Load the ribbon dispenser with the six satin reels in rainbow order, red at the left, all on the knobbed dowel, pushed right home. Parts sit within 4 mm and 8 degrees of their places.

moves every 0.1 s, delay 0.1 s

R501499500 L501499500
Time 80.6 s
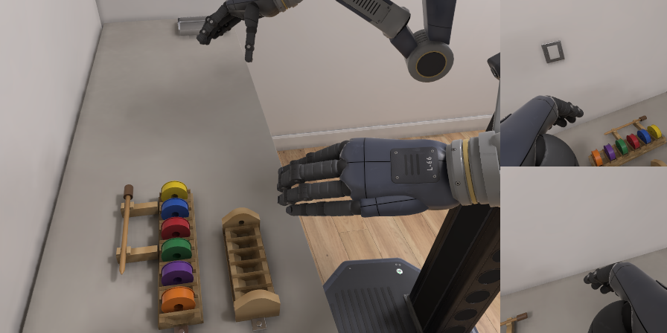C541 R489596453459576450415487551096t515488623i521606624m504606625r487607622l472604602e598604458 L526585336467582547594533509096t515512623i521394624m504394625r487393622l472396602e600604359

R501501500
R501504500e500505500 Le497505496
R501509500e500510500 Le495510491
R501512501e499514500 L501498501e492514487
R501515501e499516500 Le490516485
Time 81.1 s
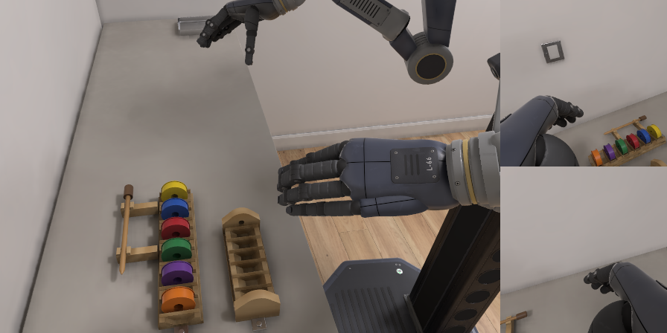C541 R489599453459576450415487551096t515488623i521606624m504606625r487607622l472604602e599606458 L526585336467582547594532509096t515512623i521394624m504394625r487393622l472396602e599606357

R501517500e499518500 Le489517483
R501517500e499519500 Le489517482
R501516500e499518501 L501500500e489516482
R501514500e500515501 Le490513484
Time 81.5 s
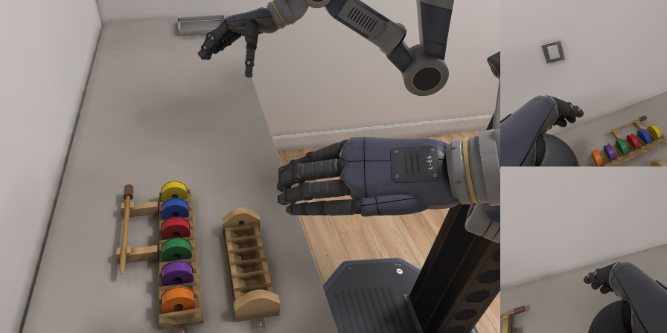C541 R489606453459576450415487551096t515488623i521606624m504606625r487607622l472604602e599613458 L526585336467582547594532510096t515512623i521394624m504394625r487393622l472396602e595613350

R501511500e500512500 Le493510488
R501507501e500508500
hold
hold
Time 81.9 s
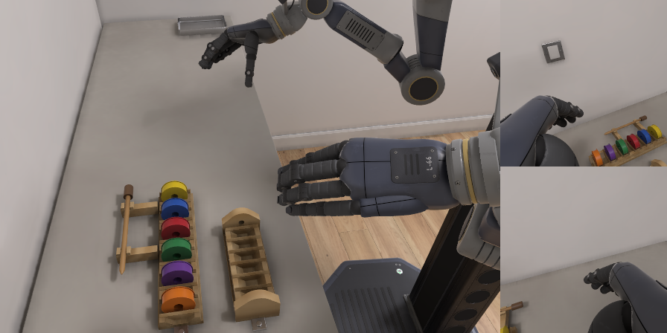C541 R489611453459576450415487551096t515488623i521606624m504606625r487607622l472604602e598619458 L526585336467582547594532510096t515512623i521394624m504394625r487393622l472396602e591618344

hold
hold
hold
Ri499500500m500493500r500499500
Ri497500500m500467494r500480501l501492504
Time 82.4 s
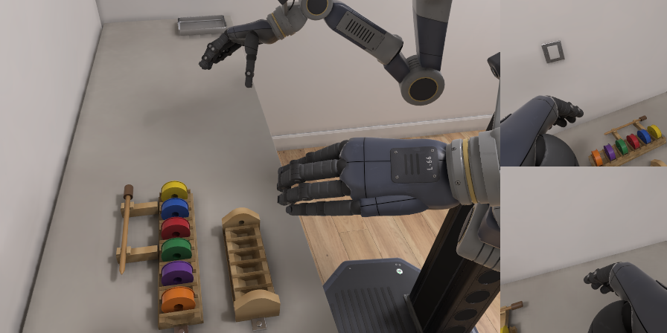C541 R489611453459576450415487551096t515488623i521606624m504606625r487607622l472604602e598619458 L526585336467582547594533509096t515512623i521394624m504394625r487393622l472396602e591618344

Ri495500500m501445473r501448487l503463506
Rm502451457r502438457l507439486
Ri497500500m502474462r502461448l506448460
Rm501493480r502488463l504476456
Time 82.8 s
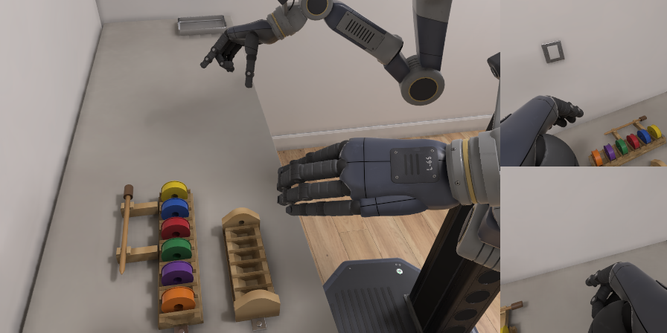C541 R489611453459576450415487551072t515488623i516604624m505547590r489543592l477550599e598619458 L526585336467582547594533509096t515512623i521394624m504394625r487393622l472396602e591618344

Rm500498493r501499488l500497472
Rm500500495r500500498l500500492
R501500499t500504501i500492501m500500496r500500497l500500496
R498503492502498501500t500512501i500491501
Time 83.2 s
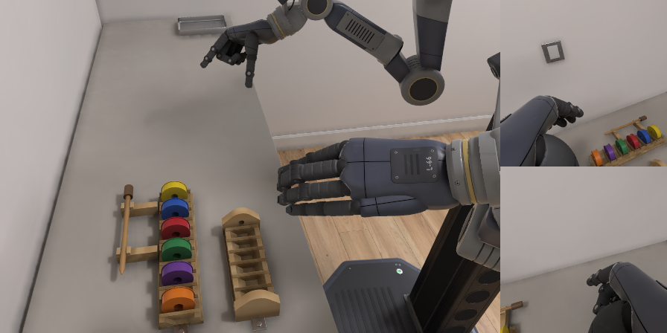C541 R489611453459576450415487551071t515488623i515605624m506544576r490540569l479538562e598619458 L526585336467582547594533509096t515512623i521394624m504394625r487393622l472396602e591618344

R495506482504496502500t500508501i500492501
R492509471505493502500t500506500
R489511463507491502500t500503501i500495501m500500499r500500499
R487513458508491503500t500507501i500491501m500500497r500500497l501501498
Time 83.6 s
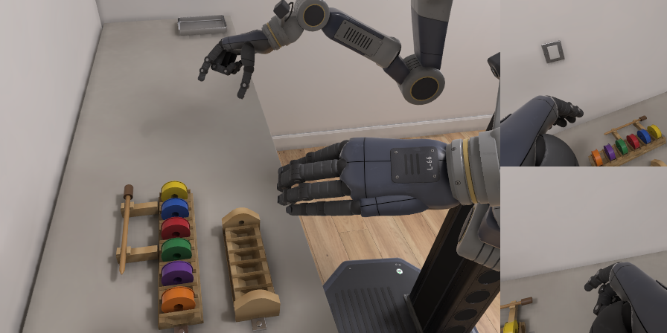C541 R486615443461579452411482543056t515498624i515595625m506544574r490540566l478539560e598619459 L526585336467582547594533509096t515512623i521394624m504394625r487393622l472396602e591618344

R487515456508491503500t500501500i500501500m501500500r500501500l500501500
R487515455508491503500i500504499m500500501r500500501l500500501
R487515454508491503500
R487515454507491504500
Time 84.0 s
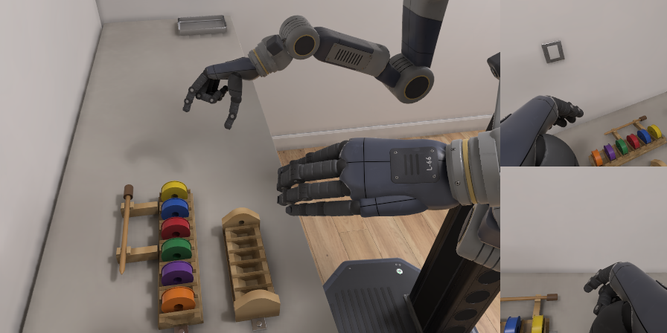C541 R480622423464583457407474527053t515500625i515594625m506544574r490540566l478539560e592619461 L526585336467582547594533509096t515512623i521394624m504394625r487393622l472396602e591618344

R487515455507491504500
R486515455508491503500
R486515455508490503500
R487517455507490503500
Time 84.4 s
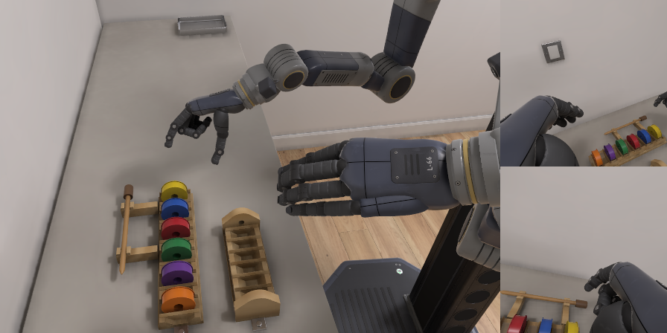C541 R473629403466586462406467510054t515500625i515595625m506544574r490540566l478539560e581619461 L526585336467582547594533510096t515512623i521394624m504394625r487393622l472396602e591618344

R488519457507491503500
R489522462508491503500
R491524469508491503500
R495522480506493502500
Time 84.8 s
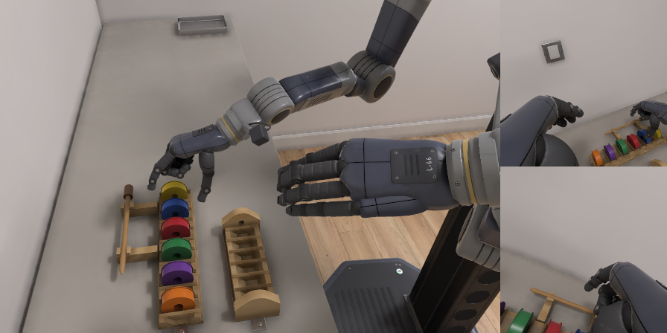C541 R468638385467589468407463492054t515500625i515595625m506544574r490540566l478539560e568616457 L526585336467582547594533510096t515512623i521394624m504394625r487393622l472396602e591618344

R498518491504495502500
R500511498
hold
hold
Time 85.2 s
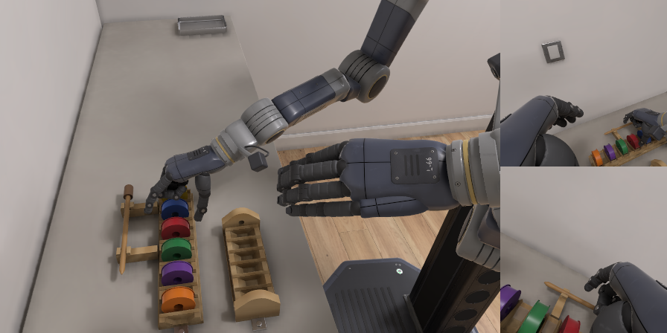C541 R467645381467590471409462484054t515500625i515595625m506544574r490540566l478539560e564614455 L526585336467582547594533509096t515512623i521394624m504394625r487393622l472396602e591618344

hold
L501500501
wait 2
R501499502
hold
R501499501
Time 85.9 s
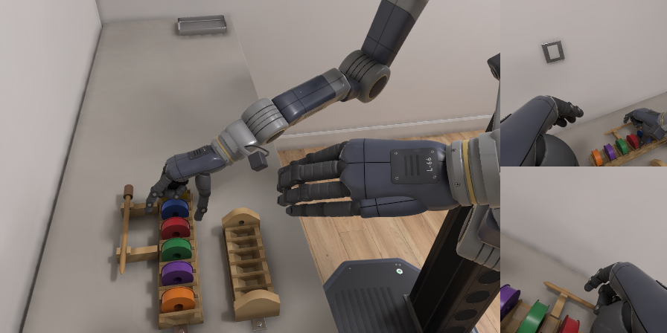C541 R467645381467590471409462485054t515500625i515595625m506544574r490540566l478539560e565614455 L526585336467582547594533509096t515512623i521394624m504394625r487393622l472396602e591618344

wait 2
R501513500t500508500i500490500e498499502
R501526500t500511500i500487500
R500525501t500511500i500487500
R501516501500499500500t500510500i500494500
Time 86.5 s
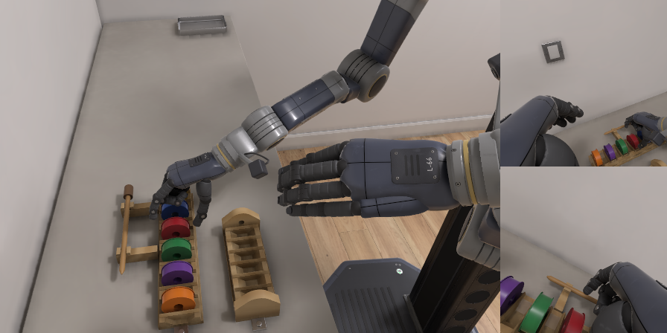C541 R467651381467590471409462484043t515506625i515586625m506544574r490540566l478539560e564614455 L526585336467582547594533509096t515512623i521394624m504394625r487393622l472396602e591618344

R501507501t500503500i500495500
R501502501
Rt500511499i501486499m500500498r500501498l500501498
Rt501525495i502475494m500500497r500500497l501500497
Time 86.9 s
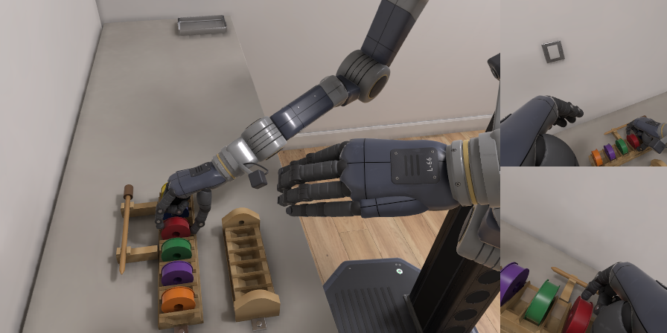C541 R467655381467590471409462484033t516513625i515578625m506544574r490540566l478539560e564614455 L526585336467582547594533509096t515512623i521394624m504394625r487393622l472396602e591618344

Rt502531493i503470492m500500497r500500497l501501497
R501499501t502525495i503475494m500500497r500500497l501501497
R501493501t501524496i503476495m500500497r500500497
R501485501t501518497i503482497m500500497r500500497l500500498
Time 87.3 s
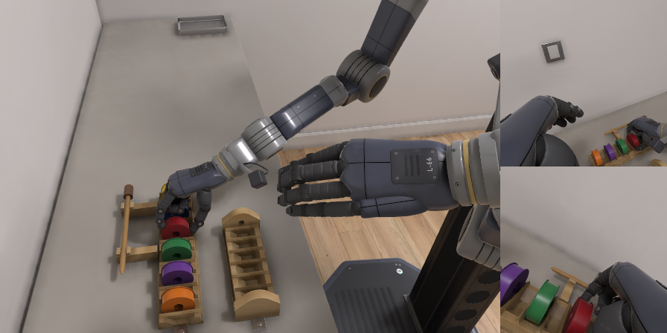C541 R467655381468590471409462484030t516515625i515576625m506544570r490540562l479540556e564614455 L526585336467582547594533509096t515512623i521394624m504394625r487393622l472396602e591618344

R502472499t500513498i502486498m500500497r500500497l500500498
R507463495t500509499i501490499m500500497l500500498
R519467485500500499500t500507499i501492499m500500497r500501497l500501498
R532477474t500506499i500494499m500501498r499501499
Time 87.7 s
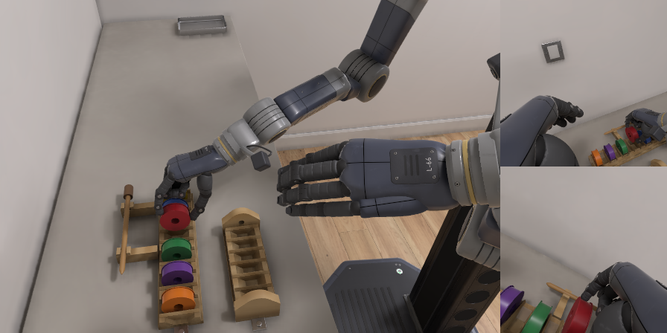C541 R469642379468590470409462484031t515514624i515577625m506544566r491540559l479540553e564614455 L526585336467582547594532509096t515512623i521394624m504394625r487393622l472396602e591618344

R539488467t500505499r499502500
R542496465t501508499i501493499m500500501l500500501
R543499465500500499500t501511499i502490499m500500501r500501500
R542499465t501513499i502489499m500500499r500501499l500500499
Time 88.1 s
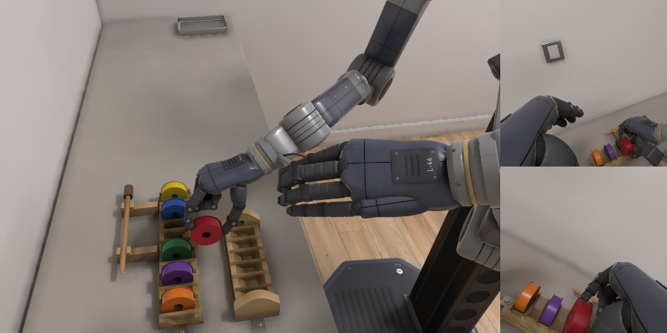C541 R486638365469590471409463484032t515513624i515577625m506544565r490542558l478541553e567615452 L526585336467582547594533510096t515512623i521394624m504394625r487393622l472396602e591618344

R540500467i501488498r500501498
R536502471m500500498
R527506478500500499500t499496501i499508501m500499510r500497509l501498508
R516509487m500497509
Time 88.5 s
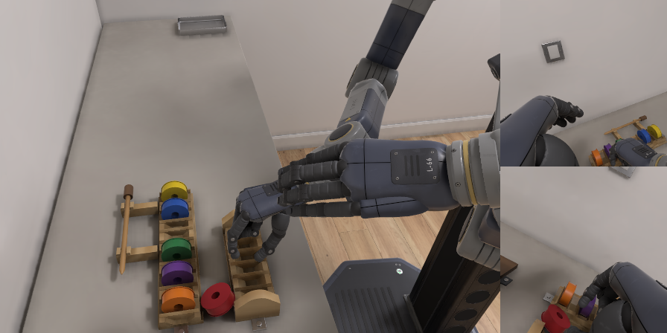C541 R502639351469591471408464484015t516525623i516566624m506544564r490543557l478541552e567614446 L526585336467582547594533509096t515512623i521394624m504394625r487393622l472396602e591618344

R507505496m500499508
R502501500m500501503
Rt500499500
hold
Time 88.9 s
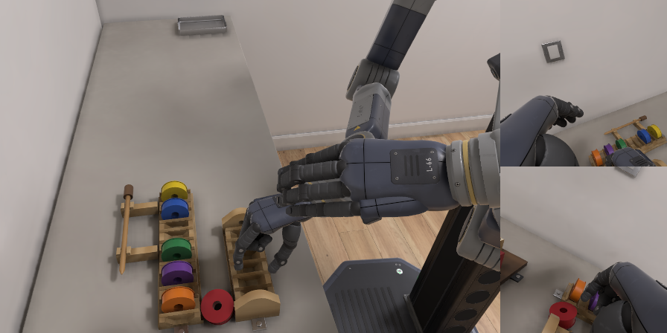C541 R505641348470591471408464484027t515517625i515576625m506543574r490540566l479539560e567614444 L526585336467582547594532509096t515512623i521394624m504394625r487393622l472396602e591618344

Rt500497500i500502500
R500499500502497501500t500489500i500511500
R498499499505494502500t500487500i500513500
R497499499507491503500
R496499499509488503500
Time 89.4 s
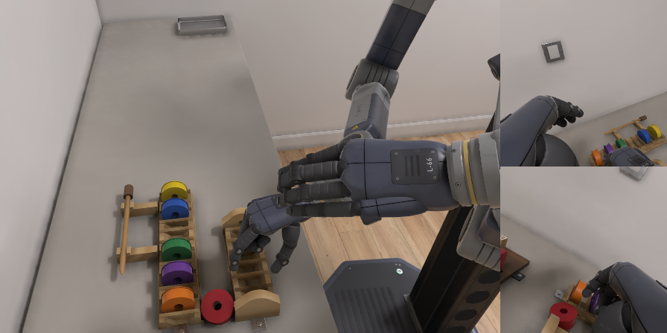C541 R504641348470591473409464479042t515508625i515586626m506544575r490540566l479539560e566613444 L526585336467582547594533510096t515512623i521394624m504394625r487393622l472396602e591618344

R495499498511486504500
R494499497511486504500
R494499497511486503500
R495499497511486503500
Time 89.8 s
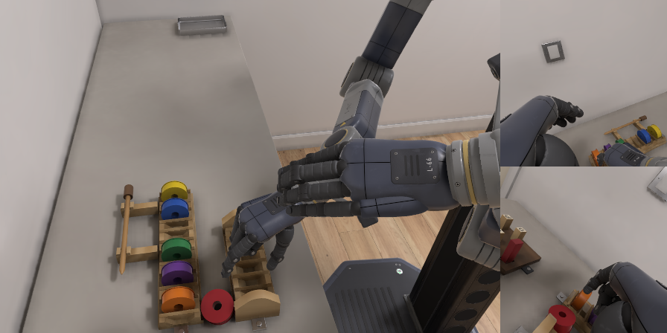C541 R502641347469593481418464456048t515503625i515590626m506544575r490540566l479539560e563612444 L526585336467582547594533510096t515512623i521394624m504394625r487393622l472396602e591618344

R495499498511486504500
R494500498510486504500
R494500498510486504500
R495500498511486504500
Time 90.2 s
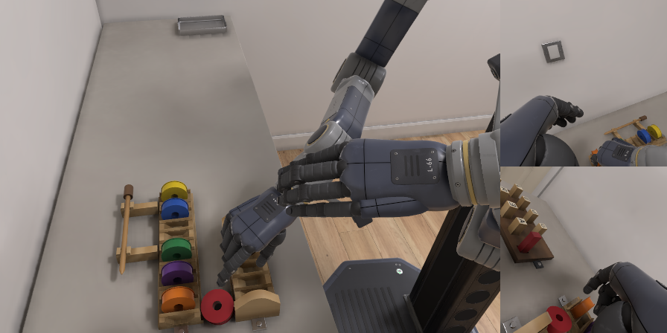C541 R499642346467594490432469434048t515503625i515590626m506544575r490540566l479539560e558610443 L526585336467582547594533510096t515512623i521394624m504394625r487393622l472396602e591618344

R495500497511486503500
R494500497511486503500
R495501498511486504500
R495501498510486504500
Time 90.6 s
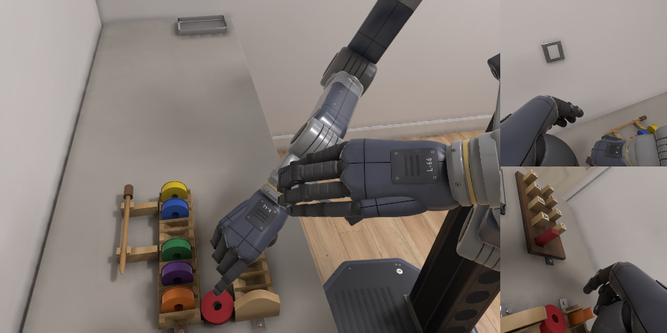C541 R496642345463593499449479416048t515503625i515590626m506544575r490540566l479539560e552606441 L526585336467582547594533510096t515512623i521394624m504394625r487393622l472396602e591618344

R495501498510486503500
R495502498511486504500
R496503498511486504500
R497503498511486503500
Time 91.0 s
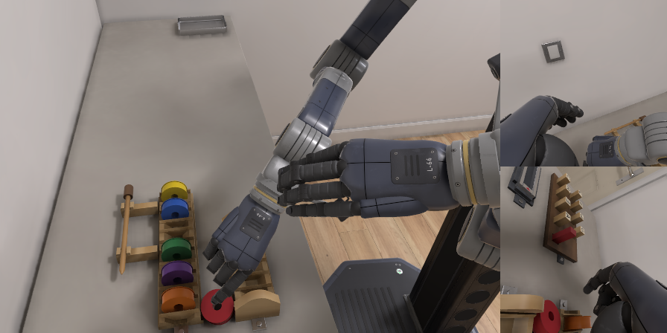C541 R493643344457590506469492405048t515503625i515590626m506544575r490540566l479539560e547602440 L526585336467582547594533510096t515512623i521394624m504394625r487393622l472396602e591618344

R497504499511486503500
R498505499510486504500
R498505499510486504500
R499505499511486503500
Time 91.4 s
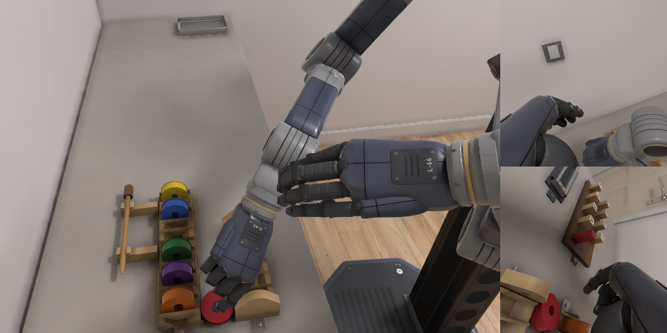C541 R491645343451586511490507401048t515503625i515590626m506544575r490540566l479539560e542597437 L526585336467582547594533510096t515512623i521394624m504394625r487393622l472396602e591618344

R500505500511486503500
R501506500510486504500
R501505501508489503500
R501502501506492502500
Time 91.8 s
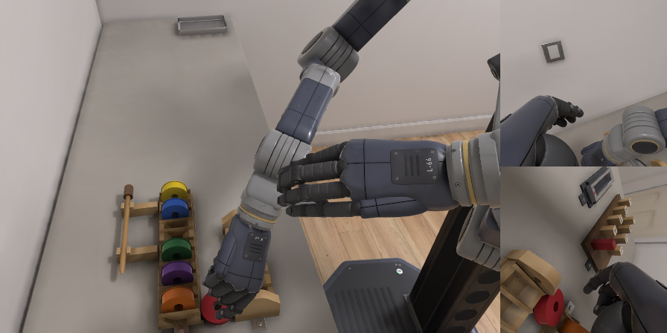C541 R490648342443581513511523403048t515503625i515590626m506544575r490540566l479539560e540593433 L526585336467582547594533510096t515512623i521394624m504394625r487393622l472396602e591618344

R501501501504496501500
R501500501
hold
hold
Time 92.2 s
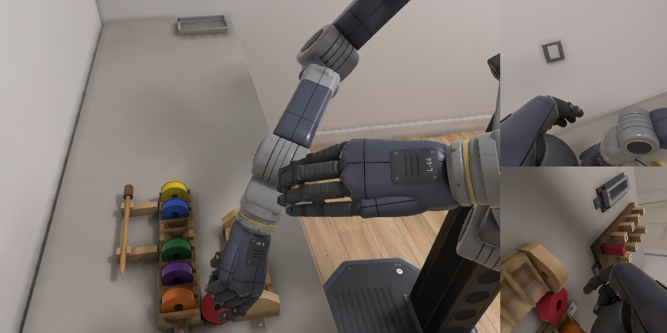C541 R490649342441579514517530406048t515503625i515590626m506544575r490540566l479539560e539591431 L526585336467582547594533509096t515512623i521394624m504394625r487393622l472396602e591618344

R501505502
R501513501
R502520501
R502524501499499501500
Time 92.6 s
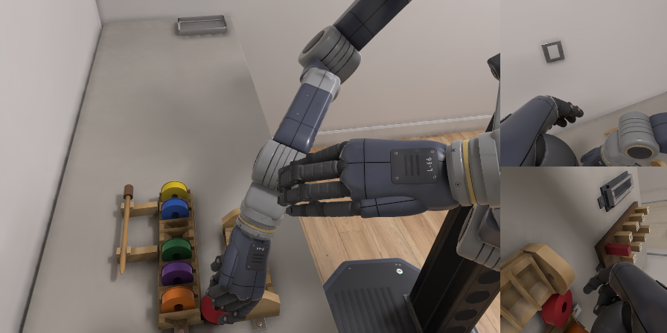C541 R490653342441579514517530406048t515503625i515590626m506544575r490540566l479539560e540592431 L526585336467582547594533509096t515512623i521394624m504394625r487393622l472396602e591618344

R501521501
R501515502
R501508501
R501504501
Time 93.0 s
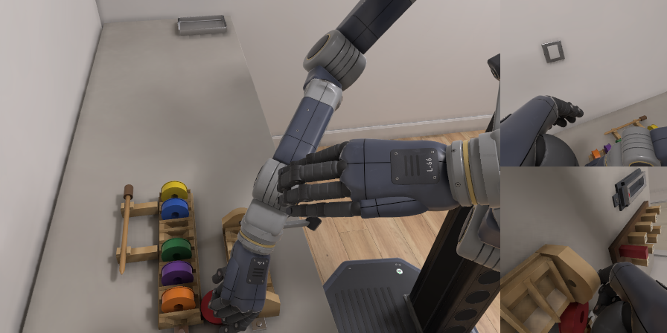C541 R490661342440579513518529406048t515503625i515590625m506544575r490540566l479539560e542593429 L526585336467582547594532510096t515512623i521394624m504394625r487393622l472396602e591618344

R501501501
hold
Ri500501500
hold
Rt500503500i500497500
Rt500511500i500489500
R500501501t500511500i500488500
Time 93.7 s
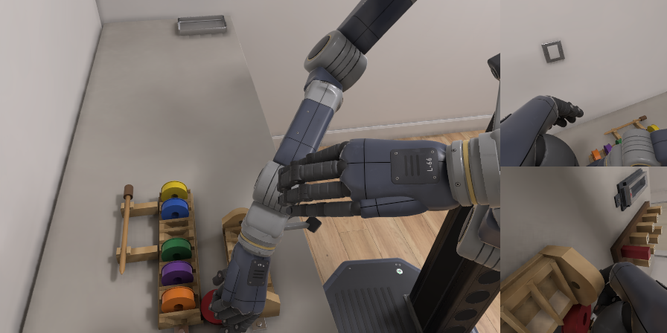C541 R491662342440579513518529406047t515504625i515589625m506544575r490540566l479539560e543593429 L526585336467582547594533509096t515512623i521394624m504394625r487393622l472396602e591618344

Rt500500499i500499500
Rt500508499i501492499m500500498r500500499l500500499
Rt501522497i502479497m500500497r500500497l500500497
Rt503535492i504467491m500500497
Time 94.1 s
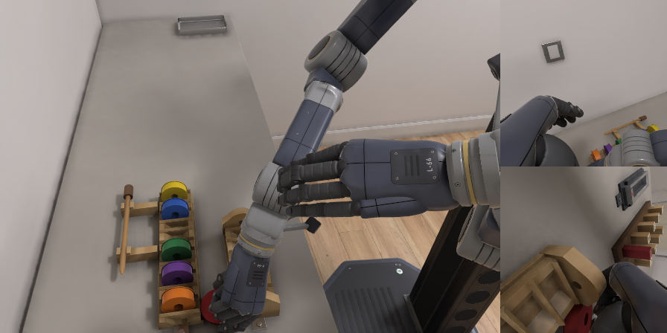C541 R490662342440579513518529406035t515512624i515580625m506544574r490540566l479539560e543593428 L526585336467582547594532510096t515512623i521394624m504394625r487393622l472396602e591618344

Rt503532493i504470492m500500497r500500497l501500497
R501498501t502529494i503473493m500500497r500500497
R500494502t501524495i502477495m500500497r500500497l501501498
R499487503t501519497i501482497m500500497r500500497l500501498
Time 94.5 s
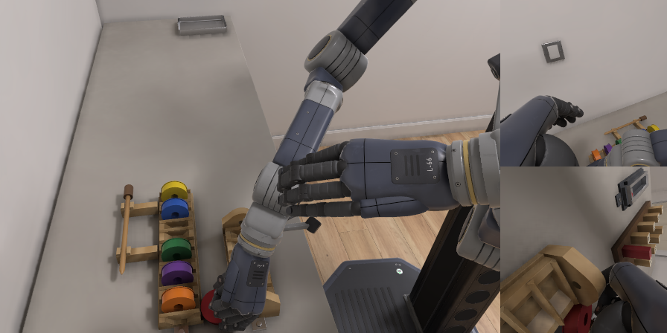C541 R490662342440579513518529406031t515514624i516577625m506544570r490540562l479539556e543593428 L526585336467582547594533509096t515512623i521394624m504394625r487393622l472396602e591618344

R499474504t500515498i501486498m500500497r500501497l500500498e491496509
R499466504500501500500t501511499i501490499m500500497r500501497l500500498e489495510
R499473503498503499500t501509499i501492499m500500497l500501498e493497507
R500486501495505496500t501508499i501493499m500501498r500501499
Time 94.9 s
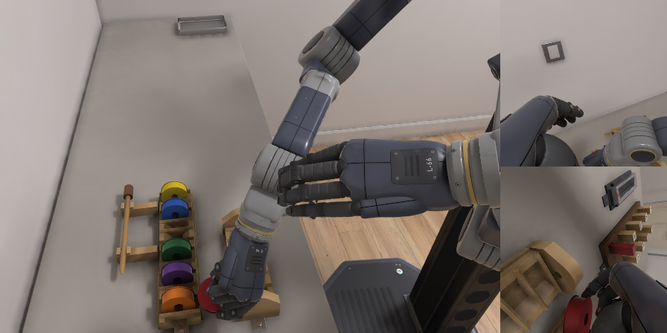C541 R489652343440579513517529406032t515513624i515578625m506544566r490540559l479540553e539592432 L526585336467582547594533509096t515512623i521394624m504394625r487393622l472396602e591618344

R500491501492508493500t500509499i500491499r500502499l500501499
R500491502490511492500t500512499i501487499
R501491502489512491500t500515498i501484498m500500499
R500491502489511491500t501516498r499501499
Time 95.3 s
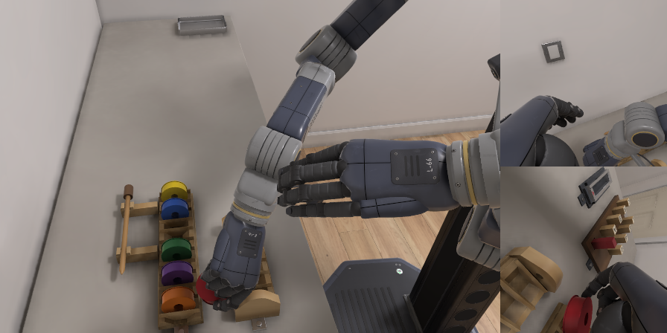C541 R489648343449585511508517402033t515513624i515579625m506545564r490542557l478541552e539593435 L526585336467582547594533510096t515512623i521394624m504394625r487393622l472396602e591618344

R501491502489511491500t501515498i502486498
R502492503489512491500t501513498i502487498l500501499
R502492503489512491500t500512499i501488499
R503493503489511491500i501489498
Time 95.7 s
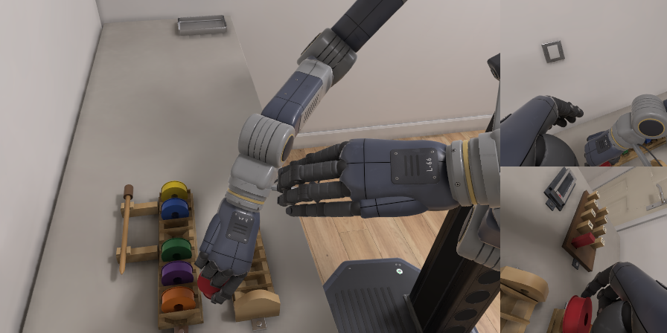C541 R490644344463593503491500400033t515514624i515578626m506545563r489543556l478542551e541596439 L526585336467582547594532509096t515512623i521394624m504394625r487393622l472396602e591618344

R503493503488511491500t501512499
R504494504488511491500
R504494504489512492500t501513499i501488499
R505495504489512491500t501514498i501487498
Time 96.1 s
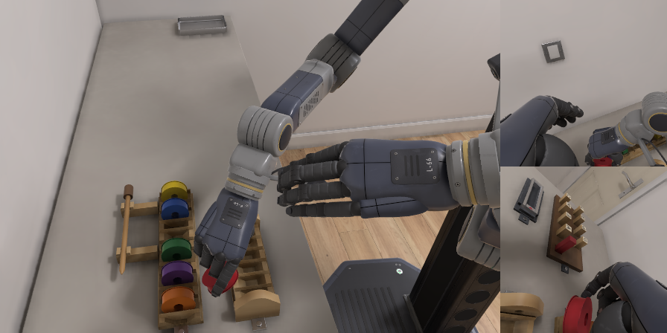C541 R492642344476597492474486405033t515513624i515578625m506545563r489543556l478542551e544601443 L526585336467582547594532509096t515512623i521394624m504394625r487393622l472396602e591618344

R506496504489511491500t501515498
R506497505489511491500
R506498505489511491500t501514498
R507498505489512491500
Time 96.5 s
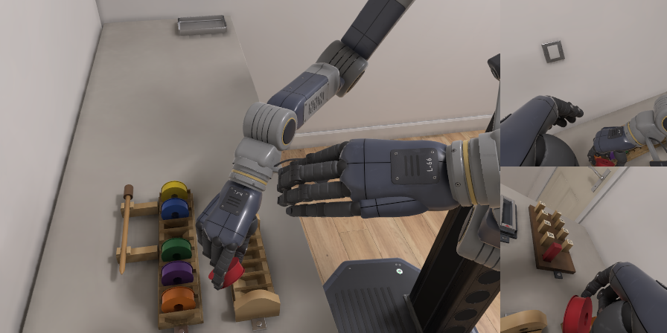C541 R494640345487597479455475414033t515514624i515578625m506545563r489543556l478542551e550606446 L526585336467582547594532509096t515512623i521394624m504394625r487393622l472396602e591618344

R507499504489512491500
R507500504489511491500
R507500505489511491500
R507500505489511491500
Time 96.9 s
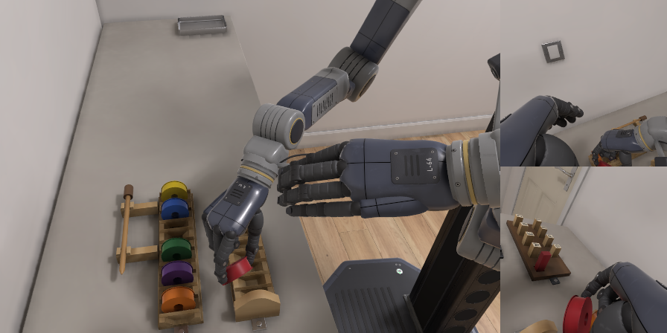C541 R497640346496593464437470429033t515514624i515578625m506545563r489543556l478542551e557610449 L526585336467582547594533509096t515512623i521394624m504394625r487393622l472396602e591618344

R507500504489512491500
R507501504489512491500
R508502504489511492500
R508502505489511492500
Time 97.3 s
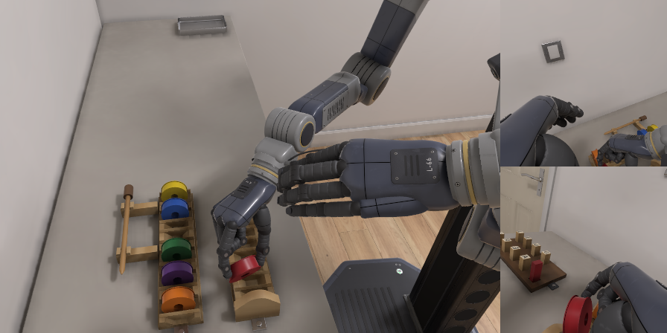C541 R500640347501586449421470447033t515514624i515578625m506545563r489543556l478542551e565614451 L526585336467582547594532509096t515512623i521394624m504394625r487393622l472396602e591618344

R508502505488511491500
R507503505488512491500
R506504504489512491500t502513499i501488499
R505505503489511491500
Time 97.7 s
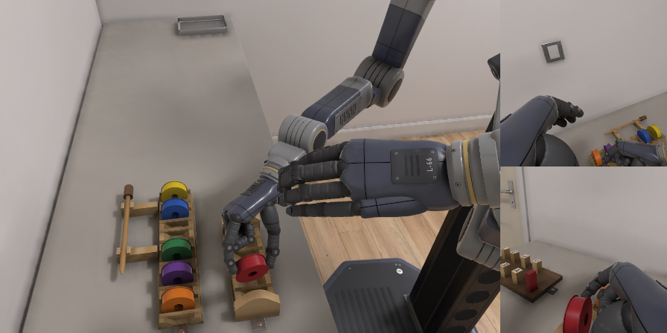C541 R503641349502576435410473467033t515514624i515578625m506545563r489543556l478542551e573617453 L526585336467582547594532509096t515512623i521394624m504394625r487393622l472396602e591618344

R503505502491509493500
R502504502494506495500
R502501501497503497500
hold
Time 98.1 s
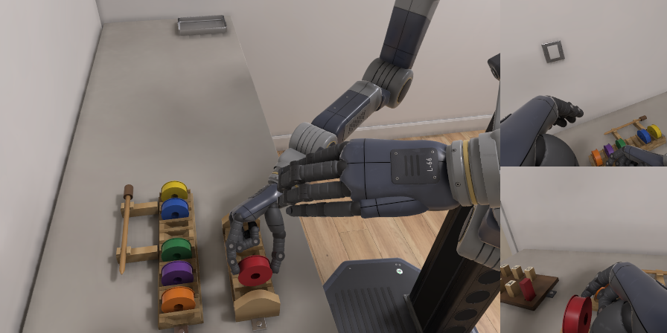C541 R504643349500567425403481482033t516514624i515579626m506545563r489543556l478542551e578618453 L526585336467582547594533509096t515512623i521394624m504394625r487393622l472396602e591618344

hold
hold
R500512501
R501524502
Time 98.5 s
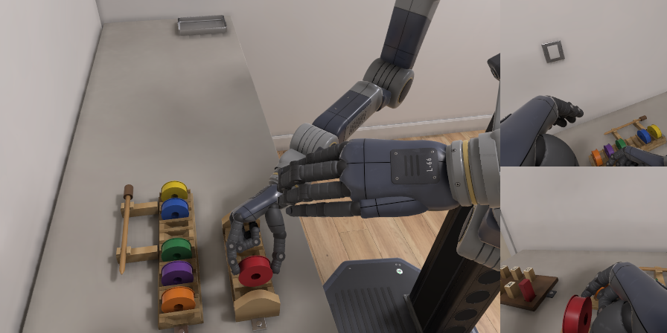C541 R504643349500566425403481483033t516514624i515579626m506545563r489543556l478542551e578618453 L526585336467582547594533509096t515512623i521394624m504394625r487393622l472396602e591618344

R501527502
R501524501
R501517501t500512498i501487498
R501510501
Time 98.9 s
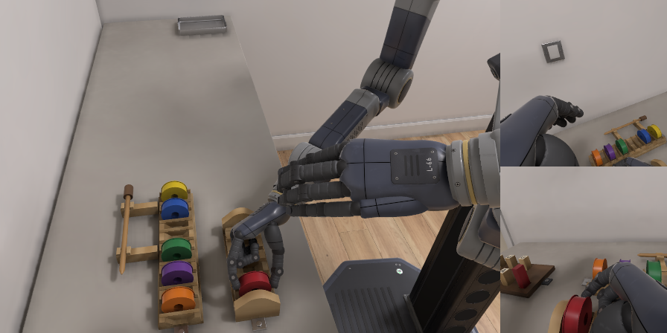C541 R504655349500566425403481483033t516514624i515579626m506545563r489543556l478542551e578618453 L526585336467582547594532510096t515512623i521394624m504394625r487393622l472396602e591618344

R501504501
R501501501
hold
hold
R501499501t500510499i501490499
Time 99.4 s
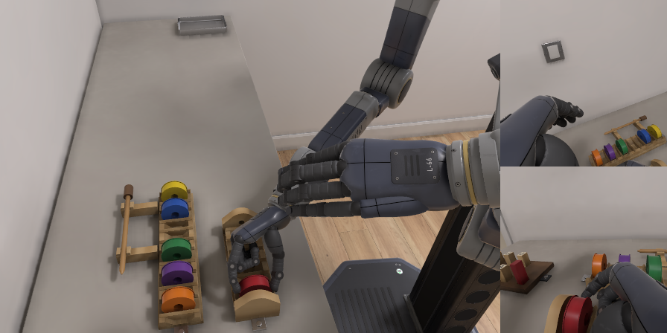C541 R504657349500566425403481483033t516513624i515578625m506545563r489543556l478542551e578618453 L526585336467582547594533509096t515512623i521394624m504394625r487393622l472396602e591618344

R501498501t500503500i500497500
Rt500499500i500501500
R501496501t500498500i500502500
R501490501t500497500i500503500
R500483500t500496500i500504500
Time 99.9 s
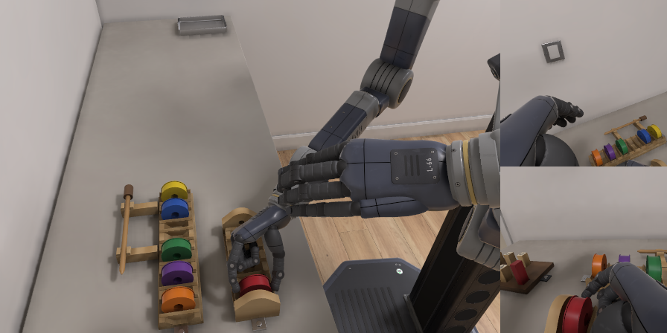C541 R504656349500566425403481483036t515512624i515580625m506545563r489543556l478542551e578618453 L526585336467582547594532510096t515512623i521394624m504394625r487393622l472396602e591618344

R498473500t500489500i500512500m500499505r500498503l501498502
R494466500t500489500i500512500m500500506r500499503l501497504
R489473498502501502500m500500506r500498507l500499504
R484486496506502504500t500497500m500500506l500499503
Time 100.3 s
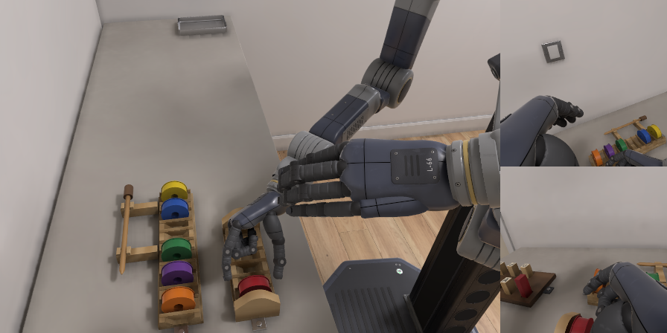C541 R503645349500566425403481484051t515502624i515591626m506544567r490542558l478540553e578618453 L526585336467582547594533509096t515512623i521394624m504394625r487393622l472396602e591618344

R479493495510503505500r500500504
R475495494512504507500m500500503r500500502l501500502
R473496494513505508500r500500502l501500502
R474497493514505508500m500500501
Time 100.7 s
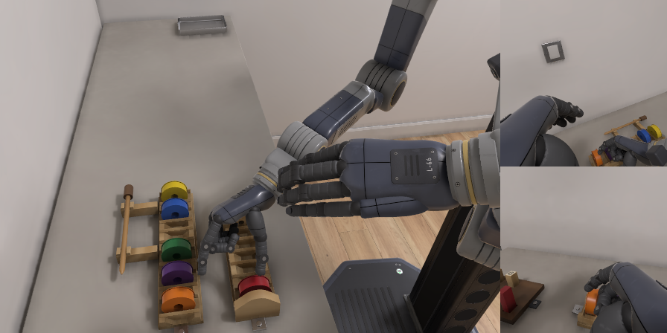C541 R493642347491575435404476485055t515499624i515594626m506544573r490541564l478539556e572615446 L526585336467582547594532510096t515512623i521394624m504394625r487393622l472396602e591618344

R474498493514505508500r500500501l500500502
R474499494514505507500e479485478
R476501494514505507500
R479503495513504508500
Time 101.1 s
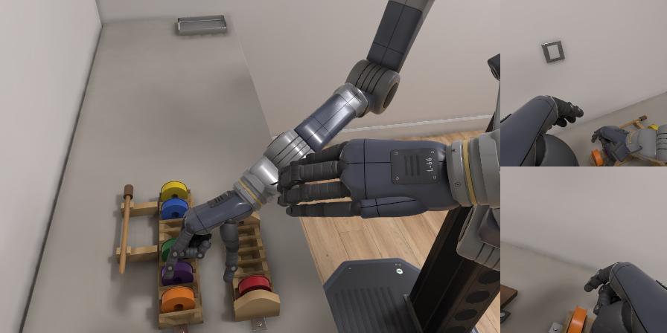C541 R481642344478585453406468486055t515499624i515594626m506544574r490541566l478539559e563610436 L526585336467582547594533510096t515512623i521394624m504394625r487393622l472396602e591618344

R487506496511503507500
R493507498508503505500
hold
hold
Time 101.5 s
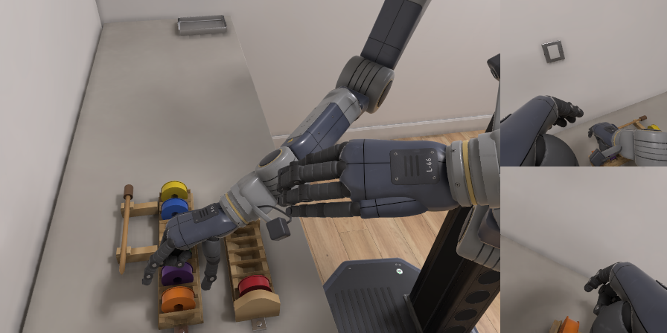C541 R473644343468589469409462485055t515499624i515594626m506544574r490541566l478540559e558604428 L526585336467582547594532510096t515512623i521394624m504394625r487393622l472396602e591618344

hold
hold
R500514501t500504500i500497500
R501528501t500512500i500489500
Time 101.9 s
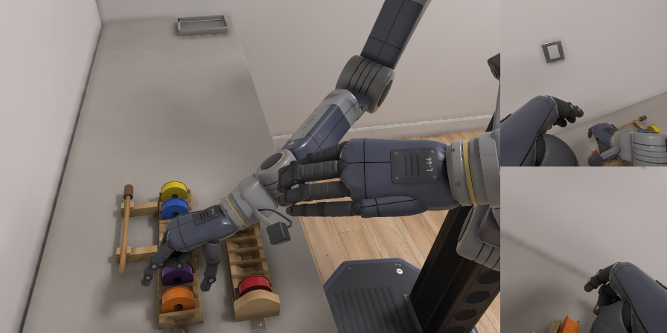C541 R473645343467589470409461485055t515499624i515594626m506544574r490541566l478540559e558604428 L526585336467582547594533509096t515512623i521394624m504394625r487393622l472396602e591618344

R502526501t500512500i500489500
R501515501500500500500t500511500i500489500
R501506502t500502500i500497500
R501501502t500513499i501487499m500500498r500500498l501500499
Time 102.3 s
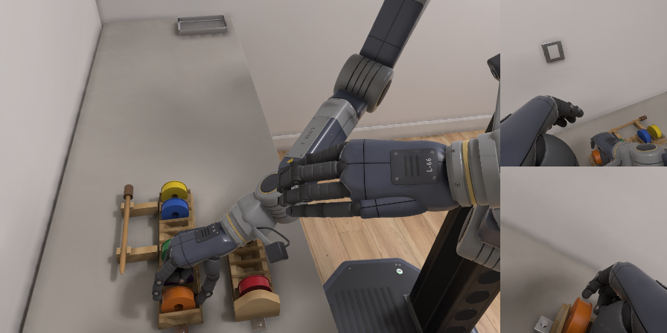C541 R473655343467590470409462485035t515512624i515581626m506544574r490541566l478540559e557603426 L526585336467582547594532510096t515512623i521394624m504394625r487393622l472396602e591618344

Rt501525496i502476496m500500497r500500497l501500497
Rt502534492i504468491m500500497
Rt502529493i503473493m500500497r500500497l501500498
Rt502527494i503475494m500500497r500500497l501501498
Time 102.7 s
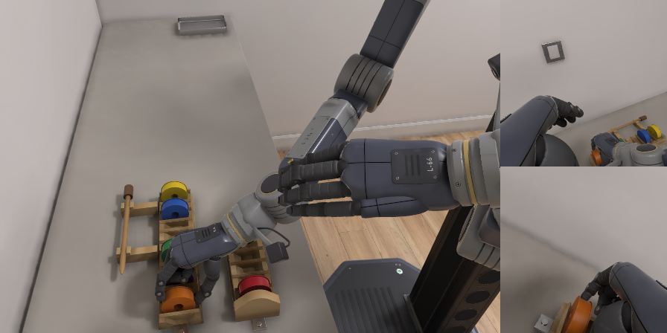C541 R473655343467590470409462485030t515515624i516577625m506544571r490540563l479540556e557603426 L526585336467582547594533510096t515512623i521394624m504394625r487393622l472396602e591618344

R500494501t501521496i501480496m500500497l500500498
R501486501t501516498i501485498m500500497r500500497l500500498
R502474501500500499500t501512498i501489498m500500497l500500498
R506466503t500509499i501492499m500500497r500501497l500501498
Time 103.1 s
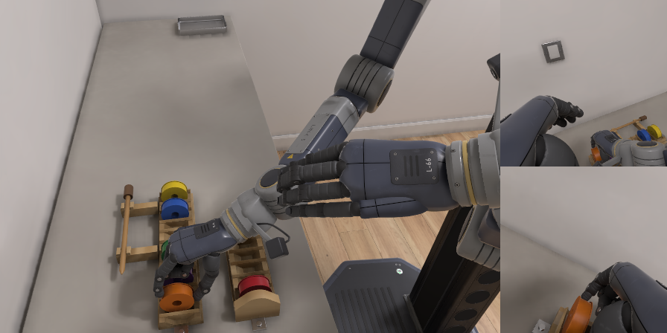C541 R473651343467590470409462485031t515515624i514577626m506544567r490540560l479540554e558603427 L526585336467582547594532509096t515512623i521394624m504394625r487393622l472396602e591618344

R519467508t500507499i501494499
R532474514t500506500r500502499
R542485517501500499500t500507499i501492499m500500501
R546495518t500511499i501489499m500501500
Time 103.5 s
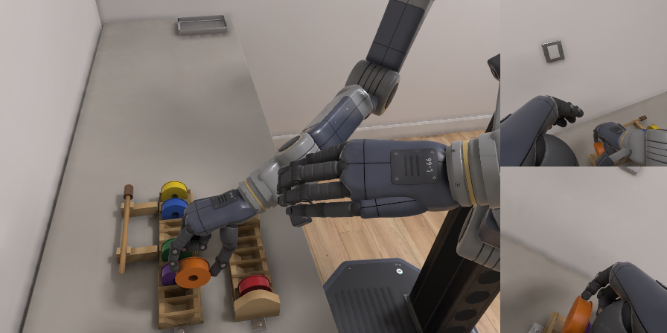C541 R483639347468590470409463485032t515514624i515578625m506544565r490542557l478541552e563609433 L526585336467582547594532509096t515512623i521394624m504394625r487393622l472396602e591618344

R544501518t501514498i501487498m500501499r500501499
R539503516500500499500t501514498i501486498l500501499
R530507511i501487498m500500498
R519510507t501513498i501488498
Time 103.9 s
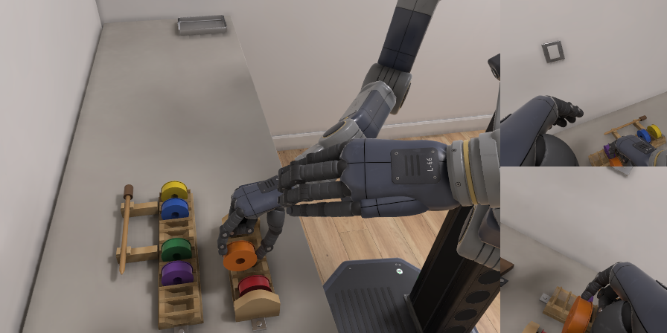C541 R500639354469591470408464484031t515515624i515578625m506545564r490543557l478541552e574615443 L526585336467582547594533509096t515512623i521394624m504394625r487393622l472396602e591618344

R509507504
Rt501511499i502489499r500500499
hold
Ri501489499
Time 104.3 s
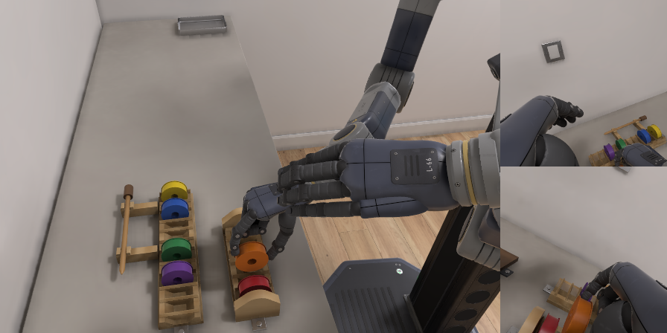C541 R504641355470591471408464484031t515515624i515578625m506545563r490543556l478542551e577617446 L526585336467582547594532509096t515512623i521394624m504394625r487393622l472396602e591618344

R501501501
R502512500
R503523500
R502526501
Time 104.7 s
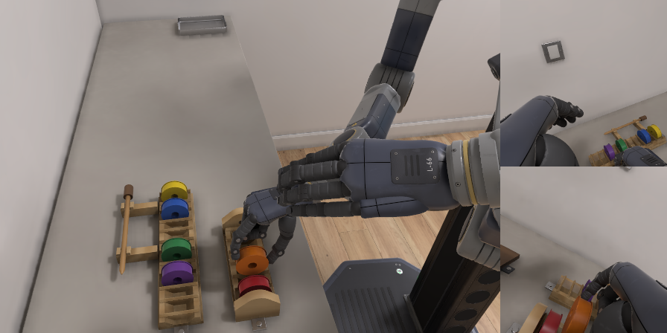C541 R504645355470591471408464484031t515515624i515578625m506545563r490543556l478542551e577617446 L526585336467582547594533509096t515512623i521394624m504394625r487393622l472396602e591618344

R501523501t501510499i501490499
R501517501
R501510501
R501505501t500510499
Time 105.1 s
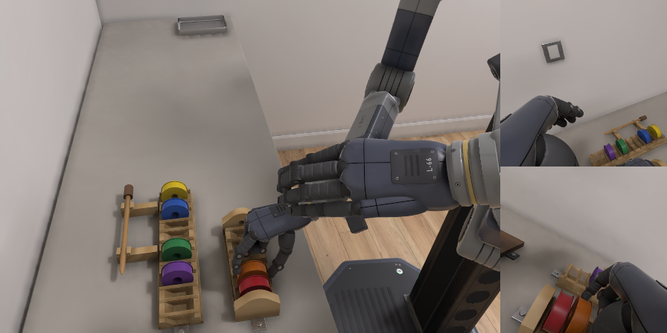C541 R504654355470591471408464484031t516515624i515578625m506545563r490543556l478542551e578617446 L526585336467582547594532509096t515512623i521394624m504394625r487393622l472396602e591618344

hold
hold
R501499501t500507499i500493499
R501497501t500502500i500497500
R501491501t500499500i500501500
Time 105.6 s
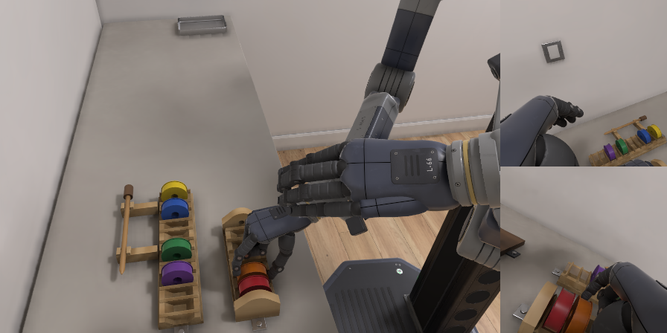C541 R504655355470591471408464484032t515515624i515578625m506545563r490543556l478542551e578617446 L526585336467582547594533509096t515512623i521394624m504394625r487393622l472396602e591618344

R500483502t500498500i500502500
R495473508t500497500i500503500
R489468515t500496500i500504500
R480476527500500501500t500489500i500511500m500499505r500500503l501498502
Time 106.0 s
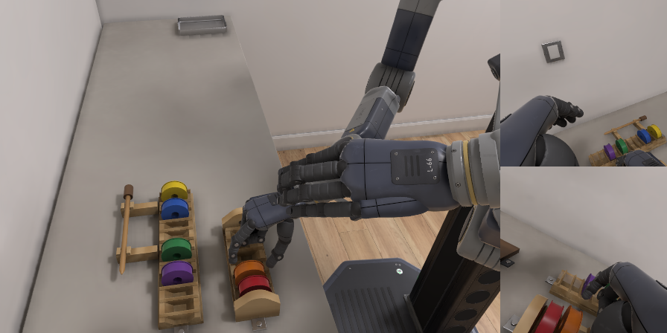C541 R503646357470591471408464484036t515512624i515581626m506545563r490543556l478542551e578617447 L526585336467582547594533510096t515512623i521394624m504394625r487393622l472396602e591618344

R471488538t500488500i501512500m500498507r500499504l500499503
R467496543m500498507r500498507l500498506
R466498544500500501500i500504500m500500506r500499504
R467500544m500501504r499501503l500500503
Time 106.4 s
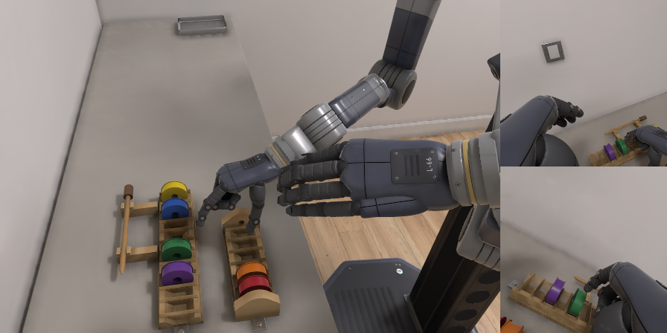C541 R490642373469591471408464484053t515500625i515594626m506542570r490541562l478540556e579618452 L526585336467582547594533509096t515512623i521394624m504394625r487393622l472396602e591618344

R467500543m500501503r500500502l501500502
R467499543501501501500r500500502
R467499543
R469500541r500499501l500500501
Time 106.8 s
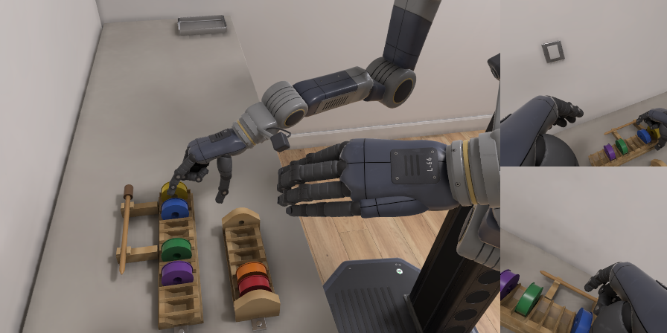C541 R475642392468590472409463485055t515499624i515595626m506543574r490541564l479539559e579618455 L526585336467582547594533510096t515512623i521394624m504394625r487393622l472396602e591618344

R472502537500500501500r500499501
R479506528
R487508518
R495505508
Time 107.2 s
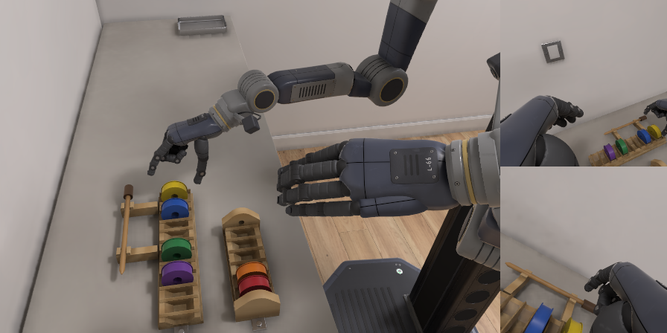C541 R463644406468590472409462484055t515499624i515595626m506544574r490540565l478539559e575617456 L526585336467582547594533509096t515512623i521394624m504394625r487393622l472396602e591618344

hold
hold
hold
hold
R501514501t500508500i500493500
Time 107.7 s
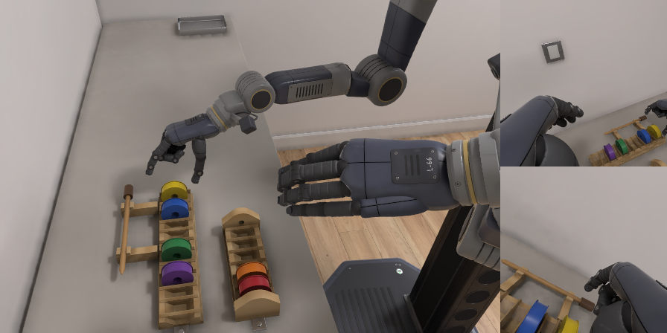C541 R462645407467590472409462485055t515499624i515595626m506544574r490540566l478539559e575617456 L526585336467582547594533509096t515512623i521394624m504394625r487393622l472396602e591618344

R501528500500500501500t500512500i500489500
R501526500t499511500i500490500
R501516500t499511500i500490500
R501507501t500503500i500497500
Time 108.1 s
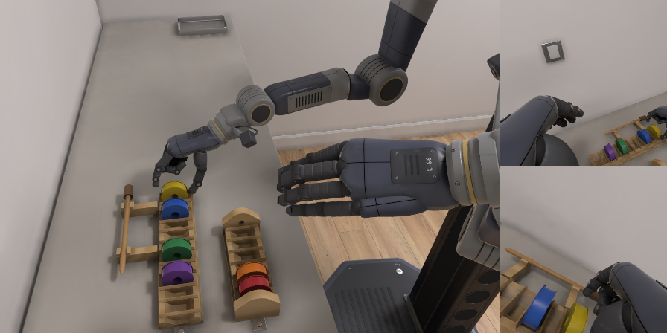C541 R462653407467590472409462484039t515509625i515585626m506544574r490540566l478539559e575617456 L526585336467582547594532509096t515512623i521394624m504394625r487393622l472396602e591618344

Rt501513499i501488499m500500498r500500498l501500498
Rt502524496i503477496m500500497r500500497
Rt503531492i504470492m500500497r500500497l501500497
Rt502526494i502475494m500500497r500500497
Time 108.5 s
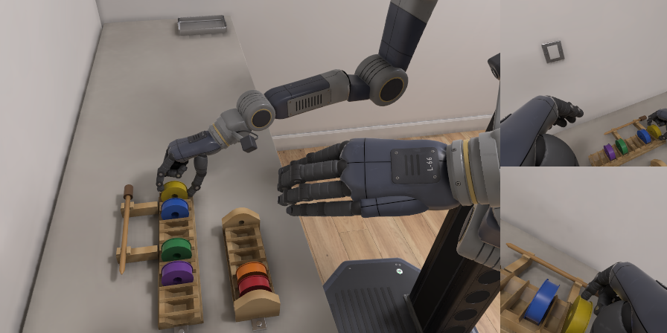C541 R463655407467590472409461484031t515515624i515578626m506544572r490540564l479539558e575617456 L526585336467582547594533509096t515512623i521394624m504394625r487393622l472396602e591618344

R500498500t502526494m500500497r500500497l500500498
R500493500t501521496i501480496m500500497r500500497l500500498
R501485500t501516498i502485498m500500497r500500497l500501498
R502473499t501512499i502489499m500500497l500501498
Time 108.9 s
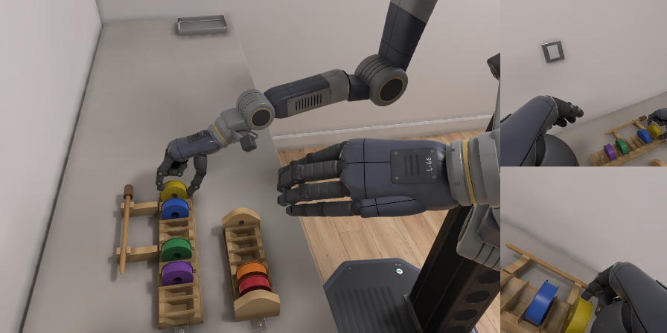C541 R462654407467590472409461485030t515516624i514577625m506544568r490540560l479539555e575617456 L526585336467582547594532509096t515512623i521394624m504394625r487393622l472396602e591618344

R506465495500500499500t500509499i501492499m500500497r500501498l500501498
R516467483t500507499i500494499m500501498l500501498
R527476471t500506499i500495499r499502499l500501499
R534487464t500507499i500493499m500500501r499501501l500500501
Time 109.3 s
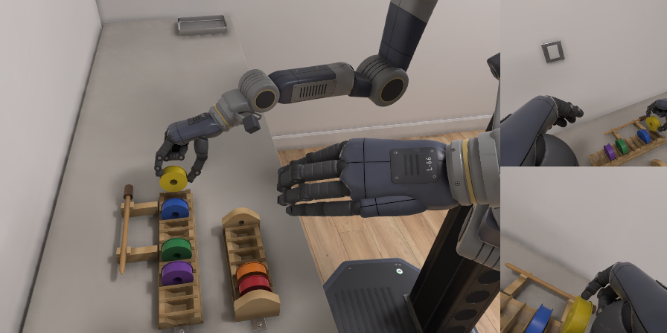C541 R465641403467590472409462485031t515515624i515579626m506544565r490541558l478541552e576618455 L526585336467582547594532509096t515512623i521394624m504394625r487393622l472396602e591618344

R536496462501500499500t501511499i501489499m500500501r500501501l500500501
R536500461t501515498i501486498m500500499r500501499l501500500
R536500460i502485498l500501499
R536500460t501514498i502486498l500501498
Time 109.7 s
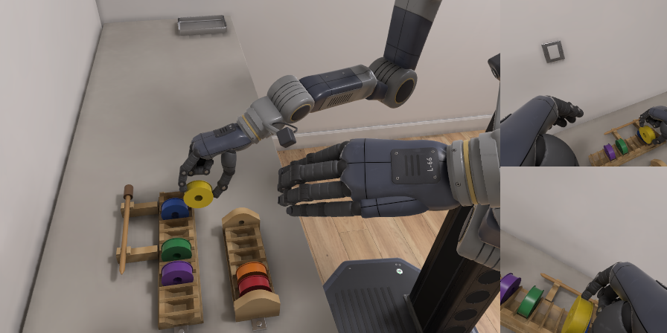C541 R481638387468591473408463484031t515515624i515578625m506544565r490542558l478541553e580618454 L526585336467582547594533510096t515512623i521394624m504394625r487393622l472396602e591618344

R536499461t501513498i502487498m500501499r500500499
R534500464499500499500i501488498
R531502467t501512499
R523506476
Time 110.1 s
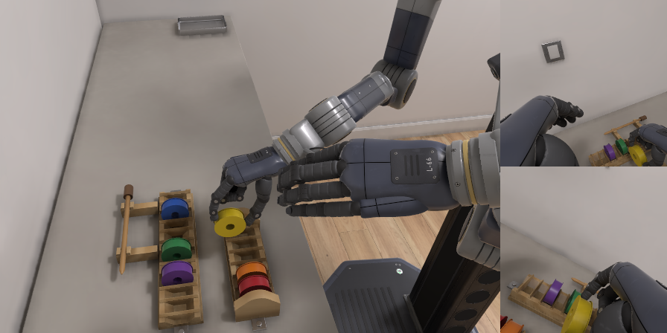C541 R496638370468591473408463485031t515515624i515578625m506545563r490543556l478542551e580618452 L526585336467582547594532509096t515512623i521394624m504394625r487393622l472396602e591618344

R514509486
R507506494500499499500
R503502499i501490499r500501499
R501499501500500500500t501511498
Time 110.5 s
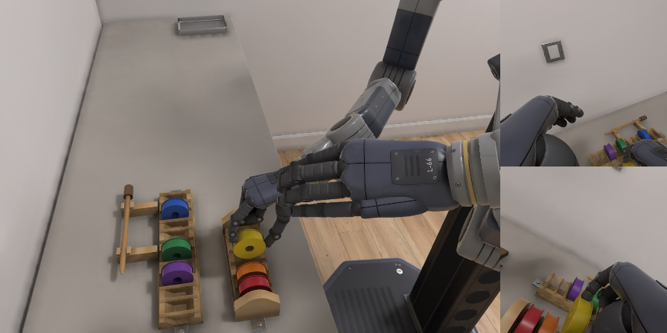C541 R503641362469591473408464484032t515515625i515578625m506545563r490543556l478542551e579618450 L526585336467582547594532510096t515512623i521394624m504394625r487393622l472396602e591618344

hold
hold
R501512501
R501525501t501513499i501488499
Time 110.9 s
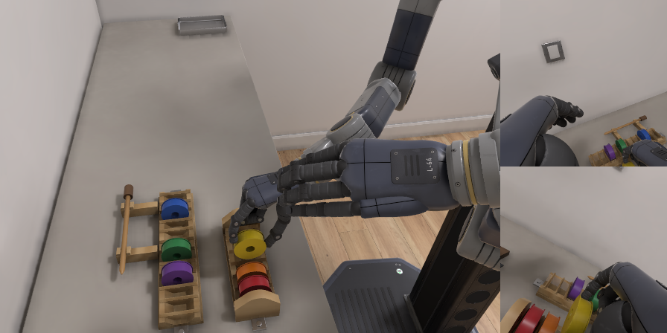C541 R503642362469591472408464484032t515515624i515578625m506545563r490543556l478542551e579618450 L526585336467582547594533509096t515512623i521394624m504394625r487393622l472396602e591618344

R501528501i501487498
R501524501
R501517501i501488498
R501510501
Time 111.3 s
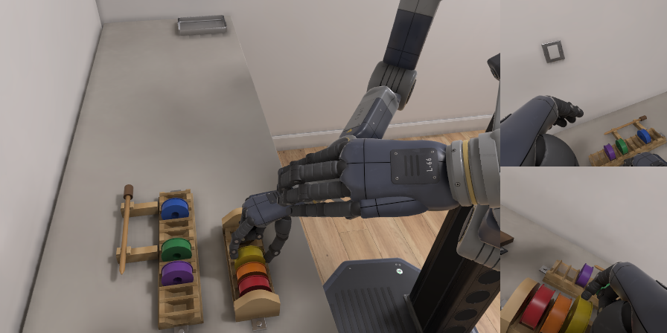C541 R503654362469591473408464484031t515515625i515578625m506545563r490543556l478542551e580618450 L526585336467582547594532510096t515512623i521394624m504394625r487393622l472396602e591618344

R501504501t501512498i501490499
Rt501511498
Ri501490499
hold
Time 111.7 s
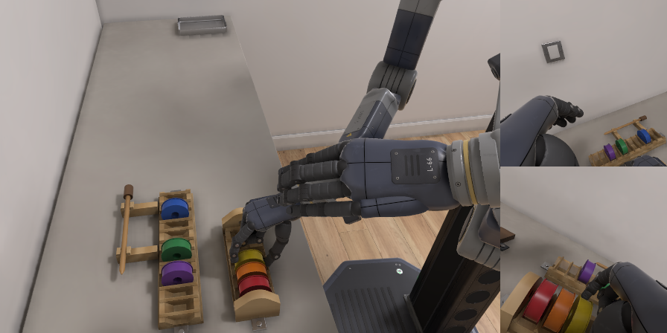C541 R503655362469591473408464484031t515515624i515579625m506545563r490543556l478542551e580618450 L526585336467582547594533509096t515512623i521394624m504394625r487393622l472396602e591618344

R501500501t500508499i500491499
Rt500503500i500497500
R501498501t500499500i500501500
R500492501t500498500i500502500
R499485501t500497500i500503500
R496475502t500496500i500504500
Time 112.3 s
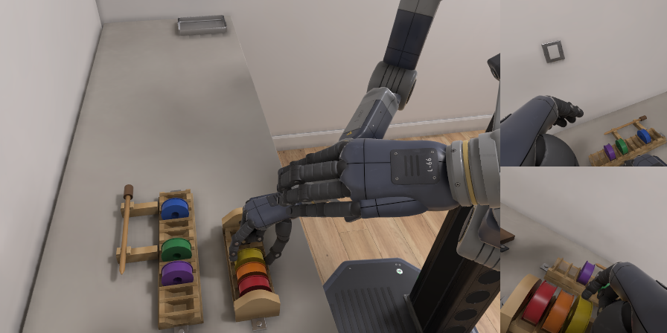C541 R503653362469591473408464484035t515513624i515581625m506545563r490543556l478542551e580618450 L526585336467582547594532510096t515512623i521394624m504394625r487393622l472396602e591618344

R489469504499500501500t500489500i500511500m500499505r500498504l501498503
R475475506t500488500i500512500m500500506r500499503l500499503
R463485508m500500506r500498507l500498505
R456493509500500501500m500500505r500499504l500499503
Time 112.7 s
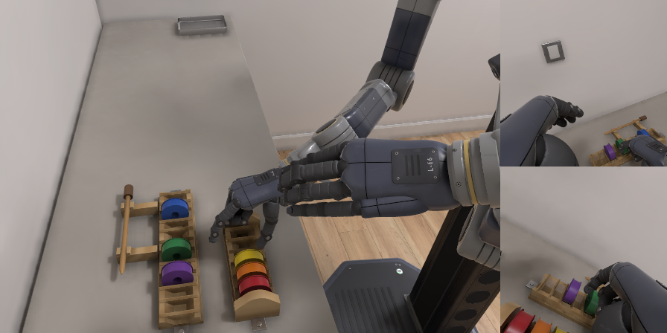C541 R495643363468591472408463484052t515502624i515593626m506545568r490542559l478541554e578617449 L526585336467582547594533509096t515512623i521394624m504394625r487393622l472396602e591618344

R455498510m500499504r500500504
R458500510499500501500m500499504r500500502l501500502
R463502509r500500502
R473505507499500501500r500500502l500500502
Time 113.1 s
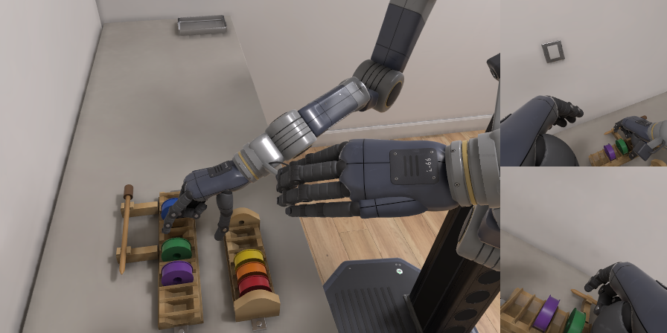C541 R475642367468590472409463485054t515500624i515594625m506544574r490541564l479540557e570615445 L526585336467582547594532509096t515512623i521394624m504394625r487393622l472396602e591618344

R483507504r500500502l500500502
R493505502r500499501
hold
hold
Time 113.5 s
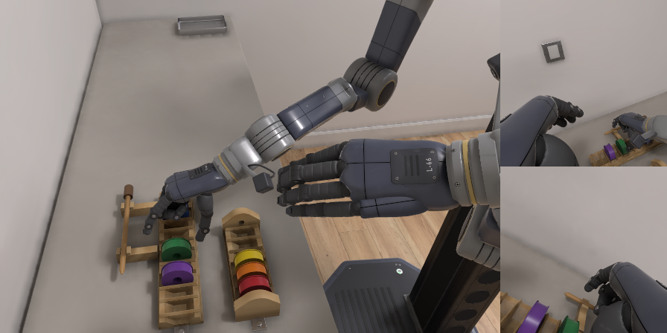C541 R469645368467590471409462485054t515500624i515594625m506544574r490541566l479540559e565613443 L526585336467582547594532510096t515512623i521394624m504394625r487393622l472396602e591618344

hold
R501514501t500505500i500496500
R501527501t500513500i500488500
R501525501t500513500i500488500
R501515501t500512500i500489500
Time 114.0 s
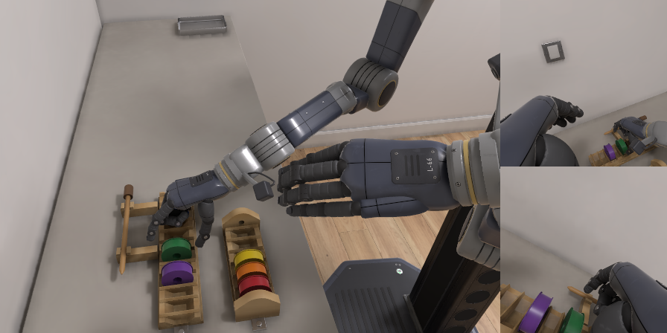C541 R469651368467590471409462485046t515505624i515589626m506544574r490540566l479540559e566613443 L526585336467582547594533510096t515512623i521394624m504394625r487393622l472396602e591618344

R502507501t500504500i500496500
Rt500506500i501496500m500500498r500500499l500500499
Rt500508499i501494499m500500497r500500498l500500498
R500500501i501493499
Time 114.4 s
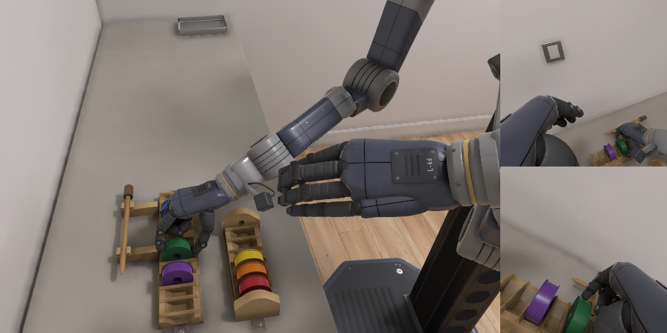C541 R469655368467590471409462485033t515514624i515579626m506544574r490540566l479540559e566613443 L526585336467582547594533509096t515512623i521394624m504394625r487393622l472396602e591618344

Rt500508499m500500498r500501498
R500498501t501508500
R500493501l501500499
R501486501m500500499r500500499
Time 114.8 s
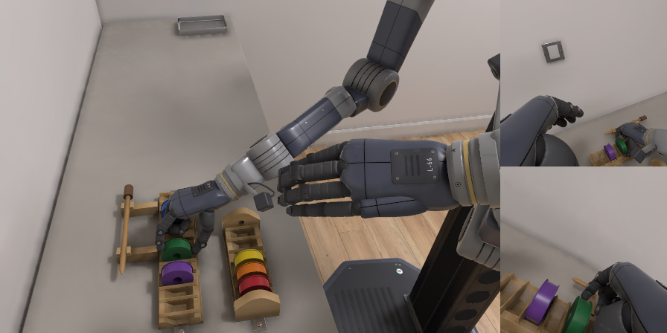C541 R469655368467590471409462485031t515514624i515578625m506544571r490541563l478540557e566613443 L526585336467582547594533509096t515512623i521394624m504394625r487393622l472396602e591618344

R503475500
R507467501l500500499
R520467501500500499500m500500499r500500499
R534474501i500493500
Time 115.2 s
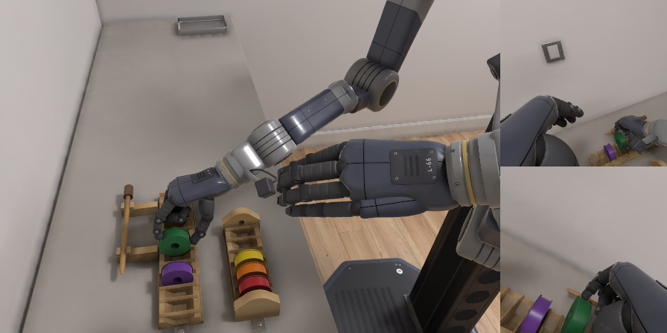C541 R470645368467590471409462485031t515515625i515579625m506544570r490541562l479540556e566613444 L526585336467582547594532509096t515512623i521394624m504394625r487393622l472396602e591618344

R544485501
R548495501500500499500m500500499
R547500501r499500499l500501499
R542503501
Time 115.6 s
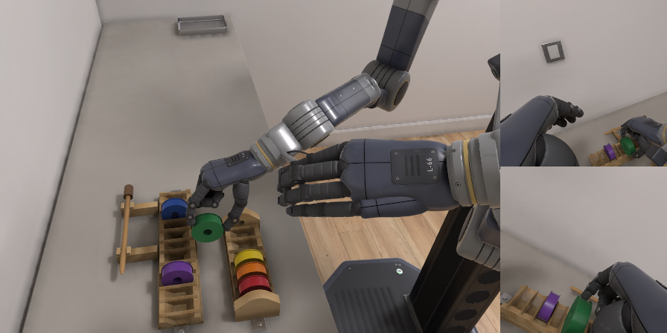C541 R487638369468590471408463485031t515515625i515579626m506544569r490541562l479540556e576617449 L526585336467582547594533509096t515512623i521394624m504394625r487393622l472396602e591618344

R531507501m500500499r500501499
R519510501
R510507500501500499500r500501499l501500499
Rm500500499
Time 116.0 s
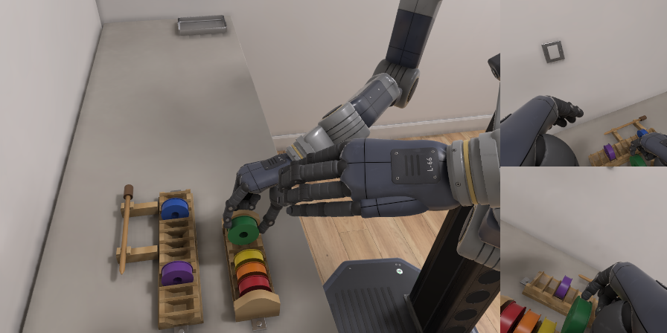C541 R501641369469590471408463485031t515515625i515579626m506544568r490541561l478541555e583618454 L526585336467582547594533509096t515512623i521394624m504394625r487393622l472396602e591618344

Rr500500499
Rm500500499r500500499l500500499
R501501502
R501512502m500500499
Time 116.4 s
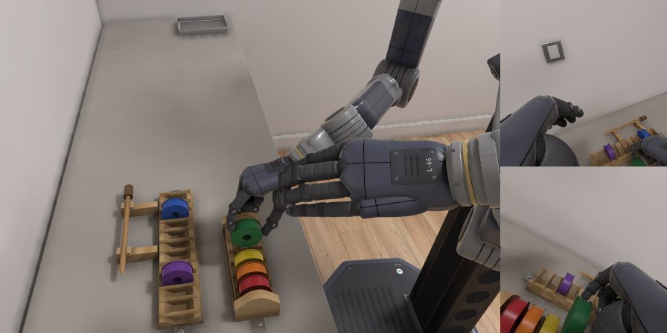C541 R502642369469591472408464485031t515515625i515579626m506544567r490542559l479541554e583618454 L526585336467582547594533509096t515512623i521394624m504394625r487393622l472396602e591618344

R501523502
R501526501
R501523501
R501517501
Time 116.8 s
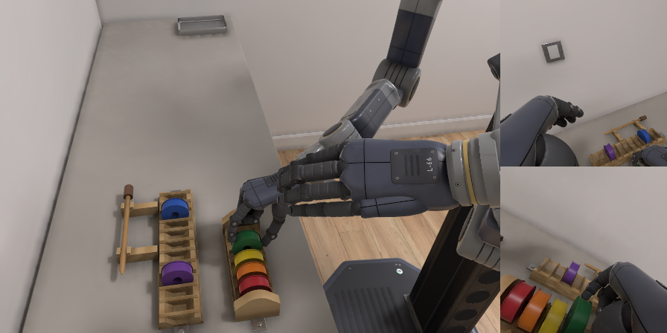C541 R502651369469591472408464485031t515515625i515579626m506544566r490542559l479541553e583619455 L526585336467582547594532510096t515512623i521394624m504394625r487393622l472396602e591618344

R501510501
R501504500
hold
hold
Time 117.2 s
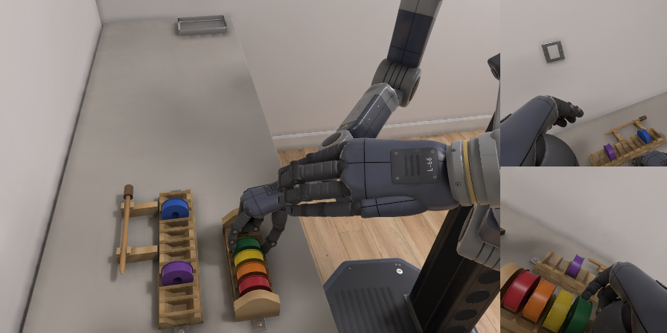C541 R502655369469591472408464485031t515515625i515579626m506544566r490542559l479541553e584619455 L526585336467582547594533509096t515512623i521394624m504394625r487393622l472396602e591618344

hold
Rt500503500i500496500
R500498501t500501500i500500501
R500492501t500499500i500502500
R500485502t500497500i500503500
R497476504t500496500i500504499
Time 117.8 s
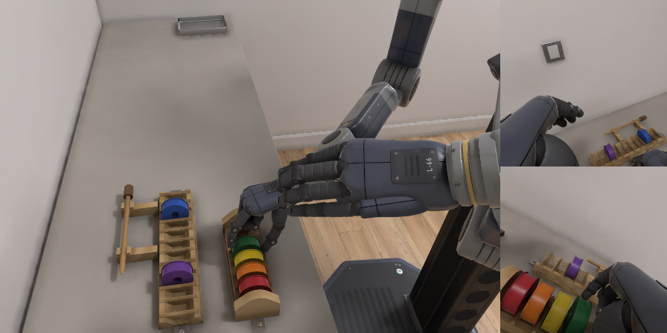C541 R502653369469591472408464485033t515514625i515580626m506544566r490542559l479541553e584619455 L526585336467582547594532509096t515512623i521394624m504394625r487393622l472396602e591618344

R491470508500500501500t500491500i500508500m500500502r500500502l500500502
R479475515t500487500i500512500m500500505l500499504
R469486522m500500506
R463494526500500501500m500500505r500500502l501499503
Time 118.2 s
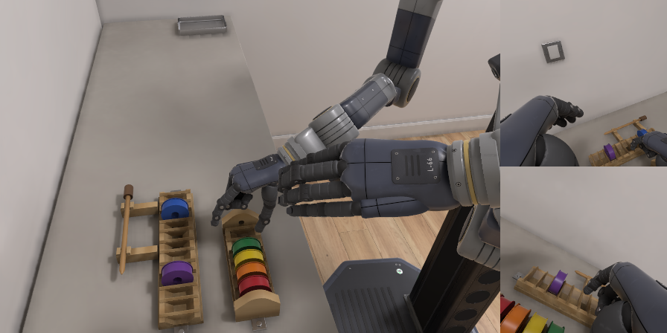C541 R495643374469591472408463485050t515503625i515592626m506544570r490542561l478540556e583618455 L526585336467582547594533510096t515512623i521394624m504394625r487393622l472396602e591618344

R462497527m500500503l501499502
R462499527m500500502r500500502l500500502
R463499527r500500502
R465501526500500501500l500500501
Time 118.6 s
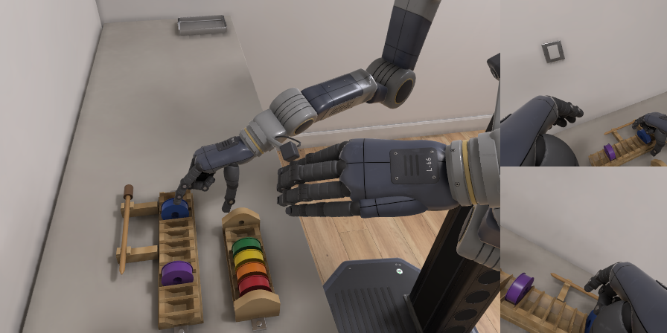C541 R478642385468591472408463484055t515499625i515594626m506544574r490541563l479539559e579618454 L526585336467582547594533509096t515512623i521394624m504394625r487393622l472396602e591618344

R468502523r500500502
R477505517r500499501
R487507511500500501500r500499501
R495506506r500499501
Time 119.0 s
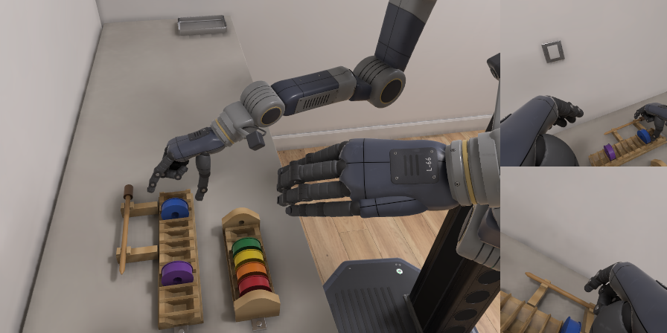C541 R465644393468590472409462484055t515499625i515594626m506544574r490541565l478539560e573617453 L526585336467582547594532510096t515512623i521394624m504394625r487393622l472396602e591618344

R499501502
hold
hold
R501514500t500502500i501498500
R502527499500501500500t500510500i501490500
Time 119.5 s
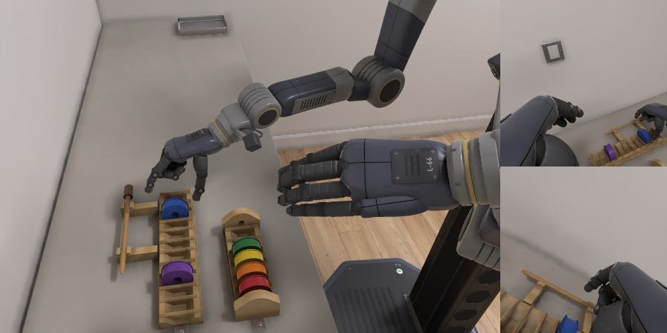C541 R464645394467590472409462484055t515499625i515594626m506544574r490540566l479539560e572617453 L526585336467582547594533510096t515512623i521394624m504394625r487393622l472396602e591618344

R502525500
R502516500t500509499i500490499
R501508501t500509500i500491500
Rt500508500i500495500
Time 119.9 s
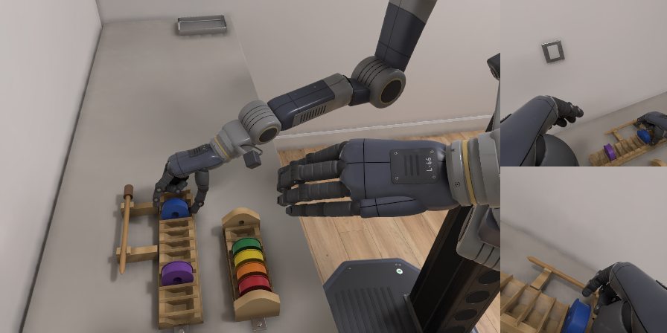C541 R465655394467590472409462485039t515509625i515583626m506544574r490540566l479539560e573617452 L526585336467582547594532509096t515512623i521394624m504394625r487393622l472396602e591618344

Rt500503500i500497500
Rt500506499i500493499r500500499l500500499
Rt501518497i502481496m500500497r500500497l501500498
R501498501t501525495i502475494l501500497
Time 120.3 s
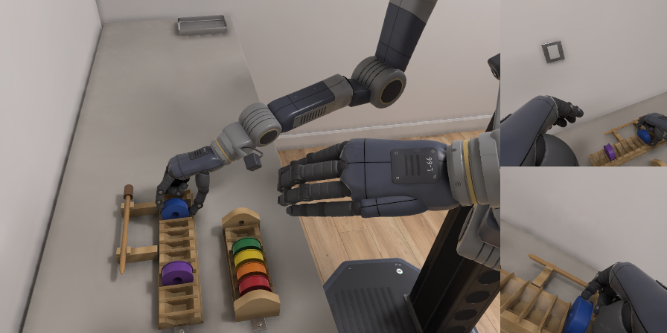C541 R465655394467590472409462485034t516512625i515578625m506544574r490540566l478539559e573617452 L526585336467582547594533509096t515512623i521394624m504394625r487393622l472396602e591618344

R501494501t501525495i502475494m500500497r500500497
R501487500t502527495i503473494m500500497r500500497l501500497
R502476500t501522496i503477495m500500497r500500497
R505468499t500519497i502481497m500500497r500500497l500500498
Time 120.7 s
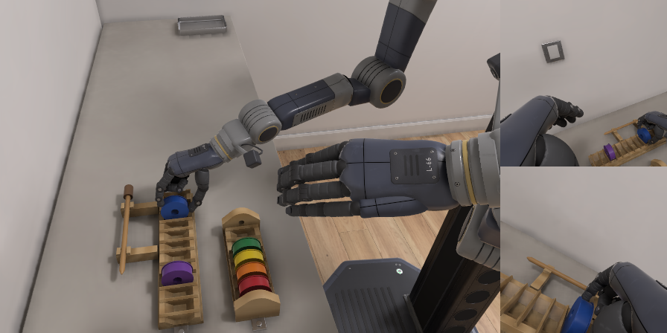C541 R465653394467590473409462485031t516514624i515576625m506544570r490540562l479539556e573617452 L526585336467582547594532509096t515512623i521394624m504394625r487393622l472396602e591618344

R515468493t500514498i501486498m500500497r500500497l500500498
R527472487500500499500t500511499i501489499m500500497l500501498
R536483483t500508499i501491499m500500497r499501498l500501498
R540494480t500506499i501493499m500501498
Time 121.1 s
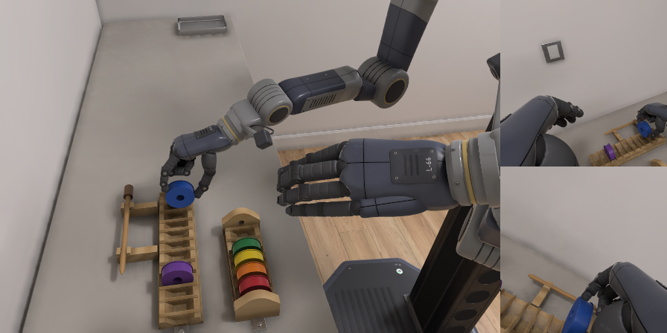C541 R471640391467590472409462485031t515514624i515577625m506544566r491540558l479539553e575617453 L526585336467582547594532509096t515512623i521394624m504394625r487393622l472396602e591618344

R542499479500500499500t500505499i501494499r499502500l500501500
R541500479t501506500m500500501
R539501480t501510500i501491499m500500501
R535503483t501514499i501488498m500500499r500501499l500501499
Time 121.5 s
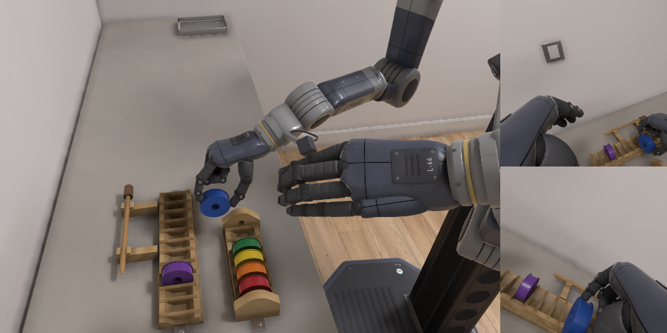C541 R489638382468591473408463485033t515513624i515577625m506545564r490542558l478541553e583619455 L526585336467582547594532509096t515512623i521394624m504394625r487393622l472396602e591618344

R526506487500499499500t501515498i501487498
R516509493t500514498r500501498
R508506497t500512498l500500499
Rt500511499i501488499
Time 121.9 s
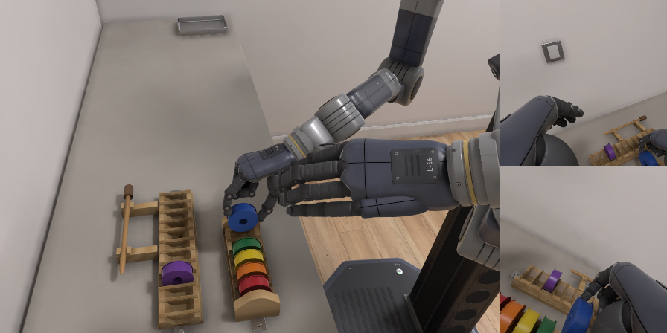C541 R500641376469591473408464485032t515514624i515577625m506545564r490543557l478542552e586619457 L526585336467582547594533509096t515512623i521394624m504394625r487393622l472396602e591618344

Rt501510499i501489499
Ri501490499m500501499
R500502501t501508500i501492499
R500512501t500507500i501493499m500500501r500500501l501500501
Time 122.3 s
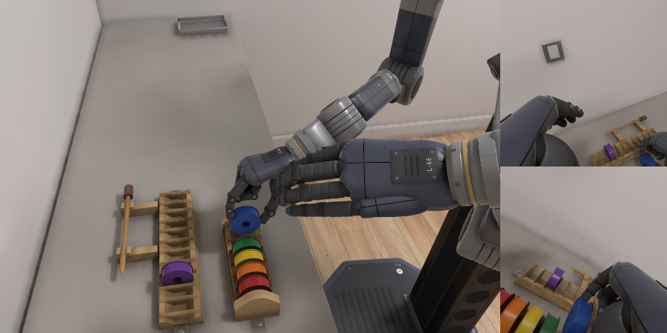C541 R501641375469591472408464484032t515513624i515577626m506545563r490543556l478542551e586619457 L526585336467582547594533509096t515512623i521394624m504394625r487393622l472396602e591618344

R500523500i501494499
R501526500t500507499m500499502r500499502
R501523500t501509499i501492499
R501517501t501511499i501489499r500500499
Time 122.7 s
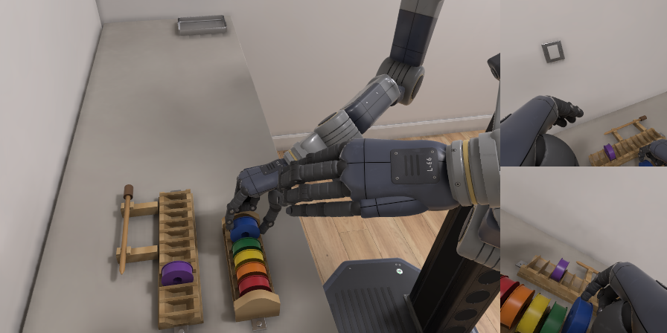C541 R500650375469591473408464484033t515513625i515577625m506545564r490542557l478542552e586619458 L526585336467582547594532510096t515512623i521394624m504394625r487393622l472396602e591618344

R501510501t501512498i501488498m500500499
R501504501l500500499
R501501501t501511499i501489498m500501498r500501499
Rt501510499i501491498
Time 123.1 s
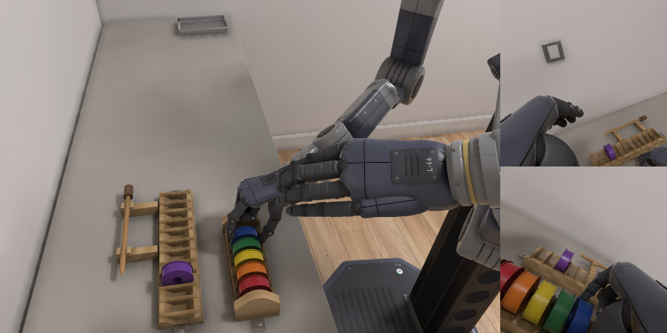C541 R500655375469591472408464484032t515513624i515576625m506544564r490542557l478542552e587619458 L526585336467582547594533509096t515512623i521394624m504394625r487393622l472396602e591618344

Ri501491499
Rt500508499i500493499
Rt500503500i500497500
R501497500t500499500i500501500
R501492501t500498500i500502500
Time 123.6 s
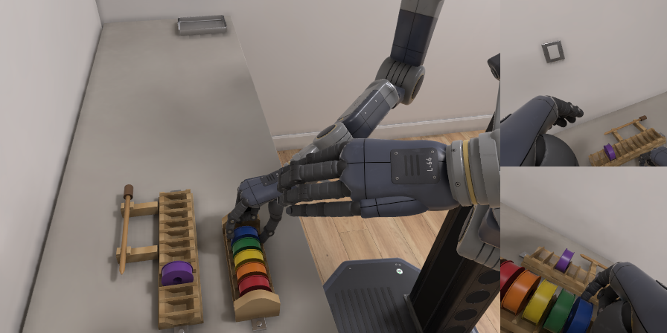C541 R500655375469591472408464484034t515513624i515577625m506545563r490543556l478542551e587619458 L526585336467582547594533509096t515512623i521394624m504394625r487393622l472396602e591618344

R500485500t500497500i500503500
R496476498t500496500i500504500
R490469493499500501500t500489500i500512500m500499505r500498503l500499504
R479476486t500489500i500514500m500499506r500499503l500499503
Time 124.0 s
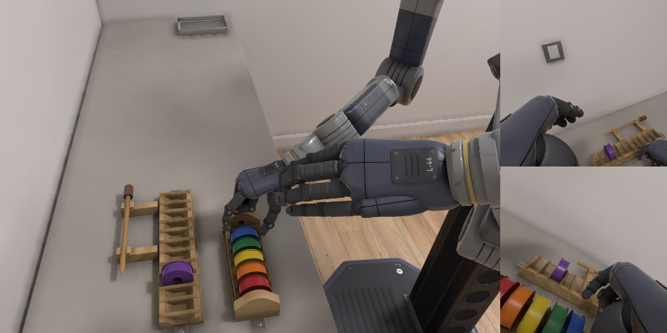C541 R499647374469591472408464485040t515509624i515582625m506545563r490543556l478541551e586619457 L526585336467582547594533509096t515512623i521394624m504394625r487393622l472396602e591618344

R468486479i500510500m500500506r500498506l501498506
R462493476500500501500t500497500m500500506r500499504l501499504
R461497475m500499505l500500503
R464500477499500501500m500499504r500500502l500500502
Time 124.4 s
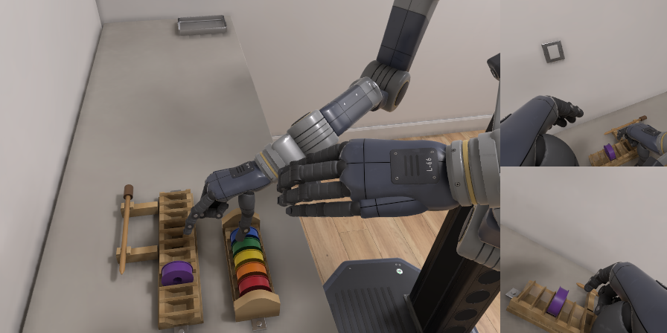C541 R485642365468590472408463485055t515499624i515594625m506544571r490541562l478539557e574616448 L526585336467582547594532510096t515512623i521394624m504394625r487393622l472396602e591618344

R468502479r500500502
R477506485r500500502
R486508491r500500502l501500501
R495506497
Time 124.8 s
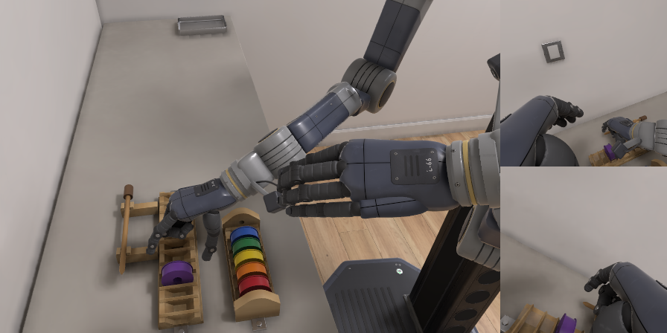C541 R472644356468590472409462485055t515499624i515594625m506543574r490541565l478539559e563610437 L526585336467582547594532510096t515512623i521394624m504394625r487393622l472396602e591618344

hold
hold
R501499501
R500501501t500505500i500496500
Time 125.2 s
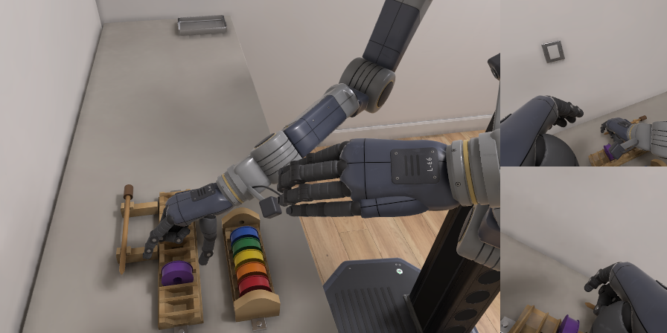C541 R471645356467590471409462485055t515499624i515594625m506543574r490541566l479539560e562609436 L526585336467582547594533509096t515512623i521394624m504394625r487393622l472396602e591618344

R500514501500500501500t500512500i500488500
R501525501t500512500i500488500
R502524501t500512500i500489500
R501515501t500504500i500496500
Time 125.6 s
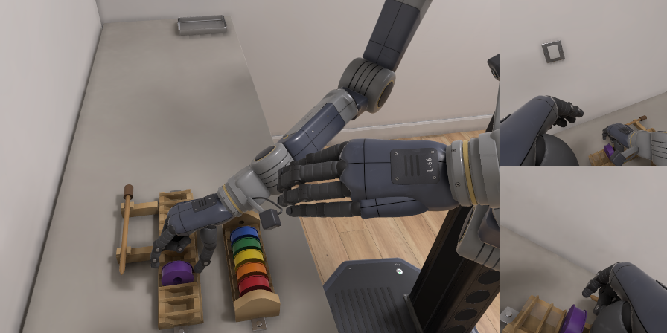C541 R471652356467590471409462485038t515510624i515582625m506543574r490541566l479539560e562609436 L526585336467582547594532510096t515512623i521394624m504394625r487393622l472396602e591618344

R501507501t500510499i501490499m500500498r500500498l500500498
R501502501t500506499i500495499m500500497
Rt500508499i500493499r500500497l500500498
Rm500500498l500500498
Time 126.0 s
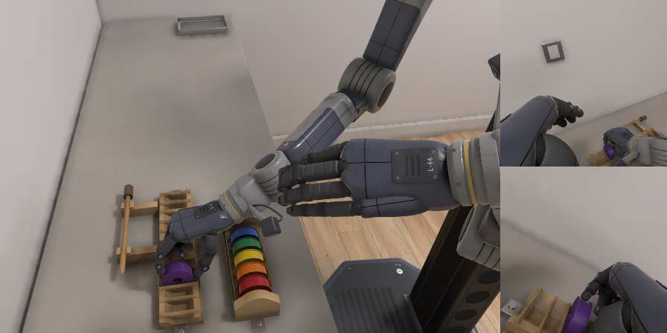C541 R471655355467590471409461485031t515514624i515578625m506543572r490541564l479539558e561609435 L526585336467582547594533509096t515512623i521394624m504394625r487393622l472396602e591618344

Rt500508500
R500499501m500500499
R500494501m500500499
R500487501m500500499r500501499
R501477502m500500499l500501499
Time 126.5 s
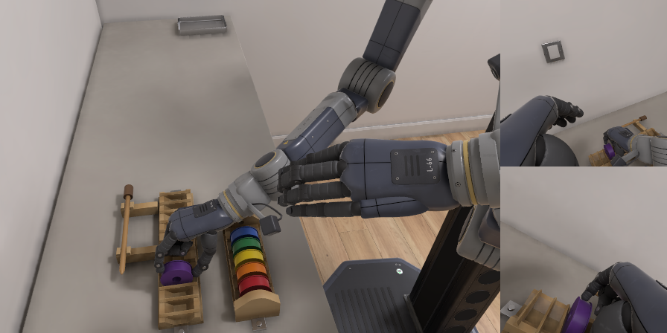C541 R471654355467590471409462485031t515515624i515577625m506543570r490541562l479539556e561609435 L526585336467582547594532510096t515512623i521394624m504394625r487393622l472396602e591618344

R504468504m500500499
R512467511500500499500m500500499r500500499
R521472520m500500498l501500499
R528483527r500500499
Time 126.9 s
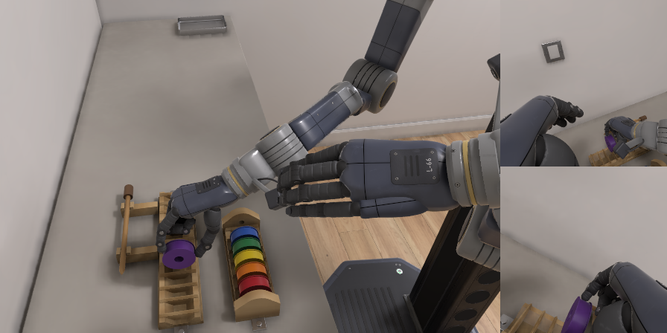C541 R474641359467590471409462485031t515515625i515577625m506544569r490541561l478540555e564611438 L526585336467582547594532509096t515512623i521394624m504394625r487393622l472396602e591618344

R532493530l500500499
R534499531500500499500r500500499
R534500531m500501499l500500499
R532502530
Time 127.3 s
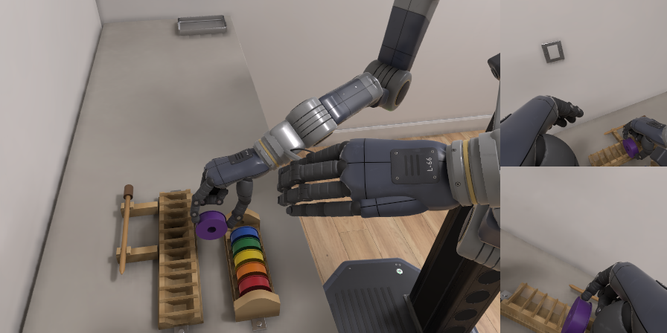C541 R488638372468590471408463485031t515515625i515577625m506544567r490541560l478540554e576617449 L526585336467582547594532509096t515512623i521394624m504394625r487393622l472396602e591618344

R528504528r499501499
R521507520500500499500
R513509512
R506506506
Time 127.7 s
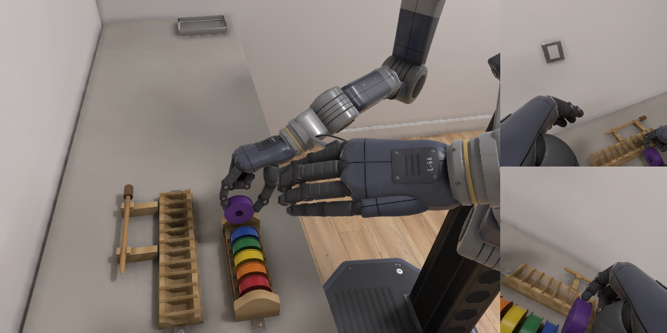C541 R499640382469591471408464485031t515515625i515577625m506544566r490542559l478540554e588619459 L526585336467582547594533509096t515512623i521394624m504394625r487393622l472396602e591618344

R502502502
hold
hold
R501512500i501493500m500500499
R501524500
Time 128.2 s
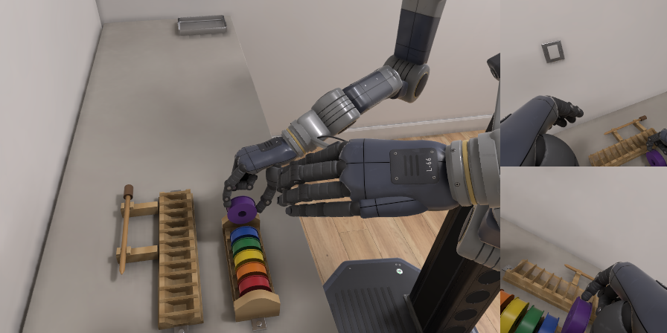C541 R499641382469591471408464485031t515515625i515577625m506544566r490542559l478540554e590619461 L526585336467582547594532509096t515512623i521394624m504394625r487393622l472396602e591618344

R502527501
R501523501r500500499l500501499
R501517501
R501511501m500500499
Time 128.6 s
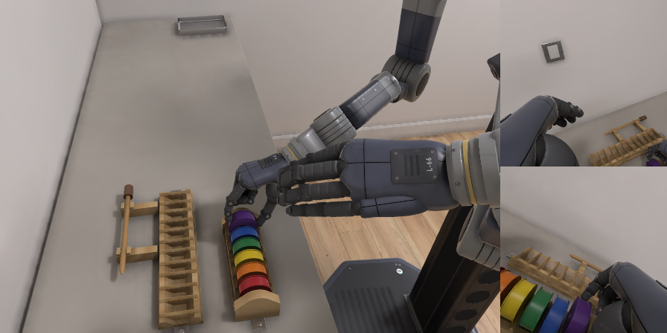C541 R499652382469591471408464485031t515515625i515578626m506544566r490542559l478541553e591619461 L526585336467582547594532509096t515512623i521394624m504394625r487393622l472396602e591618344

Rr500501499
R501501500t500507499i501494499
Rt500506499
hold
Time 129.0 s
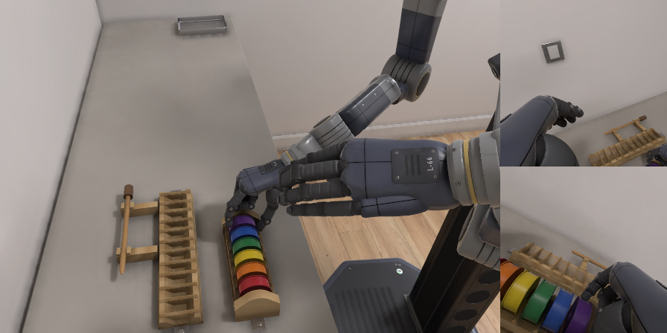C541 R500655382469591471408464485031t515515625i515578626m506544565r490543558l478541553e591619462 L526585336467582547594533509096t515512623i521394624m504394625r487393622l472396602e591618344

hold
Rt500502500i500498500
R500498501t500499500i500501500
R500492501t500498500i500502500
R500485501500500501500t500497500i500504500
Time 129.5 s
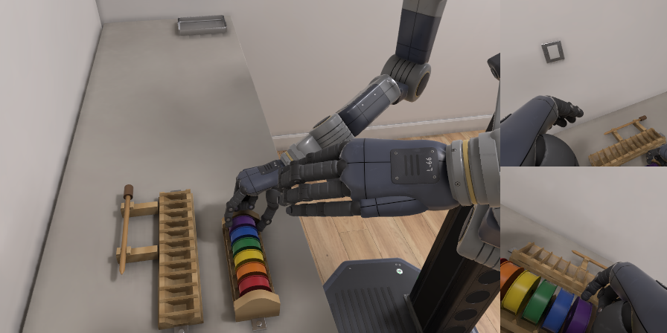C541 R500655382469591471408464485033t515513624i515578625m506544565r490543558l478541553e591619461 L526585336467582547594533509096t515512623i521394624m504394625r487393622l472396602e591618344

R495475503501500502500t500495500i500506500m500500502r500499502l500499501
R488469506501500503500i500505500m500499505r500500503l501498503
R474476512i500503500m500499507r500498505l500499502
R462488518500501502500m500500506r500499504l500500502
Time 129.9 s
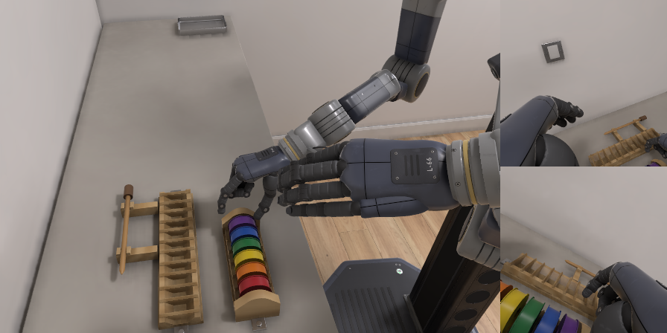C541 R497645383467590472409462484040t515509624i515584625m506544567r490542559l478540554e590619461 L526585336467582547594533509096t515512623i521394624m504394625r487393622l472396602e591618344

R457495520500501503500m500500504r500498503l500500502
R456498521501500503500r500499503
R456499521501500503500m500500501r500500502l501500502
R456499521m500500501r500500502
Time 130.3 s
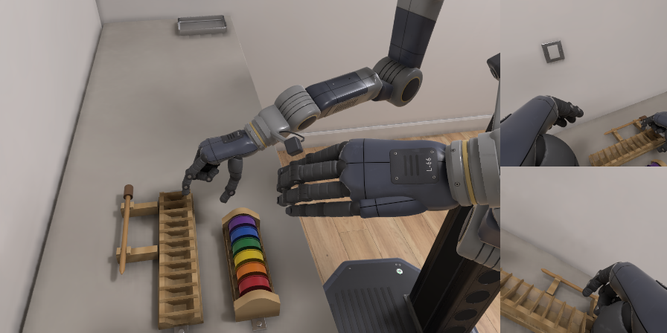C541 R478642391464589473410459485041t515508624i515585625m506543573r490540564l478540557e583619456 L526585336467582547594532510096t515512623i521394624m504394625r487393622l472396602e591618344

R456499521500501503500l500500502
R456499520501501503500
R458499520501501503500
R460499519500500503500l501499501
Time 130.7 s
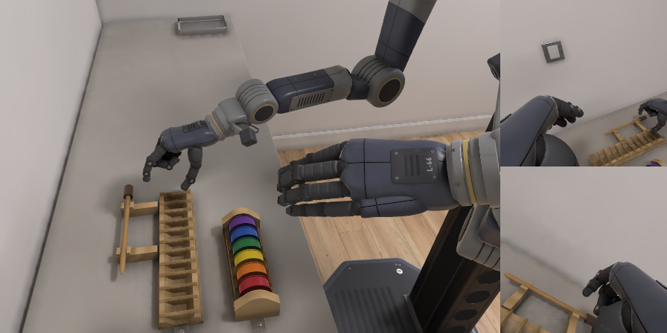C541 R458642400460588474412456485041t515508624i515585625m506543574r490540566l478540559e571616453 L526585336467582547594533510096t515512623i521394624m504394625r487393622l472396602e591618344

R467502516500500502500
R475503512
R487502507500500501500
hold
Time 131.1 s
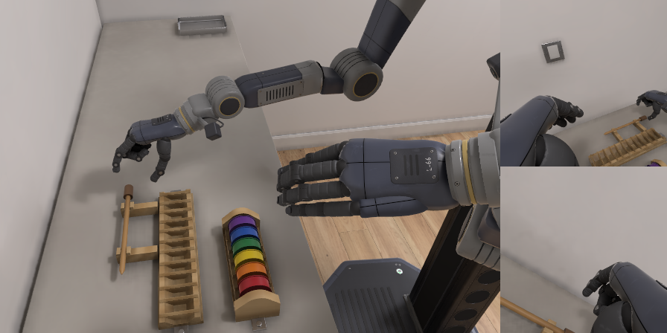C541 R443643407458587475413454485041t515508624i515585625m506543574r490540566l479539560e559612453 L526585336467582547594533510096t515512623i521394624m504394625r487393622l472396602e591618344

hold
hold
hold
hold
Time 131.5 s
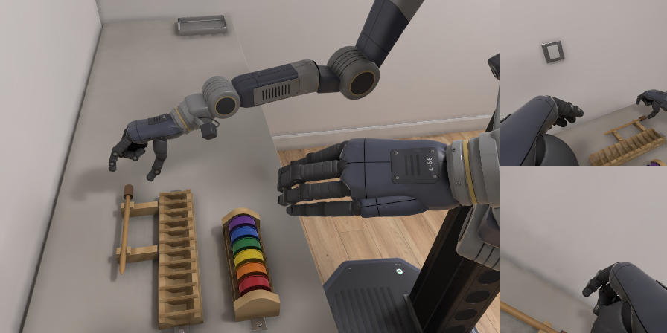C541 R442643407458587475413453485041t515508624i515585625m506543574r490540566l479539560e558612454 L526585336467582547594533510096t515512623i521394624m504394625r487393622l472396602e591618344

R497504502t500505500i500495500
R494508504
R492512506t500505500i500495500
R491515505t500504500i500495500
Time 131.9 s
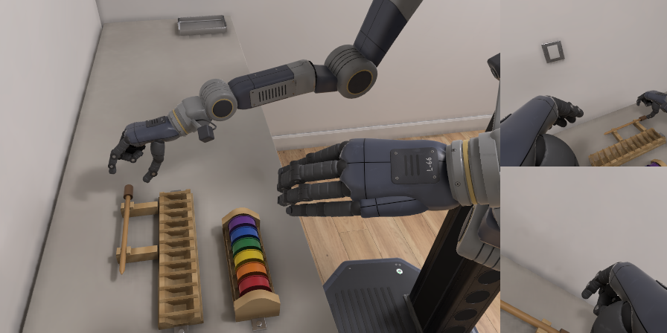C541 R439646408458587475413453485035t515512624i515581625m506543574r490540566l479539560e557611454 L526585336467582547594533509096t515512623i521394624m504394625r487393622l472396602e591618344

R492517504500501500500t500504500i500495500
R495517504i500495500
R498517502t500504500i500495500
R499515502t500504500i500495500
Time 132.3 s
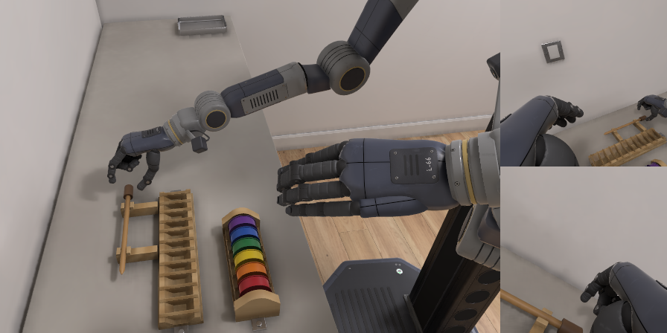C541 R436654410457587475413453485028t515516624i515575625m506543574r490540566l479539560e553609454 L526585336467582547594533509096t515512623i521394624m504394625r487393622l472396602e591618344

R501512501t500504500i500495500
R501508501t500504500i500495500
R501505500t500504500i500495500
R501503500t500504500i500495500
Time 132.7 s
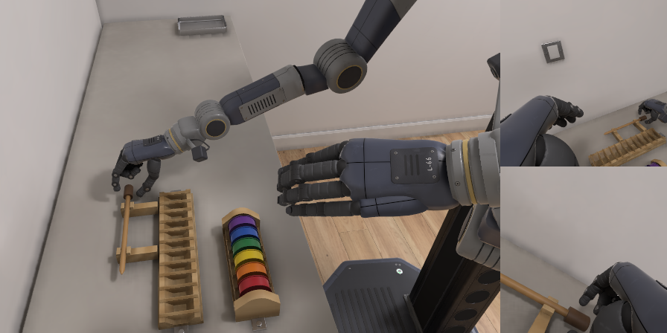C541 R436659410457587475413453485020t515521624i515568625m506543574r490540566l479539560e551608454 L526585336467582547594533509096t515512623i521394624m504394625r487393622l472396602e591618344

Rt500504500i500495500
R501500501t500504500i500495500
Rt500504500i500495500
Rt500504500i500495500
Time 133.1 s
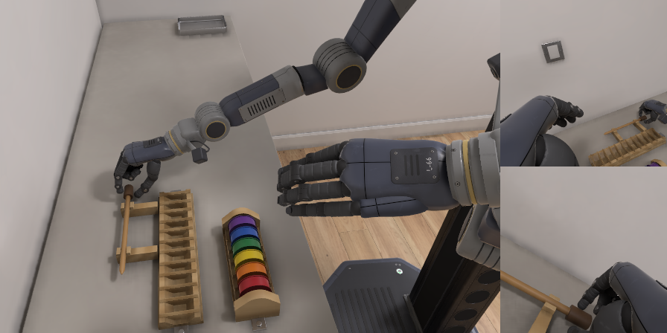C541 R436660410457587475413453485012t515526624i516562626m506543574r490540566l479539560e550607454 L526585336467582547594533509096t515512623i521394624m504394625r487393622l472396602e591618344

Rt500505500i501494500
Rt500501500i500498500
Rt500505499i501494498m500500499r500500499l500500499
Rt501510497i502490496m500500497r500500497l500500498
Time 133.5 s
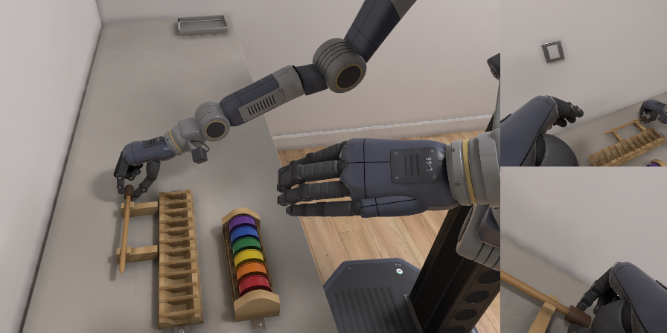C541 R436659410457587475413453485009t515527625i516560626m506543574r490540566l479539560e550607454 L526585336467582547594533509096t515512623i521394624m504394625r487393622l472396602e591618344

Rt501514496i502487495l501500497
Rt501513496m500500497r500500497
Rt501513496i502487495m500500497r500500497l501501497
Rm500500497r500500497
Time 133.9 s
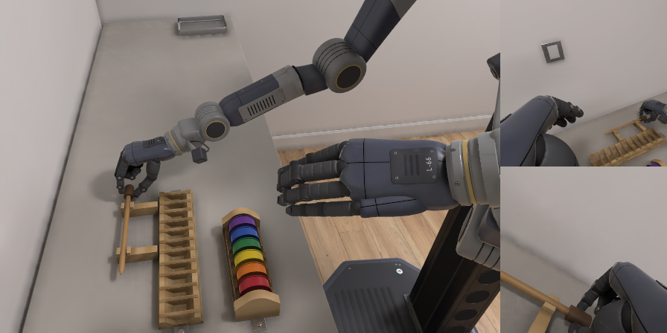C541 R436660410457587475413453485007t515529624i516559625m506544571r490540563l479539557e550607454 L526585336467582547594532509096t515512623i521394624m504394625r487393622l472396602e591618344

Rt501513497m500500497r500500497l500500498
Rm500500497r500500497l500500498
R502494500
R502489501i502487496m500500497r500501498l500501498
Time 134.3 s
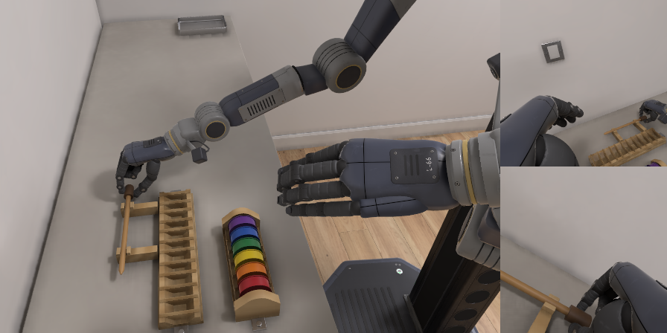C541 R436659410457587475413453485007t515529624i516558625m507544567r490540559l479540554e550607454 L526585336467582547594532509096t515512623i521394624m504394625r487393622l472396602e591618344

R507483507
R514480514
R526488525499499499500m500501498r500501499l500501499
R535497535
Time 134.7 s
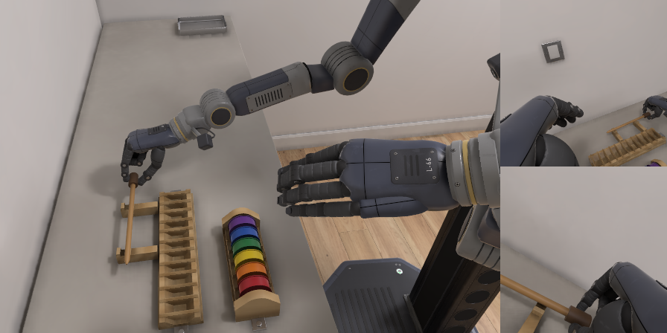C541 R440652414457587475413453485007t515529624i516558626m507544565r490540558l479540552e556611457 L526585336467582547594532509096t515512623i521394624m504394625r487393622l472396602e591618344

R540501538499499499500
R541502538r499501499l500501499
R541502537499500499500
R542503535
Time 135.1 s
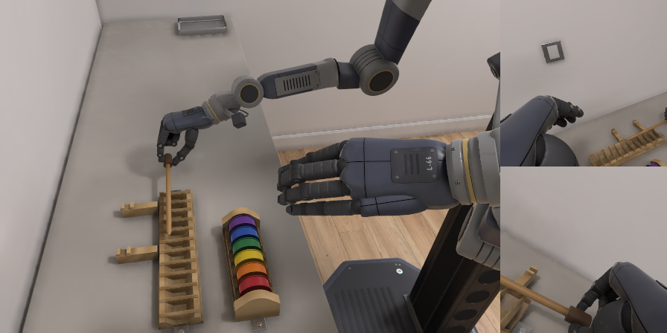C541 R457653431459587474412454485008t515529624i516558626m507545563r490542557l478542551e574617467 L526585336467582547594533509096t515512623i521394624m504394625r487393622l472396602e591618344

R544504531499499499500r500501499
R546505526
R545506518500499499500
R540507511
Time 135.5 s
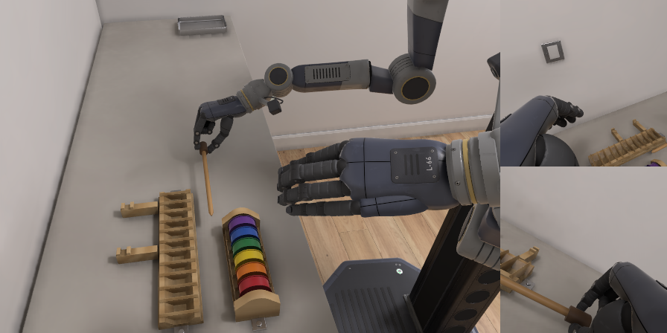C541 R476654443460587472412455485008t515529624i516558626m507545563r490543556l478542551e594619460 L526585336467582547594533509096t515512623i521394624m504394625r487393622l472396602e591618344

R530507506500500499500
R521506504499500499500
R511503502
R504501501
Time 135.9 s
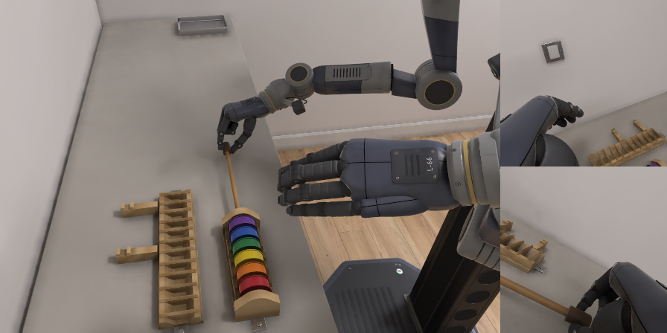C541 R488657445461587472412455485008t515529624i516558626m507545563r490543556l478542551e605617451 L526585336467582547594533509096t515512623i521394624m504394625r487393622l472396602e591618344

hold
hold
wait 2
R500499498499500499500
R500499495498500499500
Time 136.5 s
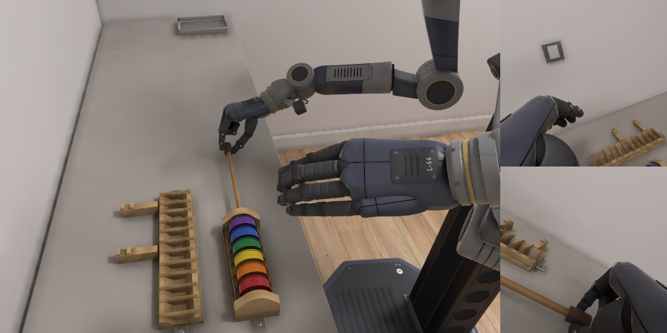C541 R488657445461588471411456486008t515529624i516558626m507545563r490543556l478542551e606617451 L526585336467582547594533509096t515512623i521394624m504394625r487393622l472396602e591618344

R501499494498500500500
R502500494
R502500493
R502499494
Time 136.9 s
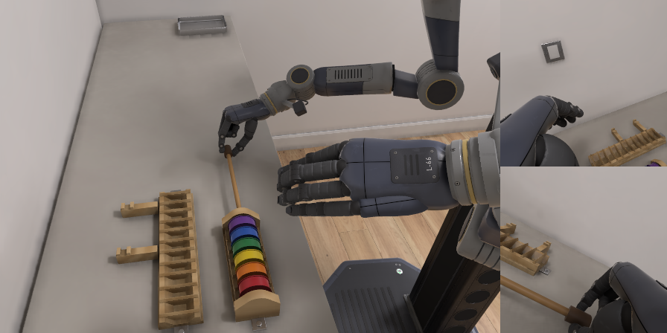C541 R488657442462587470411456486008t515529624i516558626m507545563r490543556l478542551e606617451 L526585336467582547594532509096t515512623i521394624m504394625r487393622l472396602e591618344

R502499496
Rt502514496
hold
hold
R502500491
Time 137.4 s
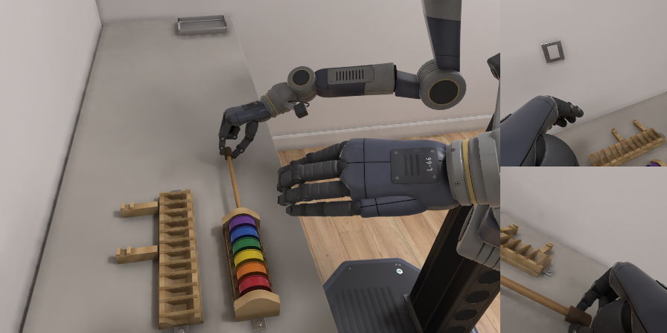C541 R489657440462587470411456486008t515529624i516558626m507545563r490543556l478542551e607617451 L526585336467582547594533509096t515512623i521394624m504394625r487393622l472396602e591618344

R503500481
R505499473
R506499468e507497494
R507500464e507497492
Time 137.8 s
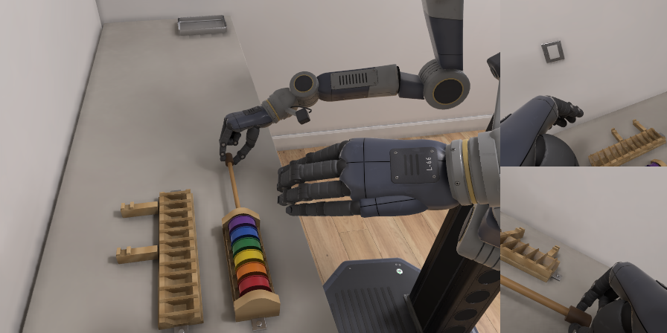C541 R490657433462587470411456486008t515529624i516558626m507545563r490543556l478542551e608616450 L526585336467582547594532509096t515512623i521394624m504394625r487393622l472396602e591618344

R507500463
R508500461
R507499461
R507499461
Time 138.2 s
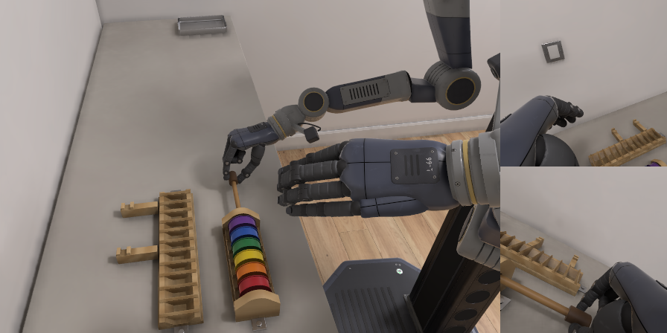C541 R493657417462587470411456486008t515529624i516558626m507545563r490543556l478542551e611615446 L526585336467582547594532509096t515512623i521394624m504394625r487393622l472396602e591618344

R507499463
R506499469
R505499477
R504500483
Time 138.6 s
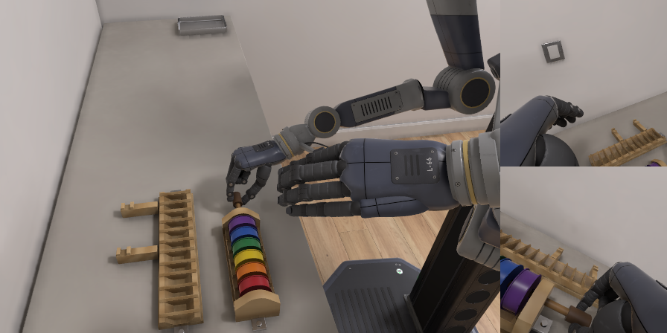C541 R495657401462587470411456486008t515529624i516558626m507545563r490543556l478542551e612612436 L526585336467582547594533510096t515512623i521394624m504394625r487393622l472396602e591618344

R503500487
R503500491
R502499495
R501499498
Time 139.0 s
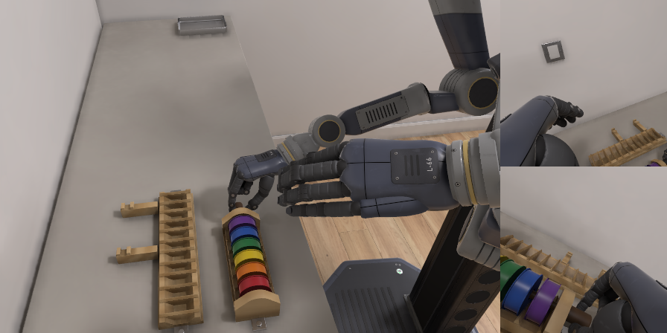C541 R496657394462587470411456486008t515529624i516558626m507545563r490543556l478542551e613609431 L526585336467582547594533509096t515512623i521394624m504394625r487393622l472396602e591618344

R501499499
Rt504514496
hold
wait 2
Re499504508
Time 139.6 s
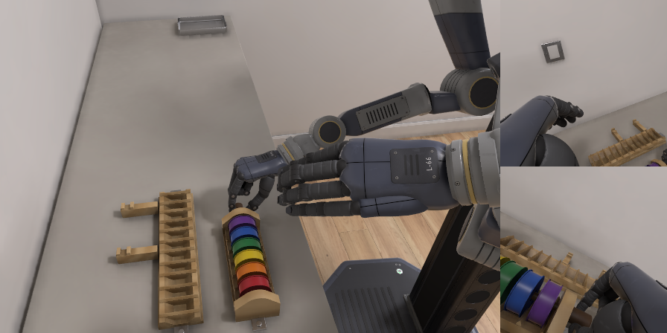C541 R496657394461587470411456486008t515529624i516558626m507545563r490543556l478542551e613609430 L526585336467582547594532509096t515512623i521394624m504394625r487393622l472396602e591618344

Re499506513
Re498506513
Re498505513
Rt503513497i502488496e498505513
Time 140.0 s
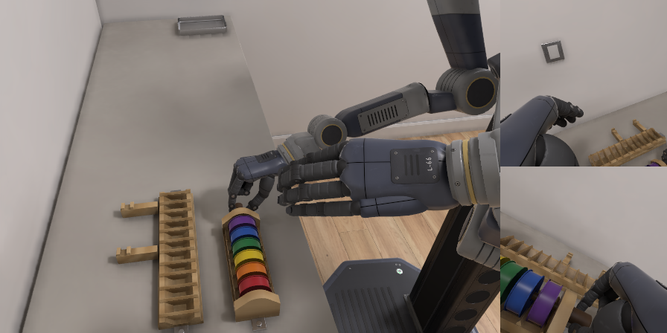C541 R496657394461587470411456486008t515529624i516558626m507545563r490543556l478542551e612611434 L526585336467582547594532509096t515512623i521394624m504394625r487393622l472396602e591618344

Rt502506498i501494498
Rt500499500i500501500
R501500500t500498500i500502500
R501500501t500498500i499503500
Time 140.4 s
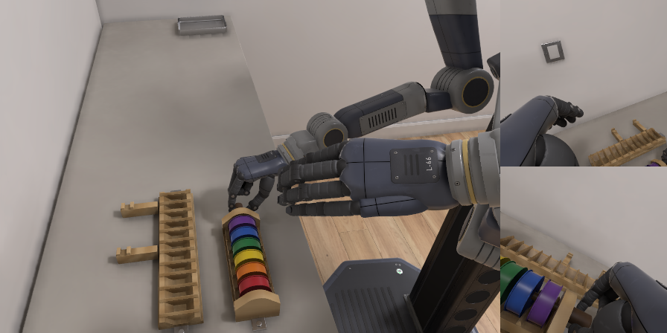C541 R496657394461587470411456486009t515528624i516559626m507545563r490543556l478542551e612612438 L526585336467582547594532509096t515512623i521394624m504394625r487393622l472396602e591618344

R502496502t500497500i499503500
R503492502t500492500i499510500m500499503r500499502l500499502e503500502
R505484503t501485500i500518500m500498504r500499503l500499503e506499503
R507476506t500490500m500497505r500498507l501498506e508499506
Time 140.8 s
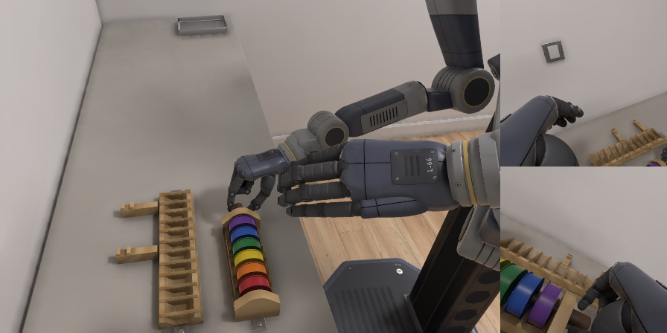C541 R497655394461587470411456486016t515524624i515564626m507545564r490542556l478542551e612612438 L526585336467582547594533510096t515512623i521394624m504394625r487393622l472396602e591618344

R507470513m500500506r500499506l501499503e508501513
R504468524m499501506l501498503
R501471532m499501505r500500502l501499503
R499476534t500501500r500500502
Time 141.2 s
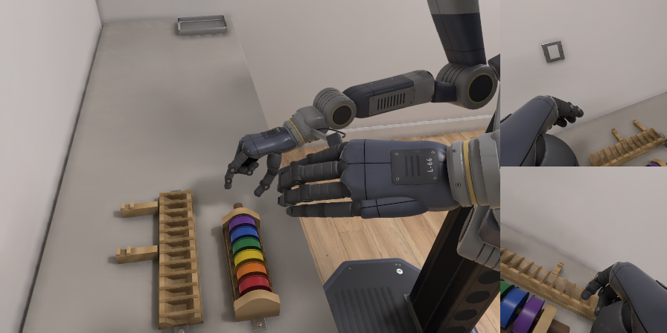C541 R499644400461587470411456487033t515514624i515580626m506543571r490540563l479540556e616613443 L526585336467582547594533509096t515512623i521394624m504394625r487393622l472396602e591618344

R498482529m500500501r500500502l500500502
R499486522
R500491514r500500501l500500501
hold
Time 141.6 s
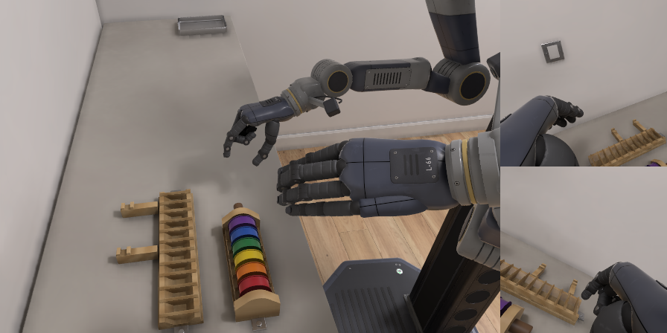C541 R498635412461587470411456486032t515514624i515580626m506543574r490540565l479539559e616614450 L526585336467582547594532509096t515512623i521394624m504394625r487393622l472396602e591618344

hold
hold
hold
hold
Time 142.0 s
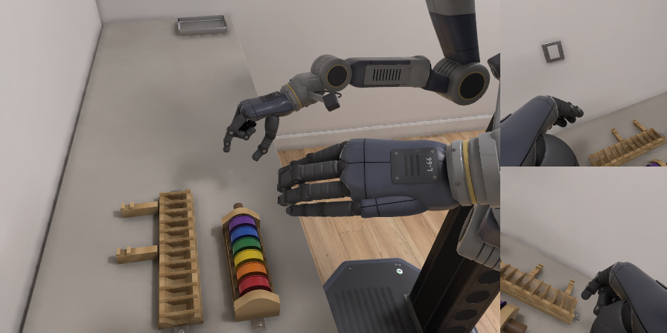C541 R498634413462587470411456486032t515514624i515580626m506543574r490540566l479539560e616614450 L526585336467582547594533509096t515512623i521394624m504394625r487393622l472396602e591618344

hold
hold
hold
hold
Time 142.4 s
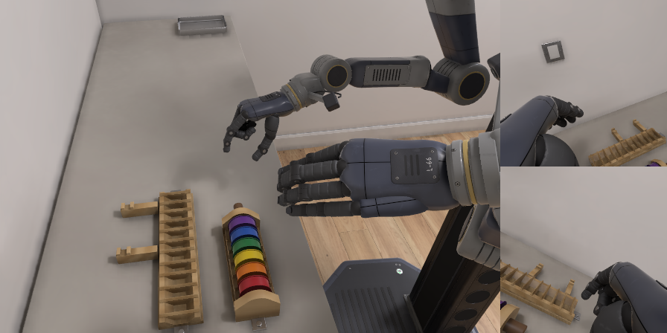C541 R498634413462587470411456486032t515514624i515580626m506543574r490540566l479539560e616614450 L526585336467582547594533509096t515512623i521394624m504394625r487393622l472396602e591618344

hold
hold
hold
hold
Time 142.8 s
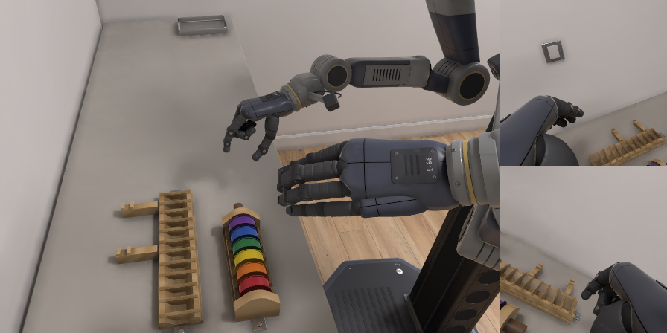C541 R498634413462587470411456486032t515514624i515580626m506543574r490540566l479539560e616614450 L526585336467582547594533509096t515512623i521394624m504394625r487393622l472396602e591618344

done
